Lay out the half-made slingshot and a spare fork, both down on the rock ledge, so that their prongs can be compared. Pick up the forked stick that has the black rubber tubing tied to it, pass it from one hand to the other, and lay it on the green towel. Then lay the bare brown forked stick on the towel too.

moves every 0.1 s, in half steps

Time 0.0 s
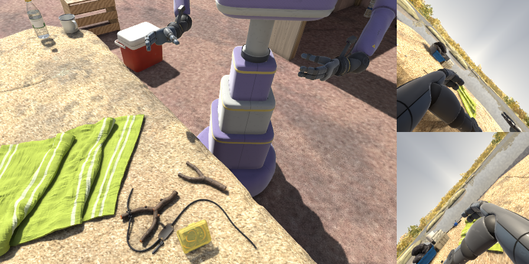C548 R467613467517502401402507484082t517489604i526592607m507592607e479559560 L586611437405501533533499595083t517511604i526408607m507408607e665567493

R500498502t500501500i500499500m500499500 L500498502t500499500i500501500m500501500
R503498492502498502500t500511501i500489500m500489500 L496500500494502497500t500489501i500512500m500512500
R506498479503496506500t500507502i500495501m500497501 L490506495486506495500
R508496463507494513500t500506501i500496500m500496500 L483510490479510492500t500486501i500511500m500511500
R511498449510492517500t500504500i500496500m500496500 L477512488471514487500t500487500i500511500m500511500
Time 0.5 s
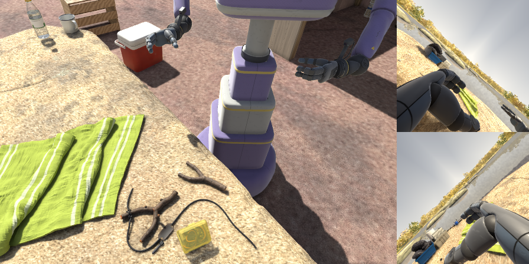C548 R468613461519507402402501481072t517498606i526585607m507585607e479560558 L583613436408510537538508592060t517497606i526421607m507421607e662568491

R514498437512490521500i500497499m500497499 L475512487469514487500t500487500i500512500m500512500
R517500431516488524500i500496500m500496500 L475514487469514487500t500495500i500510500m500510500
R517500427516488524500t500509501i500494500m500497500 L475514487469514487500t500496500i500505500m500505500
R515500427516488526500t501518500i500487500m500493500 L477512488469514487500t500497500m500501500
R515502427516488526500t500498500i500500499m500500499 L477514490469514487500t500489499i500507498m500503499
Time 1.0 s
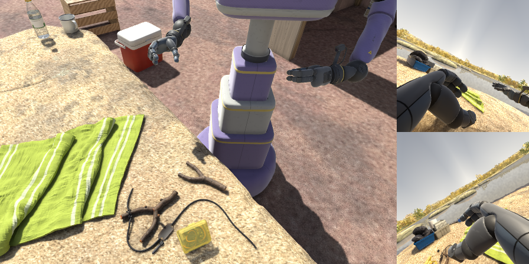C548 R473615442526526407406483469049t517511606i526576607m507576607e481566549 L577618432416533542552528581039t517487606i526432607m507432607e655568482

R515504429516488526500i500503500m500503500 L475514489467514487500t500498500i500503500m500502500
R515504431516488524500 L475514489467514487500t500502500i500500501m500501500
R515504431516486524500 L477514490469514485500i500498500m500498500
R513504433516488526500 L477512492469514485500
R511506433516488526500 L475512489469514487500t500501500
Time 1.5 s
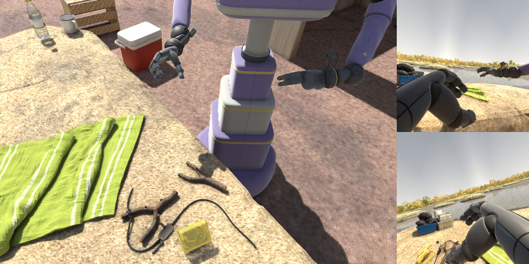C548 R476617423528545415416468456064t517500606i526581607m507581607e486573537 L571623429427555540566541563038t517487606i526433606m507433606e647566475

R511508435516488526500 L475514489469514487500
R511506435516488526500 L475514489469514487500
R509506435516488526500 L475514491469514487500
R508508437516488524500 L475512491469514487500
R506508436516488526500 L477514492467514487500
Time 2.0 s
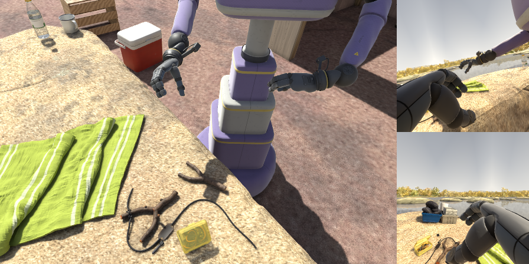C548 R479621406525563426431458441065t517500606i526581607m507581607e493578521 L564628425440574530578547541038t517487605i526433606m507433606e639564469

R506508438516488526500 L477514492467516487500
R504508438516488526500 L475514491469514487500
R502508440516488526500 L475514491469514487500
R502508440516488526500 L475514493469514487500
R500508442516488526500 L477514492469514485500
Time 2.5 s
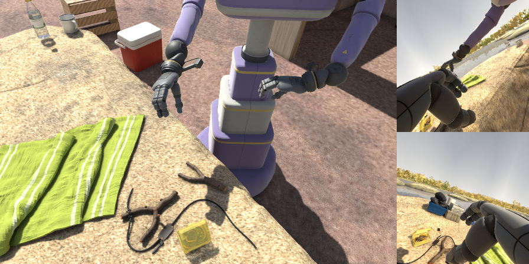C548 R480625389516577439450453428065t517500606i526581607m507581607e498578502 L558633422453587514588545516038t517487605i526433606m507433606e632562466

R500506444516488524500 L477514492469514487500
R498506443516488526500 L475514493469514487500
R498508443516488526500 L475516493467514487500
R494508443516490526500 L477516492467514487500
R493506445516490524500 L477514494469514487500
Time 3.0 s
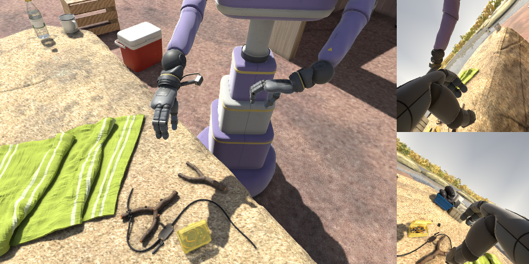C548 R479628373503588452469455416065t517500606i526581607m507581607e498572482 L551638418465593492594534492038t517487605i526433606m507433606e623560464

R493504447516488524500 L477514494469514487500
R492504455514490521500 L479514494471512487500
R491502465510492517500 L482512496477510490500
R496500481507496511500 L488506499485508492500e470488495
R496496496 L496500502492504497500e487490493
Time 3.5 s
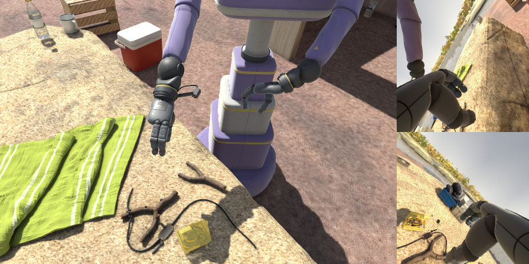C548 R477630364493591460482460410065t517500606i526581607m507581607e493560464 L546642416472593476595522477038t517487605i526433606m507433606e614558463

R504496502500500502500
hold
hold
hold
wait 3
R504494502e504506502 L502496502e506504499
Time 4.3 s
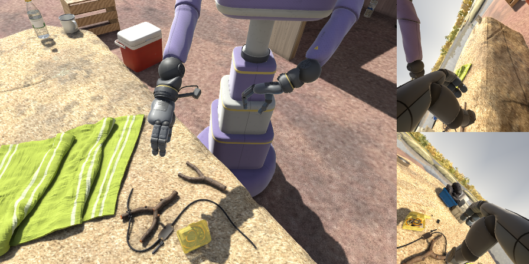C548 R477630363492591460482459410065t517500606i526581607m507581607e493560464 L546642416472593476595522477038t517487605i526433606m507433606e614558463

Re508512505 Le515508495
R504494504e512516505 Le519510494
Re512516505 L502494502e521510494
Re514518505 Le523512492
Re516522506 Le525512490
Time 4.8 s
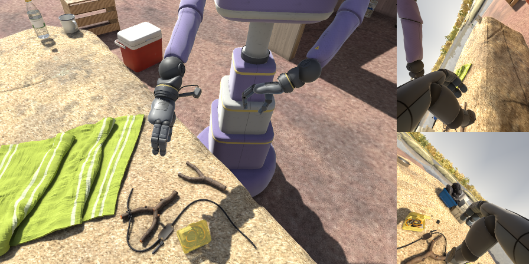C548 R477629363492591460482459410065t517500606i526581607m507581607e497565466 L546641416472593476595522477038t517487605i526433606m507433606e619561461

R502496502e516524506 Le525512488
Re516526504 Le525514486
R502494502e516528504 L502494502e525514486
R502494502500498500500e518530504 Le526514484
Re518532504 Le524512482
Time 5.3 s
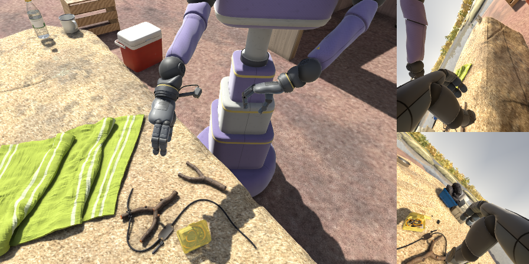C548 R477629363492591460482459410065t517500606i526581607m507581607e501573469 L546641416472593476595522477038t517487605i526433606m507433606e627564458

Re516534504 Le524512480
R504496502e516534504 L500496502e522512480
Re516536502 Le522512480
Re518536500 Le522510478
Re516538500 Le521510476
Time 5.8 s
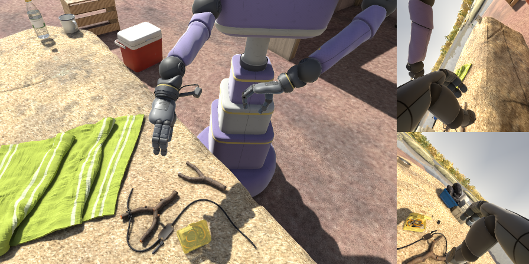C548 R477629364492591460483460410065t517500606i526581607m507581607e506583470 L546641416472593476595522477038t517487605i526433606m507433606e634568452

Re514538499 Le519508474
Re514540497 Le519506474
R500494502e515540495 L500494502e517504474
R502494502e513540495 Le515504473
Re511540495 Le511502473
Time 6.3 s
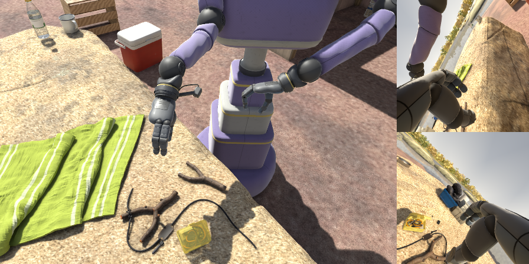C548 R477629364492592460483460410065t517500606i526581607m507581607e510594470 L546641416472593476595522477038t517487605i526433606m507433606e639569445

Re511540493 Le509500473
R502496502498500500500e511538491 L500496502e507498473
Re509538491 Le505496474
Re507536489 Le504496476
Re507536489 Le502494478
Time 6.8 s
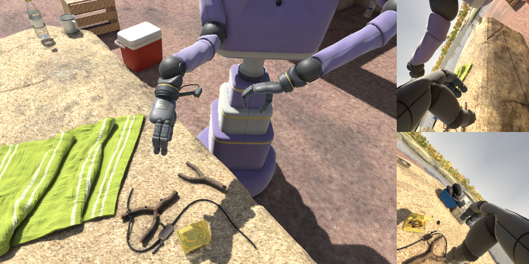C548 R477629364492591460482459410065t517500606i526581607m507581607e513605469 L547641416472593476595522477038t517487605i526433606m507433606e641567438

Re505536486 L500496504e500492478
Re505536486 Le498490478
Re506536484 Le496490480
Re504536484 Le496488481
Re504536484 L500496504e494488483
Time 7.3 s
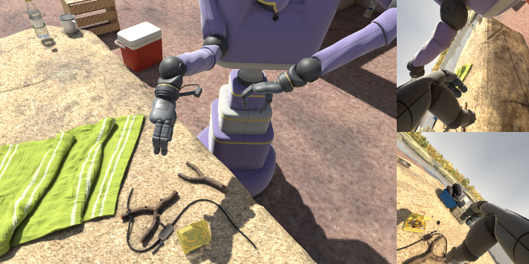C548 R477629364492591460482459410065t517500606i526581607m507581607e515615466 L547641416472593476595522477038t517487605i526433606m507433606e640563432

R500496504e504536482 Le493488485
Re502536482 Le491488487
Re502534480 Le493490489
Re502534480 Le493492491
R502496502e500534480 L500498502500500502500e495496491
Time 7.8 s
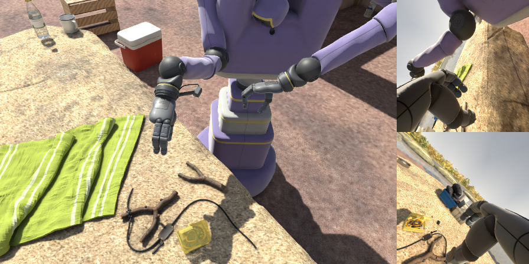C548 R477629364492591460482459410065t517500606i526581607m507581607e516625461 L547641416472593476595522477038t517487605i526433606m507433606e637558428

R502496502e500534478 L500498504e497498494
Re500534476 Le499500494
Re498534476 Le500502496
Re498532476 Le502504496
Re498532476 Le502506496
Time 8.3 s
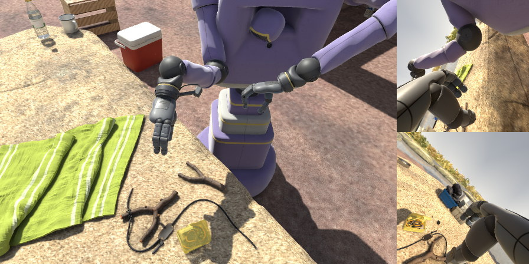C548 R477629364492591460482459410065t517500606i526581607m507581607e516635456 L547641416472593476595523477038t517487605i526433606m507433606e635556427

Re499532474 L500498504e504508496
R500498504e497532472 Le506510497
Re497532472 Le506512499
Re495530469 Le508512499
Re495528471 Le508514499
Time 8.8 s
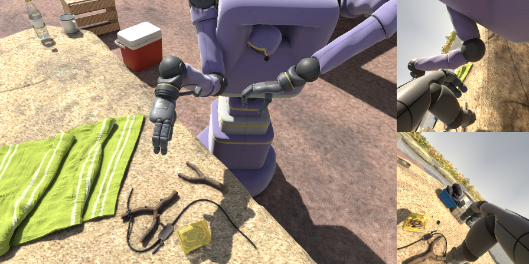C548 R477629364492591460482459410065t517500606i526581607m507581607e516643449 L547641416472593476595522477038t517487605i526433606m507433606e635556427

Re496522476 Le508514499
R502498502e496518478 Le508514497
Re496518480 Le508514497
Re496516481 Le508516497
Re496514483 Le508516497
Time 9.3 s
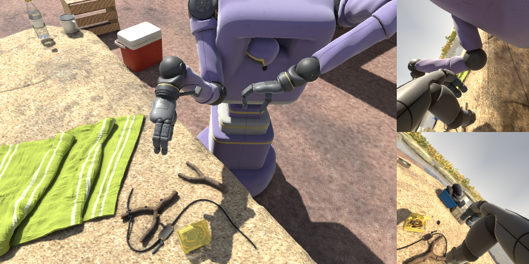C548 R477629364492591460482459410065t517500606i526581607m507581607e515649443 L547641416472593476595522477038t517487605i526433606m507433606e636557428

Re496512483 Le508514497
Re497512486 L500500504e506514497
R500500502 Le506512497
hold
Re499506492 Le507514495
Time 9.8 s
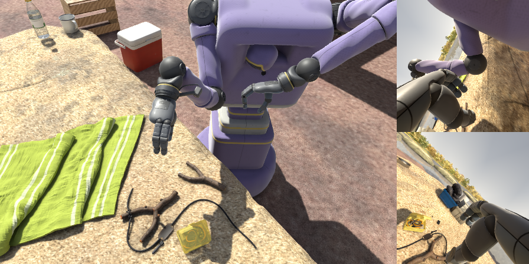C548 R477630364492591460482459411065t517500606i526581607m507581607e514652440 L547641416472593476595522477038t517487605i526433606m507433606e637558428

hold
hold
hold
hold
hold
hold
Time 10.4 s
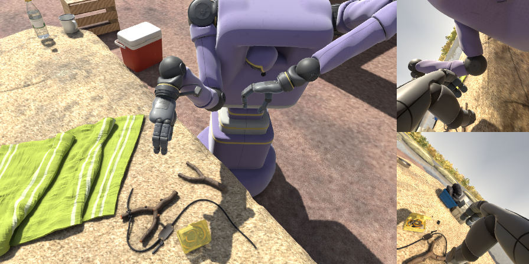C548 R477629364493591460482459411065t517500606i526581607m507581607e514652439 L547641416472593476595522477038t517487605i526433606m507433606e637559428

hold
R495506489e480508498
R488514475e460514500
R480526460e443514502
R475532447e433508503
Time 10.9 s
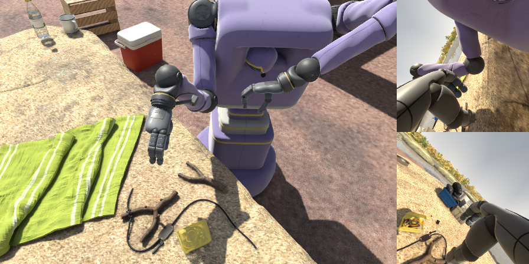C548 R474634357492591460482459410065t517500606i526581607m507581607e507654439 L547641416472593476595522477038t517487605i526433606m507433606e637559428

R470540435e421502504
R465544426500500500500e413492501
R464548422e414480495
R462550422500500500500e423470490
R463554426e450464481
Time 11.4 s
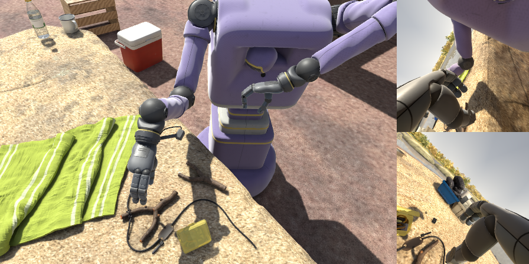C548 R465647336492592461482460410065t517500606i526581607m507581607e486651438 L546641416472593476595522477038t517487605i526433606m507433606e637559428

R467556432
R475556445
R484552462
R492544481
R499534494
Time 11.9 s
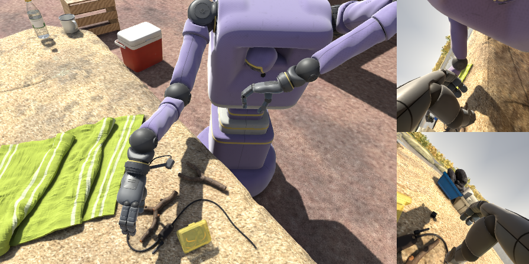C548 R459662325492592460483460410065t517500606i526581607m507581607e482645434 L546641416472593476595522477038t517487605i526433606m507433606e637559428

R502518500
hold
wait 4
R504494504
R504492504
hold
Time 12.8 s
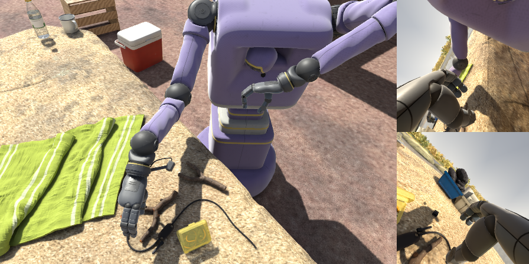C548 R460663325492591460483459410065t517500606i526581607m507581607e483645434 L546641416472593476595522477038t517487605i526433606m507433606e637559428

hold
hold
R502510502
R502524500
R502534500
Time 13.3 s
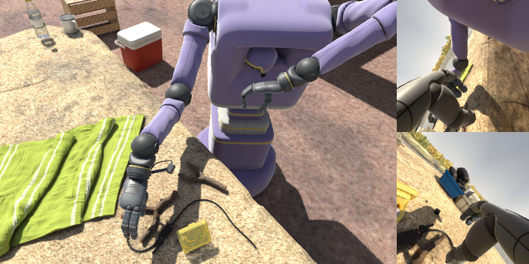C548 R460667325492591460483460410065t517500606i526581607m507581607e483646434 L546641416472593476595522477038t517487605i526433606m507433606e637559428

R502536502
R505536507
R511532511
R516520520
R519506528
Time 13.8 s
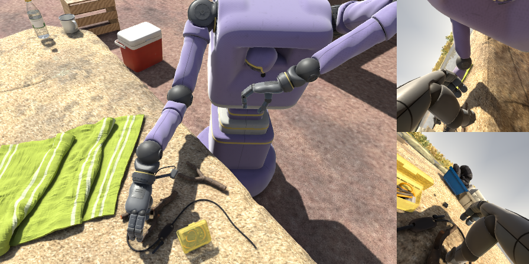C548 R462675327492591460483459410065t517500606i526581607m507581607e484649437 L546641416472593476595522477038t517487605i526433606m507433606e637559428

R511498535
R498496540
R489496549
R486498557
R488498563
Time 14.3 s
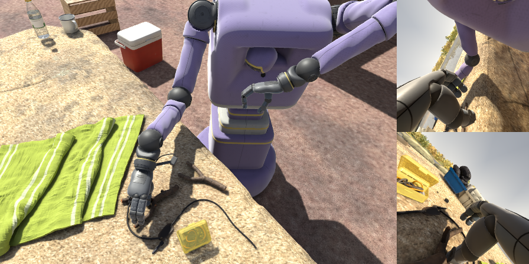C548 R460675340492591460482459410064t517500606i526581607m507581607e483659447 L546641416472593476595522477038t517487605i526433606m507433606e637559428

R493498568
R503498571
R511498569
R519498568t500499499
R523498569
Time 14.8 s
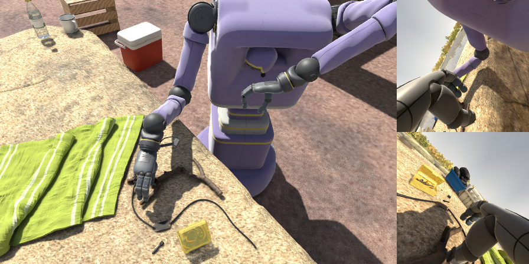C548 R462675358492591460482459410063t517501606i526581607m507581607e482668462 L546641416472593476595522477038t517487605i526433606m507433606e638559428

R521498568t500498499
R521500568e494518562
R523500567500500498500t500497500e492516561
R525500567
R528500565
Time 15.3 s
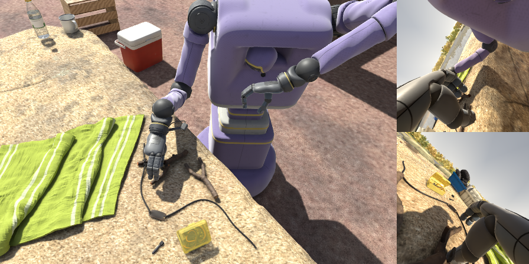C548 R467675376492591460482459410064t517501606i526581607m507581607e483674479 L546641416472593476595522477038t517487605i526433606m507433606e638559428

R530500563e504510561
R534500562e492504561
R534500560t500496500
R531500551
R526500541t501496499
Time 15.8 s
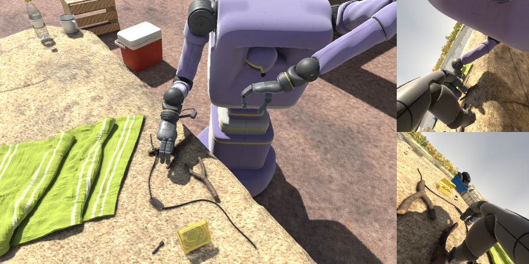C548 R475675390492591460482459411064t516500606i526581607m507581607e484676495 L546641416472593476595522477038t517487605i526433606m507433606e638559428

R519500530e505502527
R514498521e494498520
R507484509
R500466498t500505500i500495500m500495500
R497446488t500514501i500489500m500489500
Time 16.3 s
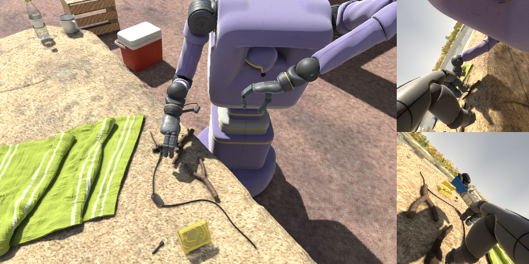C548 R477670393492591460482459410061t517501605i526578607m507578607e483675497 L546641416472593476595522477038t517487605i526433606m507433606e638559428

R494432483500496500500i500489500m500489500
R492430479500488500500t500503500i500499499m500500499
R490434479500478500500t500511499i500493499m500497499
R488442479500470500500t500502500i500496500m500496500
R488448481500468500500t500502500
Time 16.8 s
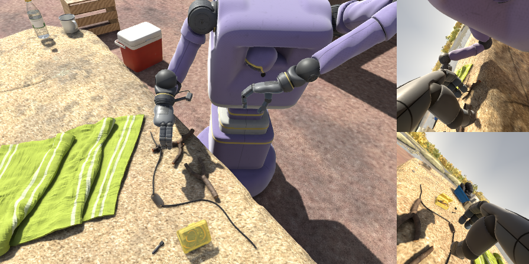C548 R475654387500591460498460409038t517514606i526568606m507568606e471670484 L546641416472593476595522477038t517487605i526433606m507433606e638559428

R493466489500480500500t500508499i500493499m500496500
Rt500501500i500499500m500499500 Le507510495
Rt500498500i500501500
R502496502m500502500 Le509514493
Ri500501500
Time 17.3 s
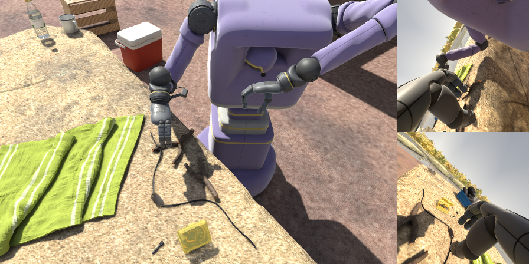C548 R474651386502592460503460409037t517514606i526567606m507567606e466668481 L546641416472593476595522477038t517487605i526433606m507433606e638560428

Rt500499500
hold
Le507508495
hold
hold
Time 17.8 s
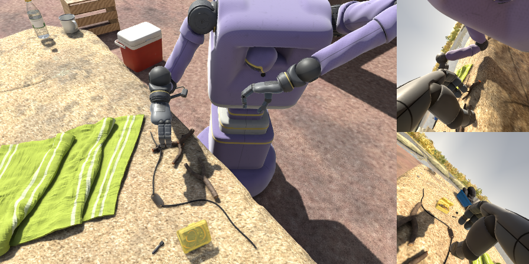C548 R474651386502591460503460409038t517513606i526567606m507567606e466668481 L546641416472593476595522477038t517487605i526433606m507433606e639561427

Le505510494
hold
hold
Le502506496
hold
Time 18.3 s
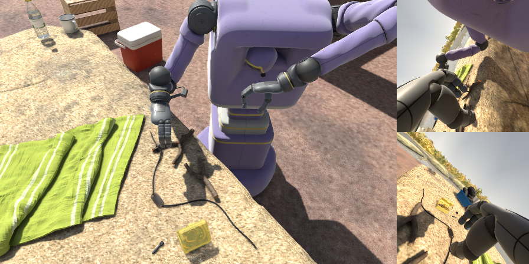C548 R474651386502591460503460409038t517513606i526567606m507567606e466668481 L546641416472593476595522477038t517487605i526433606m507433606e640562427

Le505510494
hold
hold
Le504508496
hold
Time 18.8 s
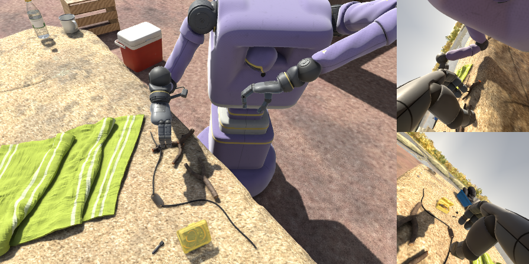C548 R474651386502592460503460409038t517513606i526567606m507567606e466668481 L546641416472593476595522477038t517487605i526433606m507433606e640563426

Le507514495
hold
hold
Le509512495
R498486496500492502500 L494500503
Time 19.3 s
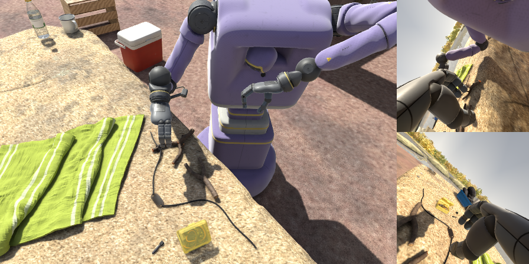C548 R474651386502592460504460409038t517513606i526567606m507567606e466668481 L546641416472593476595522477038t517487605i526433606m507433606e642565425

R493468485502478502500 L479504506
R486454477502468500500 L461510510
R482448474500464500500 L447514511
R484448474500464500500 L432518513
R484448474500464500500 L420520516
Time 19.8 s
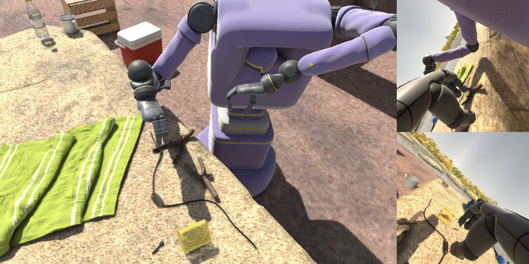C548 R471639379513592463531461413038t517513606i526567606m507567606e455657471 L532645418472593476595522477038t517487605i526433606m507433606e634575421

R484448474500464500500 L414522519
R485448472500464500500 L410524519e418556492
R487448473502466500500 L410526517e422568496
R487450473502466500500 L412526517e428582501
R487448473500464500500 L414532516e431592507
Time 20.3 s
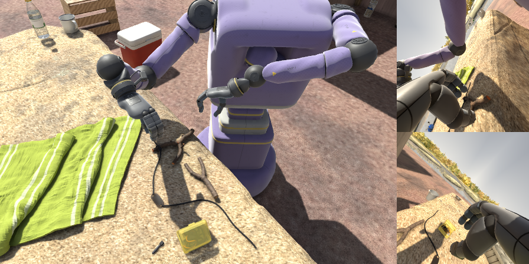C548 R467627371525592471558462428038t517513606i526567606m507567606e450642456 L508653423472593476595522477038t517487605i526433606m507433606e614591419

R487450473500464500500 L420542512e434600516
R485448472500466500500 L433548509e441598522
R485448472500466500500 L453550505e459590524
R488452477500470500500 L474546501e476576522
R492460481500474500500 L488538499e488560517
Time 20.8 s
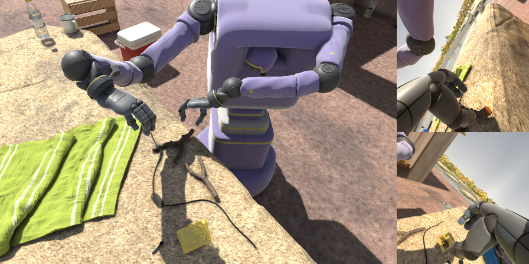C548 R464615364533592479576461447038t517513606i526567606m507567606e452622440 L494665423472593476595522477038t517487605i526433606m507433606e601615424

R495472487500482500500 L496524500e495540512
R498486496
L502500502
hold
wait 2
L504496502
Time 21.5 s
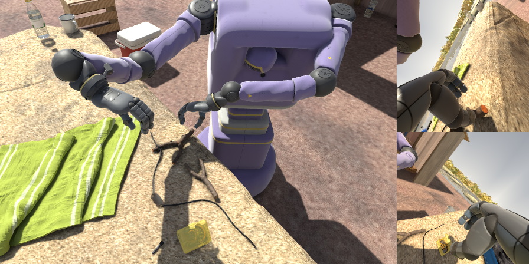C548 R463612362534592482580461454038t517513606i526567606m507567606e453615436 L493668423472593476595523477038t517487605i526433606m507433606e600620425

L506494505
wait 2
L502496502
hold
Lt500498500i500503500m500503500
L506508499500506502500t500495500i500502500m500501500e504512502
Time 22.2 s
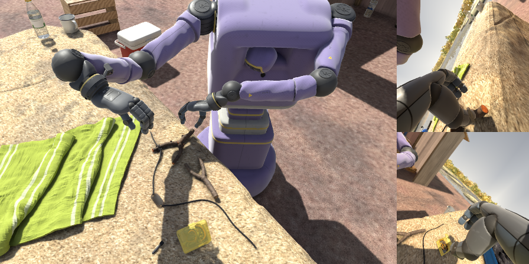C548 R463612362534592482580461454038t517513606i526567606m507567606e453615436 L493668423472593476594523476036t517486606i526434606m507434606e600620425

L511520493498516504500t500498500m500502500e510528505
L513530491497522506500t500495500i500503500e509542509
L509532493497524506500t500501500i500501500e504550517
L505532494500516504500t500501500e498550522
L502528498500508502500e494544523
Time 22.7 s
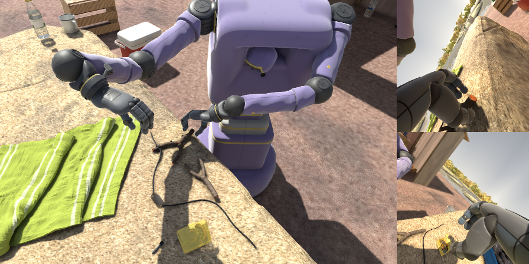C548 R463612362534592482580461454038t517513606i526567606m507567606e453615436 L495676421465591480588526461032t517483606i526436606m507436606e602630428

L500516502e494528516
L502504502e495512508
hold
Lt500497500i500503500m500503500
Lt500495500i500504500m500504500
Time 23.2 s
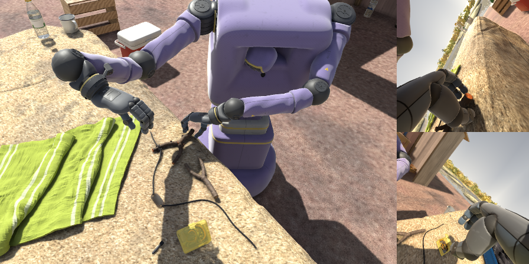C548 R463612362534592482580461454038t517513606i526567606m507567606e453615436 L495678421464591481588526460032t517484606i526436606m507436606e602634430

L502498502i500504500m500504500
Lt500496500i500504500m500504500
Lt500496500i500504500m500504500
Lt500496500i500504500m500504500
Lt500496500i500504500m500504500
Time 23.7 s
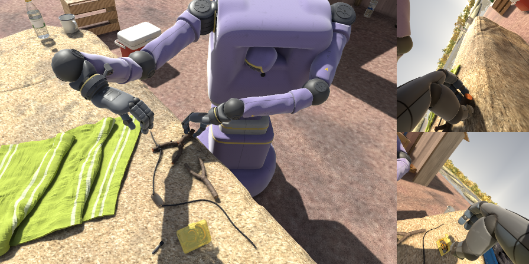C548 R463612362534592482580461454038t517513606i526567606m507567606e453615436 L494678421464591481588526460018t517477606i526443606m507443606e602634430

Lt500496500i500504500m500504500
Lt500496500i500504500m500504500
Lt500501500i500504500m500499500
Lt500501500i500505500
hold
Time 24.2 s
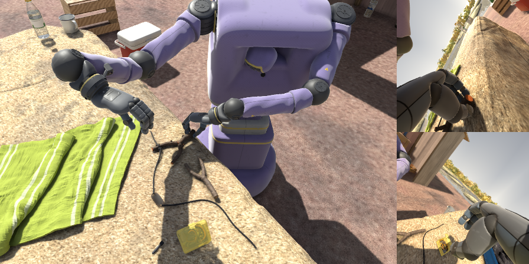C548 R463612362534592482580461454038t517513606i526567606m507567606e453615436 L494678421464591481588526460015t517476606i526446607m507446607e602634430

Li500505500
Li500505500
hold
Lt501489498i500506498m500503499
Lt502479493i500512494m500507497
Lt503474490i500516492m500509496
Lt502476490i500516492m500509496
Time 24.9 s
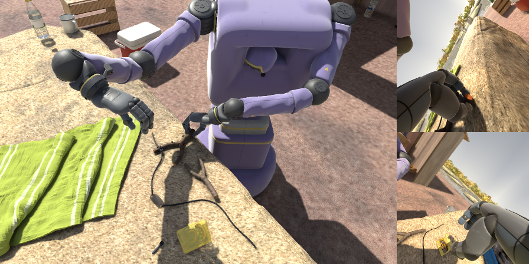C548 R463612362534592482580461454038t517513606i526567606m507567606e453615436 L494678421464591481588526460010t518473605i526448606m507448606e602634430

Lt502474489i500518491m500511496
L502498502i500519491
hold
hold
hold
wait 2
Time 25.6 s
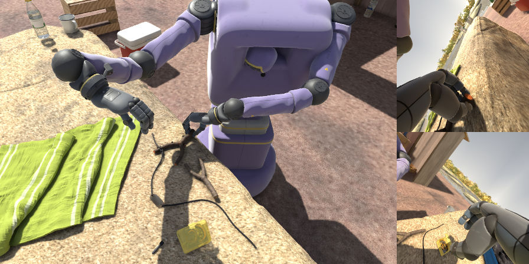C548 R463612362534592482580461454038t517513606i526567606m507567606e453615436 L494678421464591481588526460009t517473605i526448606m507448606e602634430

R510498501t500502500i500499500m500499500 L504480498
R520500500500498500500t500507499i500496499m500498499 L507460493
R530504499500496500500t500503500i500498500m500499500 L508438485
R534506497t500507499i500495499m500497500 L510422477498500502500
R541508496500496500500t500498501i500500501m500500501 L515410467492504503500
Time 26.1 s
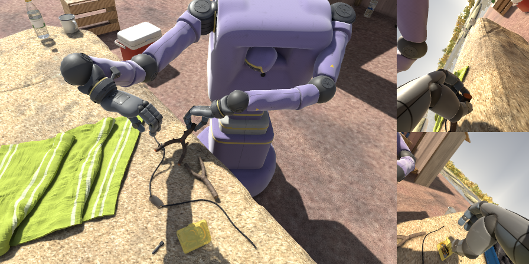C548 R469614361535592483581461455029t517519605i526564606m507564606e455618435 L496665416464591480588526459008t519472605i526448606m507448606e604628427

R547508495500494500500t500497500 L521406454483508504500e517442472
R555510495500494500500 L524412440479510506500e519434472
R557512496500494500500t500498500 L527420432479512508500t500475489i500518490e518440478
R553510495500494500500 L530430425477512508500e518452484
R547508495498496500500 L532438421477512508500e513462489
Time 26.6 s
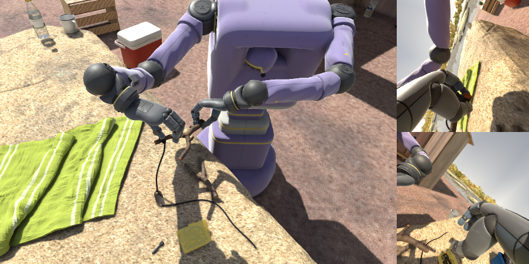C548 R482618359536592485583461460034t517515605i526565607m507565607e460622433 L502644398456584467581522446008t519472605i526448606m507448606e609613420

R541508496498496500500 L530446425479510506500e507470495
R534506497500496500500 L527454434483508506500e502472496
R528504499 L521466452487506505500e498476498
R520502500500498500500 L515476467490504503500t499475489m500510495e496488500
R512500501 L508486485e494498501
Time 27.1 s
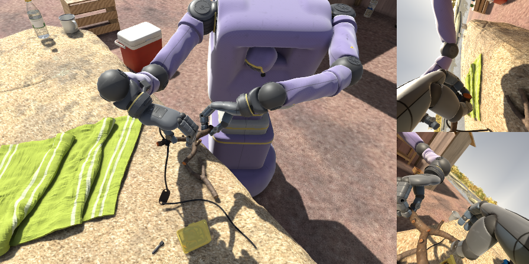C548 R489620358536592486584461462034t517515606i526565607m507565607e463624432 L508635383450577460577518439008t519472605i526448606m507448606e611605419

R506498503
hold
L504496504
hold
hold
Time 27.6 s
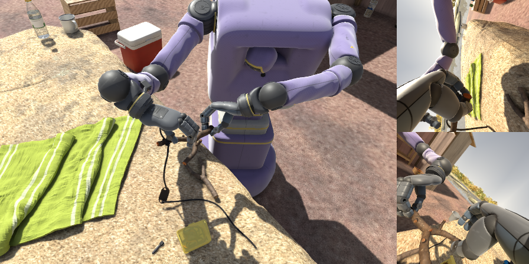C548 R489620358536592486584461462034t517515606i526565607m507565607e464625432 L508635383450577460577518439008t518472605i526448606m507448606e611605419

Lt498475489
hold
hold
hold
hold
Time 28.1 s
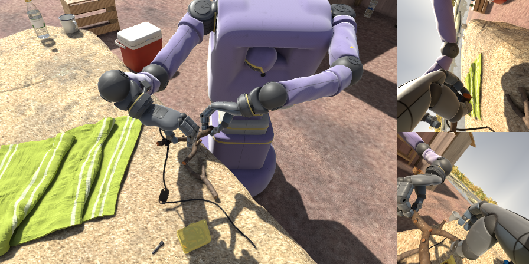C548 R489620358536592486584461462034t517515606i526565607m507565607e464625432 L508635383451577460577518439008t518472605i526448606m507448606e611605419

hold
hold
R516508500501498508500t500501500i500499500m500499500
R528520497501498514500t500505499i500496499m500498499
R535528493500498518500t500501500i500499500m500499500
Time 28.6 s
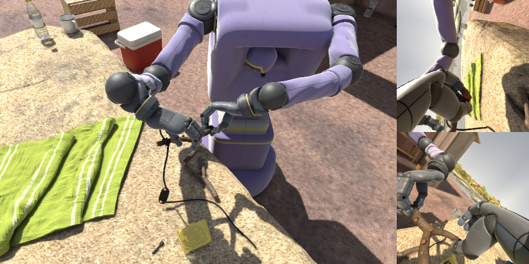C548 R493623357530594486587467463030t517518605i526563606m507563606e465625431 L508635383451577460577518439008t518472605i526448606m507448606e611605419

R531534493502498518500t500505499i500496499m500498499 Lt497475489
R522532496501498512500t500499500i500499500m500500501
R514526497499500506500t500503500i500497500m500499500
R508514501t500499500i500501500
Rt500499501
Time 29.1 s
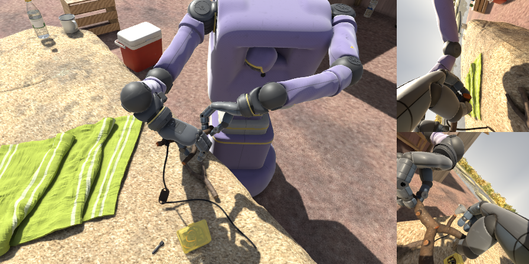C548 R497630356523597487589474463027t517519605i526562606m507562606e467627431 L508635383451577460577518439008t518472605i526448606m507448606e611605419

Ri500501500m500501500
Rt500504500i500495500m500495500
Rt500506500i500495500m500495500
Ri500495500m500495500
Rt500504500i500495500m500495500
Rt500504500i500495500m500495500
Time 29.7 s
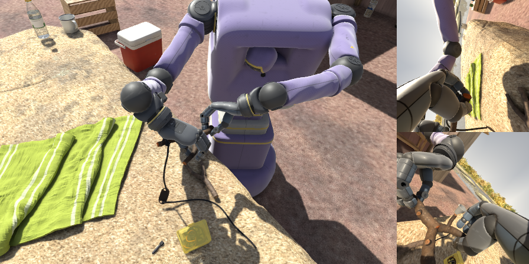C548 R497630356523597487589474463017t517523606i526556606m507556606e467628431 L508635383451577460577518439008t518472605i526448606m507448606e611605419

Rt500505500i500495500m500495500
Rt500499500i500495500m500495500 L502496504498502500500
Ri500495500m500495500
Ri500495500m500501500
Ri500495500m500502500
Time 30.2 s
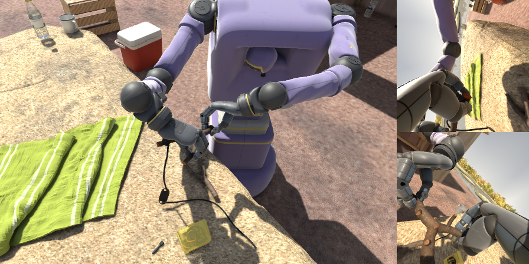C548 R497630356523597487589474463011t517523606i526549607m507549607e467628431 L508635383450577460577517438008t518472605i526448606m507448606e611605419

Rt500503500i500499500m500499500 Lt497476490m500511495
Rt501514497i500492497m500496499
Rt502524492i500486493m500492496
Rt503525490i500484491m500491495
Rt503526489i500483490m500491495
Rt504526488
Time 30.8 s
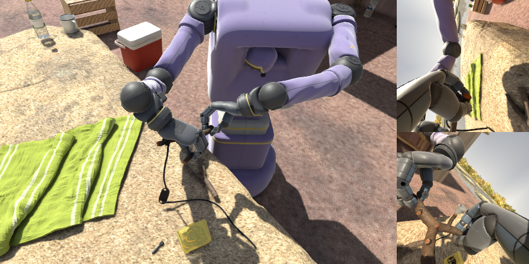C548 R497630356523597487589474463005t516526605i526547606m507547606e467628431 L508635383450577460577517438008t517472605i526449606m507449606e611605419

Rt504526489 L502498502
hold
hold
hold
Lt498481493i500514493m500508497
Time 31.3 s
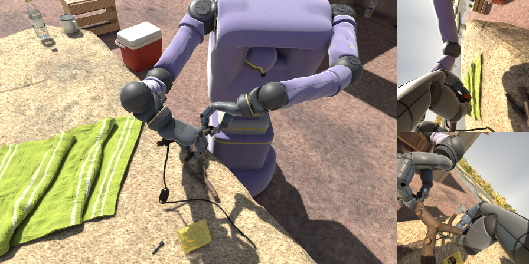C548 R497630356523597487589474463005t516527605i526547606m507547606e467627431 L508635383450577460577517438008t517472605i526449606m507449606e611605419

Lt499493498i500505498m500503499
Rt504526489i500482490m500490495 Lt500501500i500499500m500499500
Ri500487493m500495498 Lt501503500i500497500m500497500
Rt502511496i500491496m500497500 Lt501504500i500495500m500495500
Rt501507498i500494498m500498500 Lt500511500i500490500m500490500
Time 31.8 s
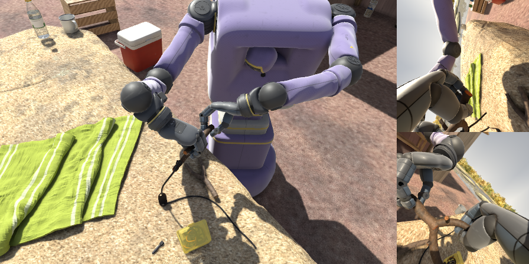C548 R497630356523597487589474463000t517537603i526542604m507542604e467628431 L508635383450577460577517438017t517477606i526444607m507444607e611605419

Rt501504499i500495498m500499500 Lt500509500i500491500m500491500
Rt501506498i500494498m500498500 Lt500505500
Ri500493497
Rt501510496i500492496m500497499
Rt502514494i500490494m500495498
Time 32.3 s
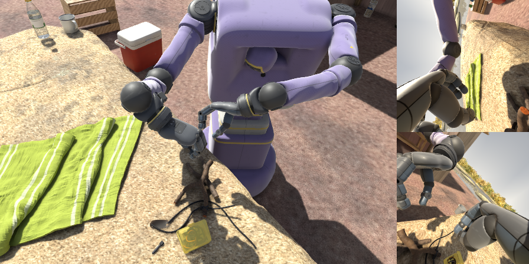C548 R497630356523597487589474463000t517535603i526542605m507542605e467628431 L508635383450577460577517438032t517484606i526436607m507436607e610605419

Rt502517493i500488493m500495497
Rt503519491i500486492m500494497
Rt503520490i500485491m500493497
Rt503519491i500486492
Rt501512495i500491495m500497499
Rt501508496i500494496m500499499 L504500502t500502500i500498500m500498500
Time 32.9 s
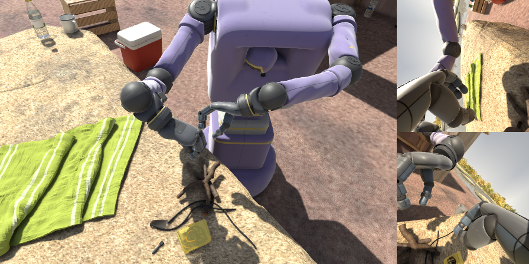C548 R497630356523597487589474463000t517537604i526541605m507541605e467628431 L508635383450577460577517438032t517484606i526436607m507436607e610605419

R502494502500498498500t500501499i500502499m500505501 L508510499504494498500
R500490500502496496500t499487501i500515501m500517502 L513526495508490499500
R498488496503492494500t499478502i500522502m500520502 L519542492514484497500
R496486496503492494500i500520501m500515501 L523556488519478496500
R497484494503490492500i500511500m500511500 L523566486521476494500
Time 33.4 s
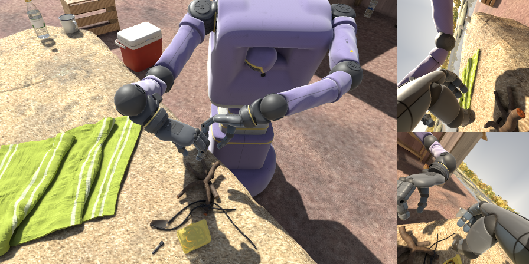C548 R496628355528596491590471467029t516517605i526562607m507562607e468624429 L512646380458583463585521452035t517485606i526434607m507434607e613609419

R497482494503490492500 L521568486521476494500
R496484496503490492500 L517566488520476496500e493524505
R496486498503490492500t501500500 L511560489519478496500
R498488498503492494500i500499499m500499499 L505546492512486497500
R500490498502494496500 L500534496504494498500
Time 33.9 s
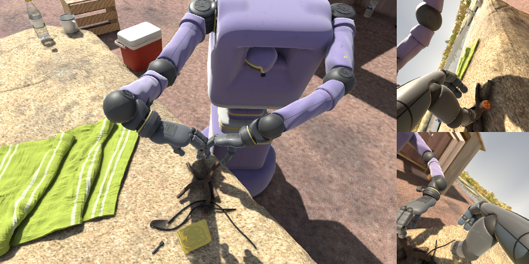C548 R495625353535594496590465475034t516515605i526565606m507565606e471615425 L514662377467589470593524471035t517485606i526434607m507434607e611616420

R502492502 L502516500500498500500
hold
hold
hold
L502496502
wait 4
R504498504 L502506500t500497500i500502500m500501500
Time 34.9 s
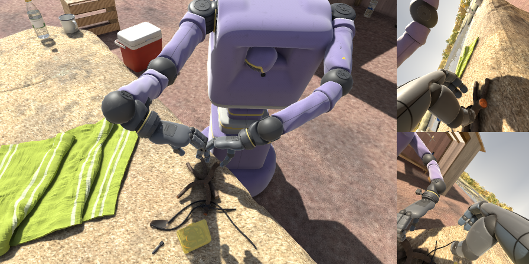C548 R495625353535594497590465475034t516515605i526565606m507565606e472613424 L514664377467589470593524471035t517485606i526434607m507434607e610618421

L500518498t500493499i500505499m500502499
L498528498500498500500t500497500i500502500m500501500
L498530498t500501500
L498524500
L500516500500500500500
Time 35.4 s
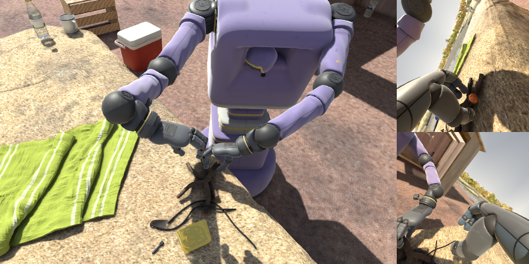C548 R495625353535594497590465475034t516515605i526565606m507565606e472614424 L513671375467590470593524472031t517483605i526436606m507436606e606622424

L500506502
L502500504
hold
Lt500496500i500505500m500505500
hold
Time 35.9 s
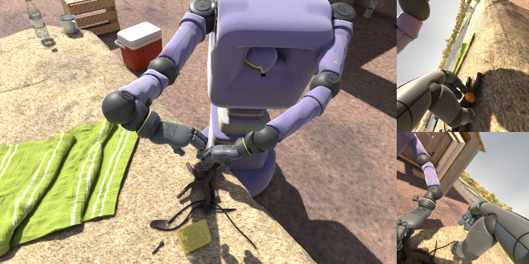C548 R495625353535594497590465475034t516515605i526565606m507565606e472614424 L513672375467590470593524472030t517483605i526437607m507437607e604623424

Lt500496500i500505500m500505500
Lt500496500i500505500m500505500
Li500505500m500505500
Lt500496500i500505500m500505500
Lt500496500i500505500m500505500
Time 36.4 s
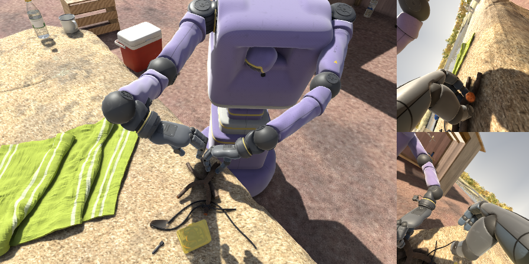C548 R495625353535594497590465475034t516515605i526565606m507565606e472614424 L513672375467590470593524472015t517477606i526446607m507446607e604623424

Lt500496500i500505500m500505500
Lt500501500i500505500m500499500
Li500506500
hold
Li500506500
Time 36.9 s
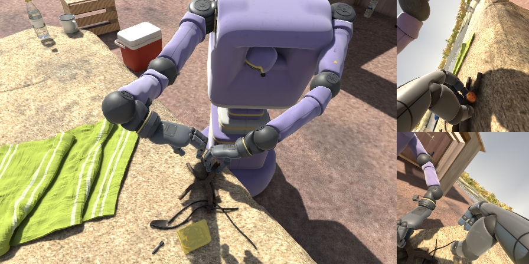C548 R495625353535594497590465475034t516515605i526565606m507565606e472614424 L513672375467590470593524472014t517478606i526448607m507448607e604623424

hold
hold
Li500506500
Lt500498500i500503499m500500499
Lt501488497i500508496m500505498
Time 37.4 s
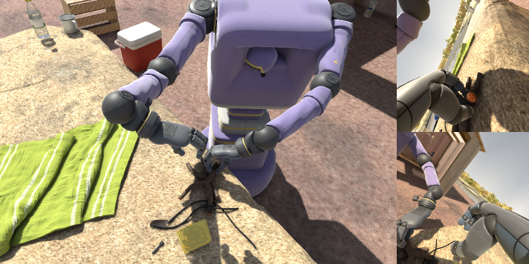C548 R495625353535594497590465475034t516515605i526565606m507565606e472614424 L513672375467590470593524472014t517478606i526449607m507449607e604623424

Lt502478493i500515493m500509496
Lt503471489i500519490m500511496
Lt502474489m500510495
Li500518490m500510495
hold
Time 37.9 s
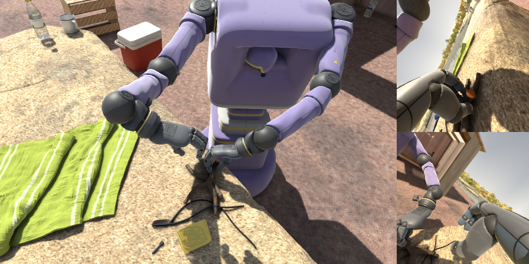C548 R495625353535594497590465475034t516515605i526565606m507565606e472614424 L513672375467589470593524472007t518474605i526451606m507451606e604623424

hold
R504496504 L504482502
R506496503498498500500 L502464502
R508496503498496500500 L502450502496502500500t500478491i500517491m500509496
R508496503500494500500 L502444504492506499500t499483494i500514493m500507497
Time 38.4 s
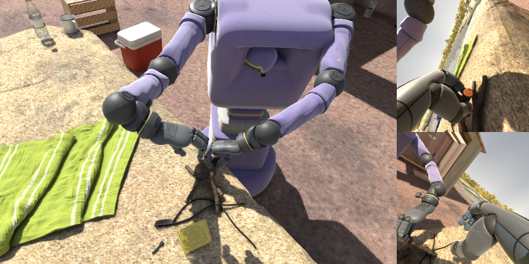C548 R495625352536593497591465477034t516515605i526565606m507565606e472613424 L513665375467589468593523470006t519473605i526451606m507451606e606620423

R508496501500494498500 L502444504486512499500e505468490
R508494501500494498500 L502446502480518498500t498484495e503470492
R508496501500494500500 L500448502476520500500e503476494
R508496499498492500500 L500448502474522499500
R510496501498492500500 L500448502472522499500
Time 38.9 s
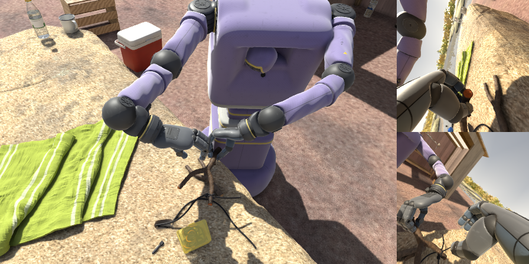C548 R497625351537593499592463483034t516515605i526565606m507565606e475605422 L512652374462582457586514451007t519474605i526451606m507451606e608612420

R510496503500494500500 L500448502472522497500
R507496507500496500500 L500448500474522497500t497482493
R507494509 L500448500474522499500
R507498511498498500500 L500458502478518500500
R507498511498496500500 L500464500482514498500
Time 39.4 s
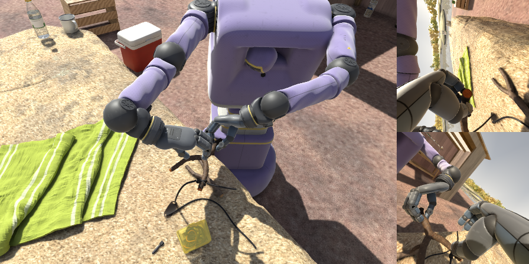C548 R498624351537593500592463487034t516515605i526565606m507565606e479598420 L511641374455573448576501435007t518474605i526451606m507451606e609607420

L502478502490508499500
L502490504
hold
hold
hold
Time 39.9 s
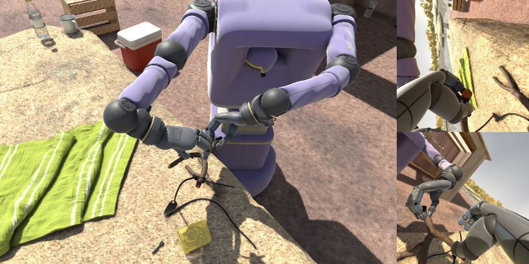C548 R498625351537593500592463488034t516515605i526565606m507565606e479597420 L511638373454571447574498433007t518474605i526451606m507451606e608605420

Lt496483494
L504496502498500500500
hold
hold
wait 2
R512508505500500504500t500502500
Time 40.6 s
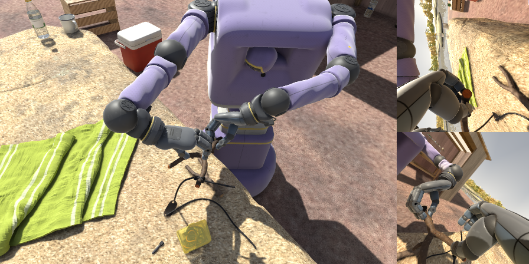C548 R498625351537593500592463488034t516515605i526565606m507565606e479596420 L511638373454571446574497433007t518474605i526451606m507451606e608605419

R520520502499502506500t501509499i500495499m500498500e502530496
R526528505501502508500t500504500i500498500m500499500e500554500
R523534506501500508500t501510499i500492499m500496500e500556504
R523534506499500508500t500501500i500498500m500499500e504544500
R521534506499502508500t500496501i500501501m500501501e504536502
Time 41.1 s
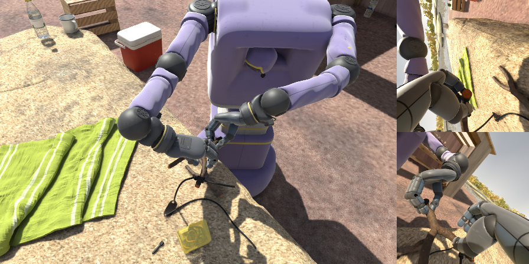C548 R503633350531595500594469487021t517524605i526560606m507560606e479608420 L511638373454571446574497433007t518474605i526451606m507451606e609606419

R518526506e508520501
R511520507
R508510505
hold
L502496504
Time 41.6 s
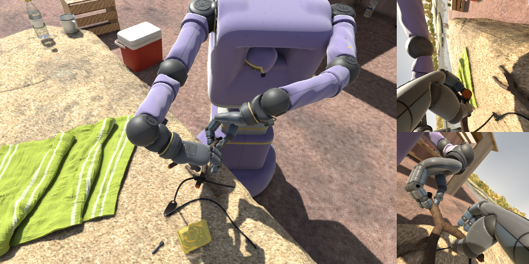C548 R505638350529596500595471486029t517518606i526562607m507562607e480613421 L511638373454571446574497433007t518474605i526451606m507451606e608605420

Rt500507500i500494500m500494500
hold
Rt500506500i500494500m500494500
Rt500506500i500494500m500494500 Lt495483494i500514492m500506498
Rt500500499i500494500m500494500
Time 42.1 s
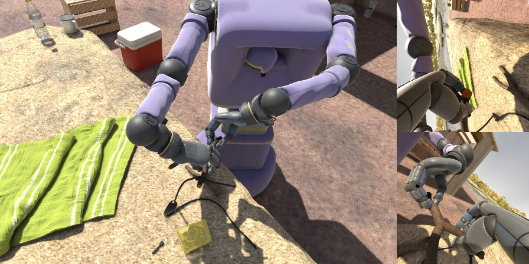C548 R505638350529596500595471486015t517525606i526555607m507555607e480613421 L511638373454571446574497433007t518474605i526451606m507451606e608605420

Ri500494500m500494500
Ri500494500m500494500 Lt496480493i500516491m500507497
Ri500500499m500494500 Lt496483494i500514492m500506498
Ri500499499m500498499
Rt501512498i500493497m500496498
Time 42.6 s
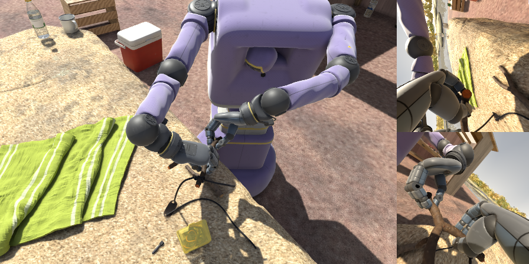C548 R505638350529596500595471486011t517522605i526549607m507549607e480613421 L511638373454571446574497433007t517474605i526451606m507451606e608605420

Rt502523493i500487493m500492496
Rt503529489i500482490m500490495
Rt503527489
Rt503527489i500481490m500489495
hold
hold
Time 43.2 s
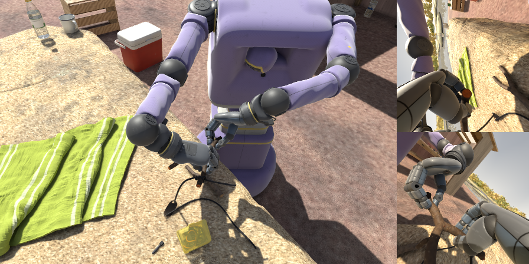C548 R505638350529596500595471486007t517525605i526548607m507548607e480613421 L511638373454571446574497433007t517474605i526451606m507451606e608605420

hold
hold
hold
hold
R501496508
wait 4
Lt497491497i500508496m500503499
Lt500501500i500501500m500501500
Lt500502500i500498500m500498500
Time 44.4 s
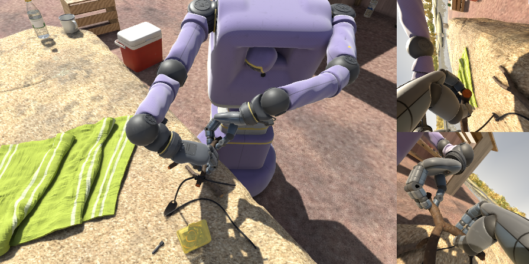C548 R505638350529596500595471486007t517525605i526548607m507548607e479613421 L511638373454571446574497433009t517475605i526451607m507450607e608605420

Lt500504500i500496500m500496500
Lt499510500i500487499m500492499
Li500485499m500485499
Lt500505500i500486498m500489499
R503496506 Li500494500m500496500
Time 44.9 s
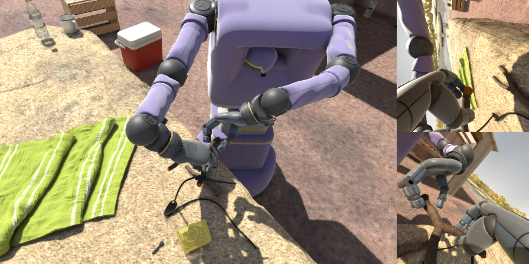C548 R505638350529596500595471486007t516525605i526548607m507548607e479613421 L511638373454570446574497433034t517484605i526434606m507434606e608605420

Li500500501
Li500502501
hold
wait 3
L511488511t500505500i500495500m500495500
R501496506 L522476520e533484489
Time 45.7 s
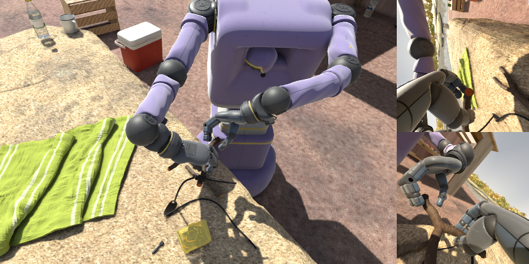C548 R505638350529596500595471486007t516525605i526548607m507548607e479613421 L512637374454571446574497433037t517486605i526433607m507433607e610605419

R489498509 L539470528500498500500e558474486
R473502513 L553470535500496500500
R454506518500502500500 L565474537500488500500
R444508519502506500500 L573482537500482500500
R434510519504518500500 L577488536500480500500e586452503
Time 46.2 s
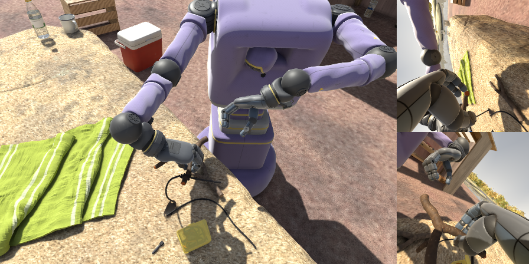C548 R494640353529596500594471483007t516525605i526548607m507548607e475614423 L528631383460570441580496441042t517489605i526431606m507431606e630595416

R432510521506528499500 L577492536502478502500e579446510
R436510522508534499500 L577496536502478500500e573448515
R444506519508536499500 L579498536502478500500e566458519
R450506515508536499500 L579498534502478500500e568472521
R450506515508536499500 L579496532502478500500
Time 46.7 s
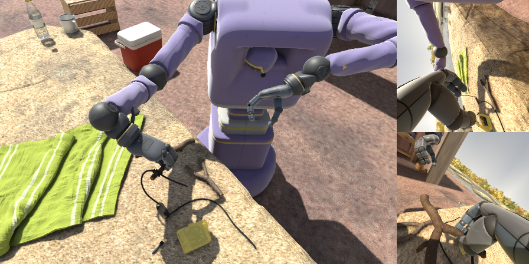C548 R477643356530595497583473452007t516525605i526548607m507548607e462625433 L549631391472570435591497458042t517489605i526431606m507431606e651582421

R448508515508538499500 L577498532500478500500
R448506515508538499500 L575498532500478500500
R448506515508536499500 L571498529500480500500
R450506515508536499500 L564498526500482500500
R448506513508538499500 L550498521500486500500
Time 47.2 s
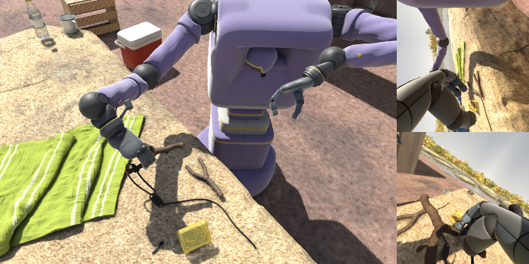C548 R462645359529596494561477424007t516525605i526548607m507548607e454632443 L568631398484570431597497475042t517489605i526431606m507431606e668586428

R448506513508538499500 L535498516500490500500
R448508515510536499500 L519498508
R448508515510536499500t505527488i500482490m500488494
R448506513508538499500
R448506513508538499500
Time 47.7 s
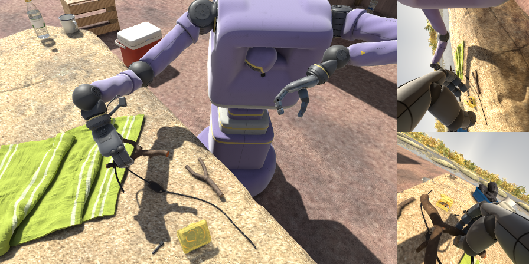C548 R448648362528596492531484406007t516525605i526548607m507548607e448635451 L571631399486570430598497478042t517489605i526431606m507431606e672587430

R448506515508536501500
R448506515508536501500
R448506513508538499500
R448508513508538499500
R448506515508536499500
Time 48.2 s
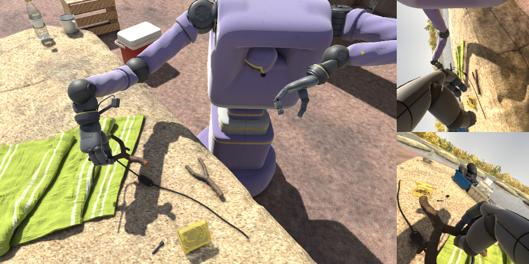C548 R433651365526596491497491400007t516526605i526548607m507548607e444635457 L571631399486570430598497478042t517489605i526431606m507431606e672587430

R448506515508536499500
R448504515508538499500
R450506513510538499500
R448506513510536499500
R448506513508536501500
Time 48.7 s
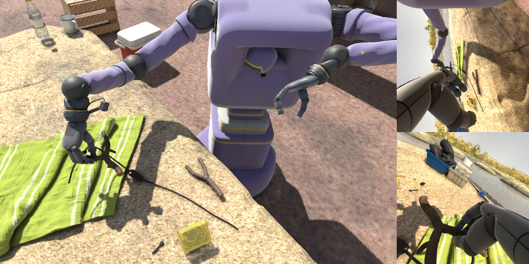C548 R418653368524597491463500407007t516526605i526548607m507548607e441634460 L571631399486570430598497478042t517489605i526431606m507431606e672587430

R448506515508536501500
R448506515508538499500
R450508513508538499500
R450512513508538501500
R452518513508536501500
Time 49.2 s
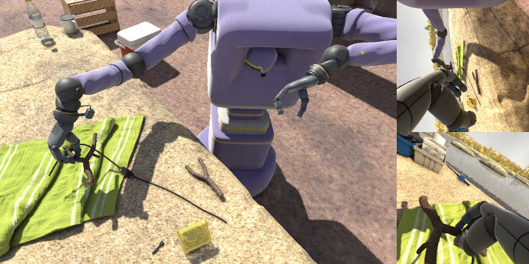C548 R406656371521597490436506423007t516526605i526548607m507548607e440632460 L571631399486570430598497478042t517489605i526431606m507431606e672587430

R457524512508536499500
R459536510508536499500
R461548510508536499500
R471560509506528501500
R479566508504518500500
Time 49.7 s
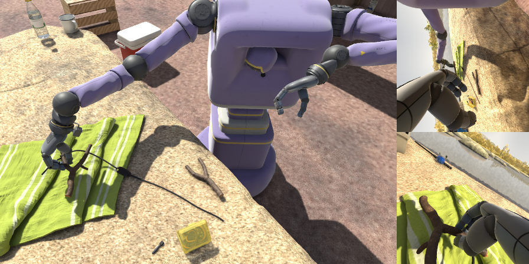C548 R394671373519598491415512449006t516526605i526548607m507548607e443631455 L571631399486570430598497478042t517489605i526431606m507431606e672587430

R489560505
R498550504
R502536502500500502500
R502522502
R502508502
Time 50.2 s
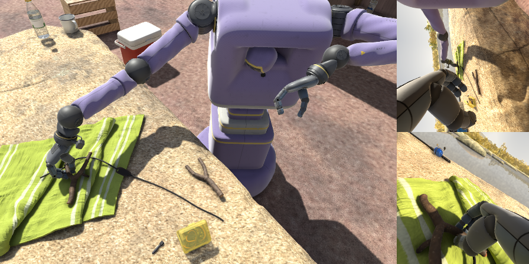C548 R393682373519598491414512450006t516526605i526548607m507548607e445633453 L571631399486570430598497478042t517489605i526431606m507431606e672587430

Rt506526489m500487493
Rt503527489i500480489m500488495
R504498502
hold
hold
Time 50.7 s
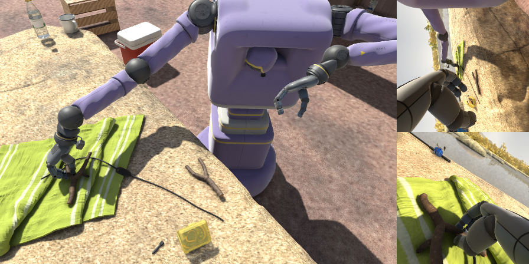C548 R393682373519598491414512450006t516526605i526548607m507548607e445633453 L571631399486570430598497478042t517489605i526431606m507431606e672587430

hold
hold
hold
hold
hold
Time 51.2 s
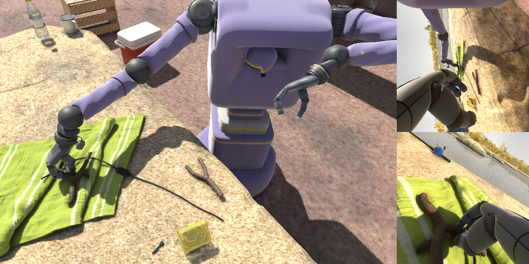C548 R393682373519598491414512450000t516532603i526544605m507544605e445633453 L571631399486570430598497478042t517489605i526431606m507431606e672587430

Rm500488494
Rt502513494i500491494m500498498
Rt501500500i500503499m500508501
Rt500487503i500515502m500513502
Rt500484503i500515502m500516502
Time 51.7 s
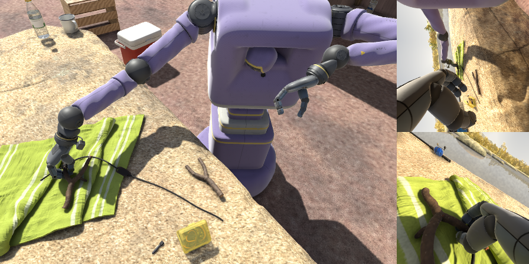C548 R393682373519598491414512450004t517531604i526550605m507550605e445633453 L571631399486570430598497478042t517489605i526431606m507431606e672587430

Rt500486503i500513502m500513502
Rm500508501
hold
hold
Rm500502500
hold
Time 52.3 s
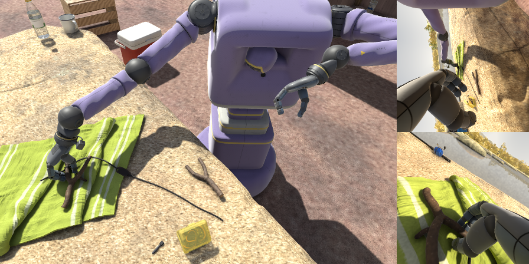C548 R393682373519598491414512450024t517520606i526560607m507560607e445633453 L571631399486570430598497478042t517489605i526431606m507431606e672587430

R502484504
R502466504t500498500i500501500m500502500
R506446505t500493500i500506500m500506500
R516428504
R540426502
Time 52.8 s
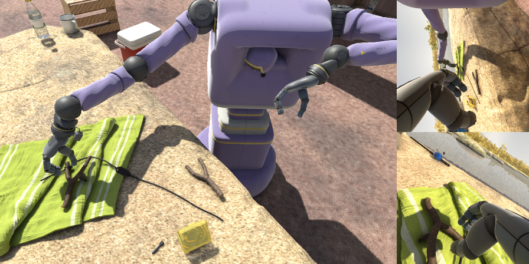C548 R394670373518598491414512450035t517515606i526566607m507566607e443632455 L571631399486570430598497478042t517489605i526431606m507431606e672587430

R566430501500498500500
R591450497498496502500
R603470496496496504500
R611486495494494503500e510532519
R611490495493494505500
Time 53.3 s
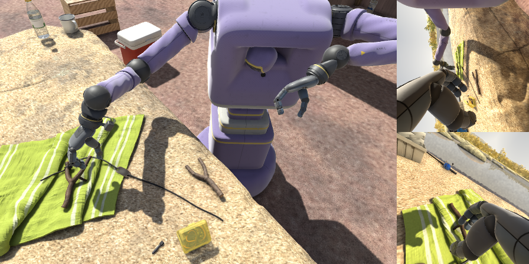C548 R419661372516598488415507447037t517514606i526567607m507567607e443639462 L571631399486570430598497478042t517489605i526431606m507431606e672587430

R609492495493494505500
R611494495493494505500
R611494495494494503500
R609492495494494503500
R607494495493494505500
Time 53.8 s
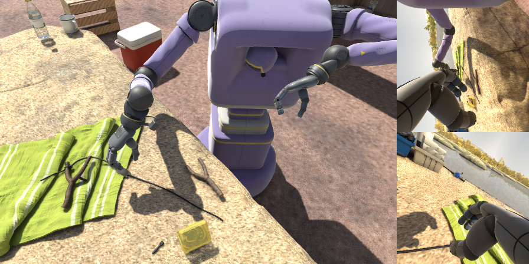C548 R448660371512598483418500443037t517514606i526567607m507567607e450647462 L571631399486570430598497478042t517489605i526431606m507431606e672587430

R609494495493494505500
R609494497495494506500
R607492497495494506500e539516470 L500498502
R607492495493494505500e541512468
R607494495493494505500e548514467
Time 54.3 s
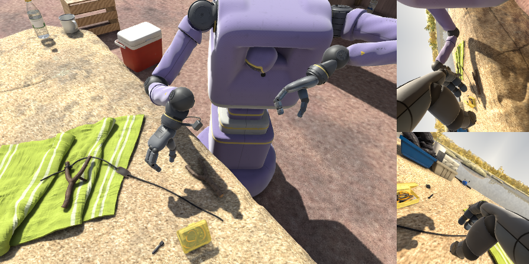C548 R477659369508597478421492439037t517514606i526567607m507567607e460652455 L571631399486570430598497478042t517489605i526431606m507431606e672587430

R609494495493494505500e554514465
R607494495493494505500e558512466
R607496495494494503500e562510466
R605504494494496503500e563508470
R591516493496496504500
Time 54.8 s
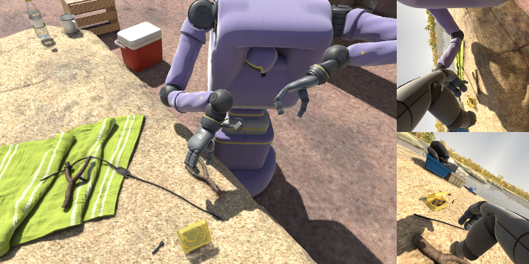C548 R503659367505596473424486436037t517514606i526567607m507567607e475655447 L571631399486570430598497478042t517489605i526431606m507431606e672587430

R571528491
R545534492
R522534496498500500500
R506524499
hold
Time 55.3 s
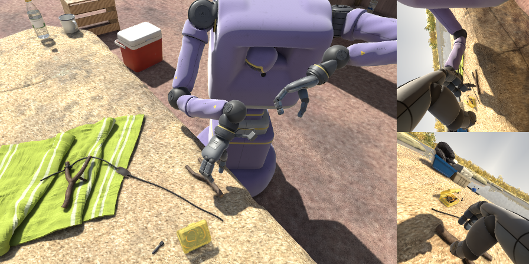C548 R514668365504596472425484436037t517514606i526567607m507567607e483658447 L571631399486570430598497478042t517489605i526431606m507431606e672587430

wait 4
R498498500
R496498498
hold
hold
hold
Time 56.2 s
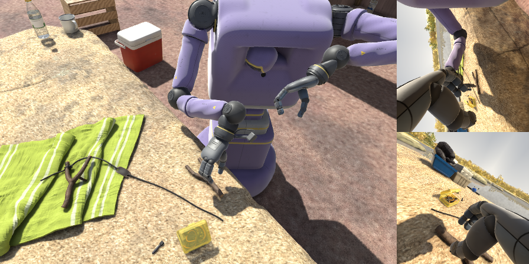C548 R513668365504596472425484436037t517514606i526567607m507567607e483658447 L571631399486570430598497478042t517489605i526431606m507431606e672587430

R496510502t500504500i500498500m500499500
R492524499t500508499i500496499m500497499
R490534497t500504500i500498500m500499500
R492534497t500499500m500499500
R496530498
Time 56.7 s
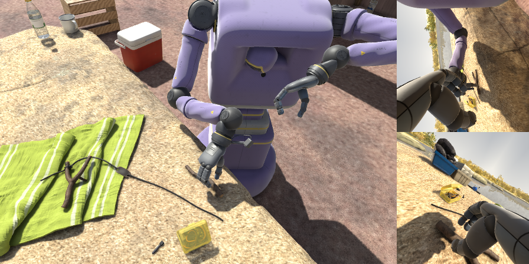C548 R512674364504596472425484436031t517518605i526565607m507565607e482660449 L571631399486570430598497478042t517489605i526431606m507431606e672587430

R498522500
R500512500
Re496496496
hold
Rt500504500i500495500m500495500 L500498502
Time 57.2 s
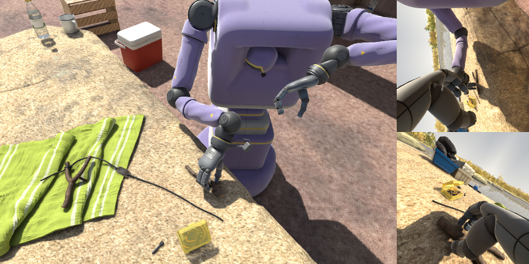C548 R512677364504596471425484435032t517517605i526564607m507564607e482660450 L571631399486570430598497478042t517489605i526431606m507431606e672587430

hold
Rt500504500i500495500m500495500
Rt500505500i500495500m500495500
Ri500495500m500495500
Rt501505500i500495500m500495500
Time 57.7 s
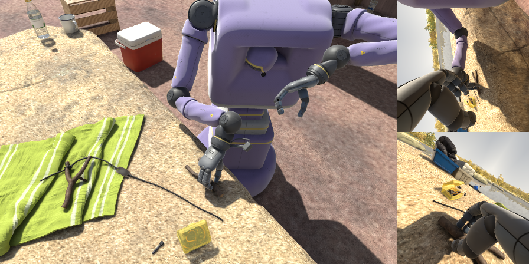C548 R512677364505596472425485435022t516518606i526556607m507556607e482660449 L571631400486570430598497478042t517489605i526431606m507431606e672587430

Rt501506500i500495500m500495500
Rt501507500i500495500m500495500
Rt501508500i500495500m500495500
Rt500508499i500495500m500495500
Rt500505499i500499500m500499500
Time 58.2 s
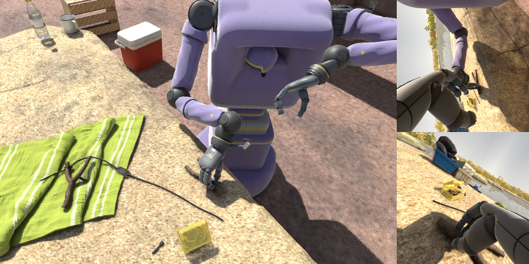C548 R512677364505596472425485435013t517521607i526550607m507550607e482660449 L571631400486570430598497478042t517489605i526431606m507431606e672587430

Rt501515496i500493496m500496498
Rt502525491i500486492m500493496
Rt503532487i500482489m500490495
Rt503530488i500482490
hold
R498502502
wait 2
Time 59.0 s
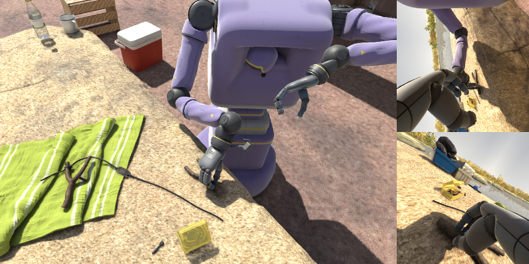C548 R512678364504596471425484435010t517524606i526549606m507549606e482660450 L571631400486570430598497478042t517489605i526431606m507431606e672587430

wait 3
R498488502
R496472502
R496450504
R491436507500502500500
R477428514500506500500
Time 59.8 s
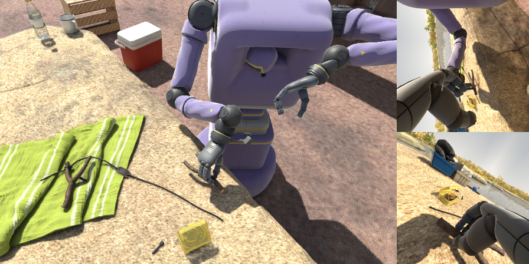C548 R511671364504596472425484436010t517524606i526549606m507549606e481658447 L571631399486570430598497478042t517489605i526431606m507431606e672587430

R460428522500512498500
R438442536500516498500e466486501
R421460544500520498500e452492517
R411478549502520498500
R406490551502522496500
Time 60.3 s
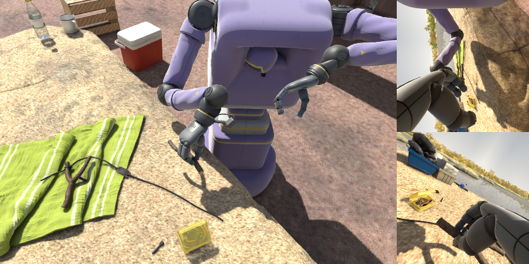C548 R493656373502596471416486448010t517524606i526549606m507549606e471656450 L571631400486570430598497478042t517489605i526431606m507431606e672587430

R406496553500522496500
R406498553500520498500
R406498551500520498500
R406498551500522496500e453494550
R408496551502522496500e453490550
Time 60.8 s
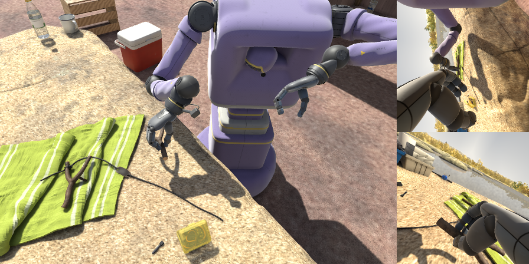C548 R468656386500596472407489465010t517524606i526549606m507549606e458656464 L571631400486570430598497478042t517489605i526431606m507431606e672587430

R408496551502520498500
R408500551500520498500
R408506551500522498500
R415520548500520498500
R426536541500518498500
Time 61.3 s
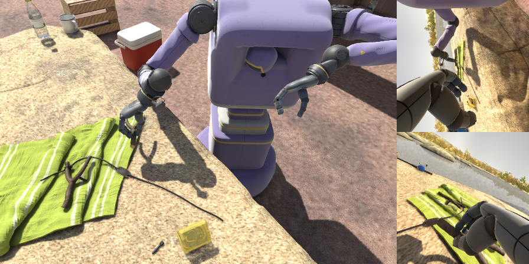C548 R443658399497596473402492483010t517524606i526549606m507549606e449655480 L571631400486570430598497478042t517489605i526431606m507431606e672587430

R445552531500514498500
R466560521e502508540
R483556512
R493546507500502500500
R500534502
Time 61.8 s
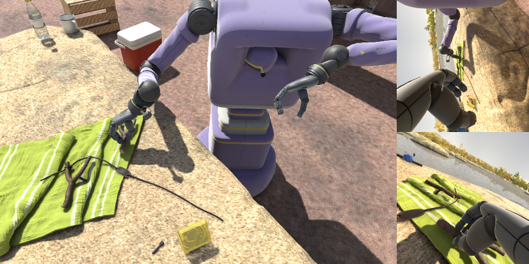C548 R433673404496596473401493490010t517524606i526549606m507549606e450657490 L571631400486570430598497478042t517489605i526431606m507431606e672587430

R502522500
R502508502
R502500502
hold
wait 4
R502498500
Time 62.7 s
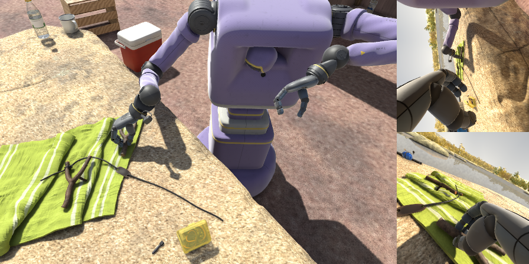C548 R434676404496596473401493490010t517524606i526549606m507549606e451658491 L571631400486570430598497478042t517489605i526431606m507431606e672587430

hold
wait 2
Rt501515496i500490496m500495498
Rt500501500i500501500m500501500
Rt500498500i500502500m500502500
R502498502t500496500i500504500m500504500
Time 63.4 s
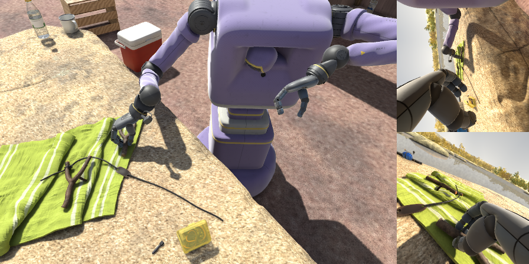C548 R434676404496596473401493490014t516522606i526551607m507551607e451658491 L571631400486570430598497478042t517489605i526431606m507431606e672587430

Rt501494499i500509499m500509499
Ri500508500m500509500
Rt500500499i500505500m500505500
Rt500502500
R502486502t500503500
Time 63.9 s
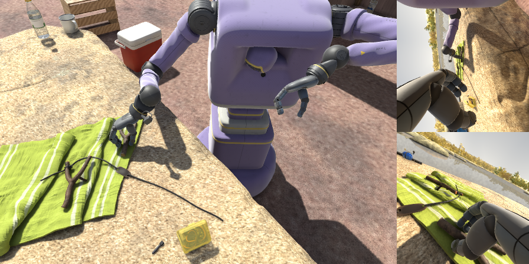C548 R434677404496596473401493490026t517518605i526560606m507560606e451658491 L571631400486570430598497478042t517489605i526431606m507431606e672587430

R502470504
R503448508t500494500i500507500m500507500
R507430515
R514416521t500489500i500511500m500511500e480478480
R521404526t500489500i500511500m500511500e472468477
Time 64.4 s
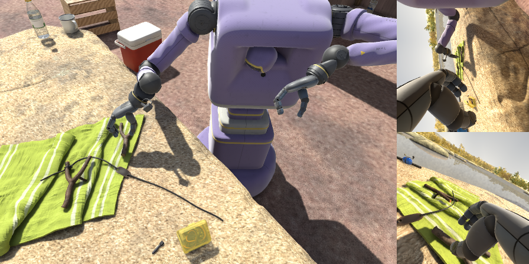C548 R435663407496596473401493490039t517513605i526568607m507568607e448655488 L571631400486570430598497478042t517489605i526431606m507431606e672587430

R519412526t500492500i500508500m500508500e443434488
R516438524e419398506
R512458521502500500500e431400511
R512462517e451414505
R514464518e466424501
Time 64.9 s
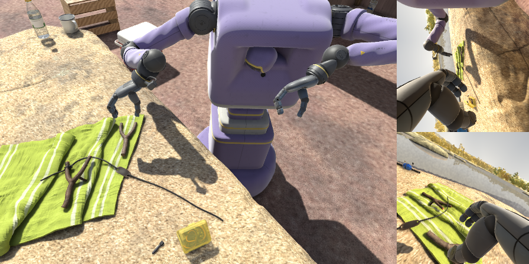C548 R439647411496596473401493490054t517505605i526575607m507575607e432634489 L571631400486570430598497478042t517489605i526431606m507431606e672587430

R514464518e472430501
R509472513e484454498
R505486507500500500500e492478497
hold
hold
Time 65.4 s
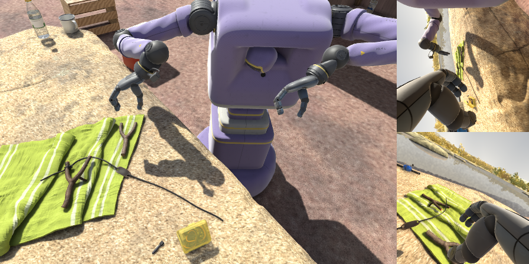C548 R442642414496596473401493490054t517505605i526575607m507575607e428624489 L571631400486570430598497478042t517489605i526431606m507431606e672587430

hold
hold
R500496504
R498496504
hold
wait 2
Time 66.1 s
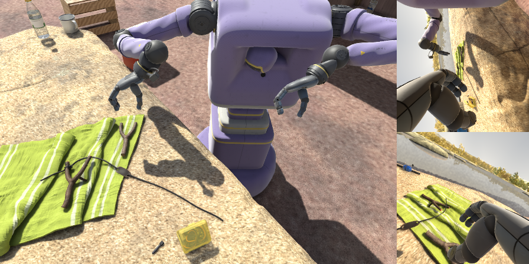C548 R441641414496596473401493490054t517505605i526575607m507575607e428624489 L571631400486570430598497478042t517489605i526431606m507431606e672587430

hold
hold
hold
hold
hold
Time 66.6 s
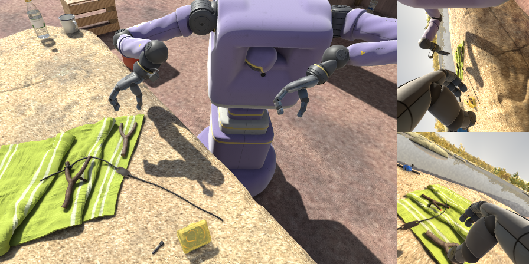C548 R441641414496596473401493490054t517505605i526575607m507575607e428624489 L571631400486570430598497478042t517489605i526431606m507431606e672587430

done
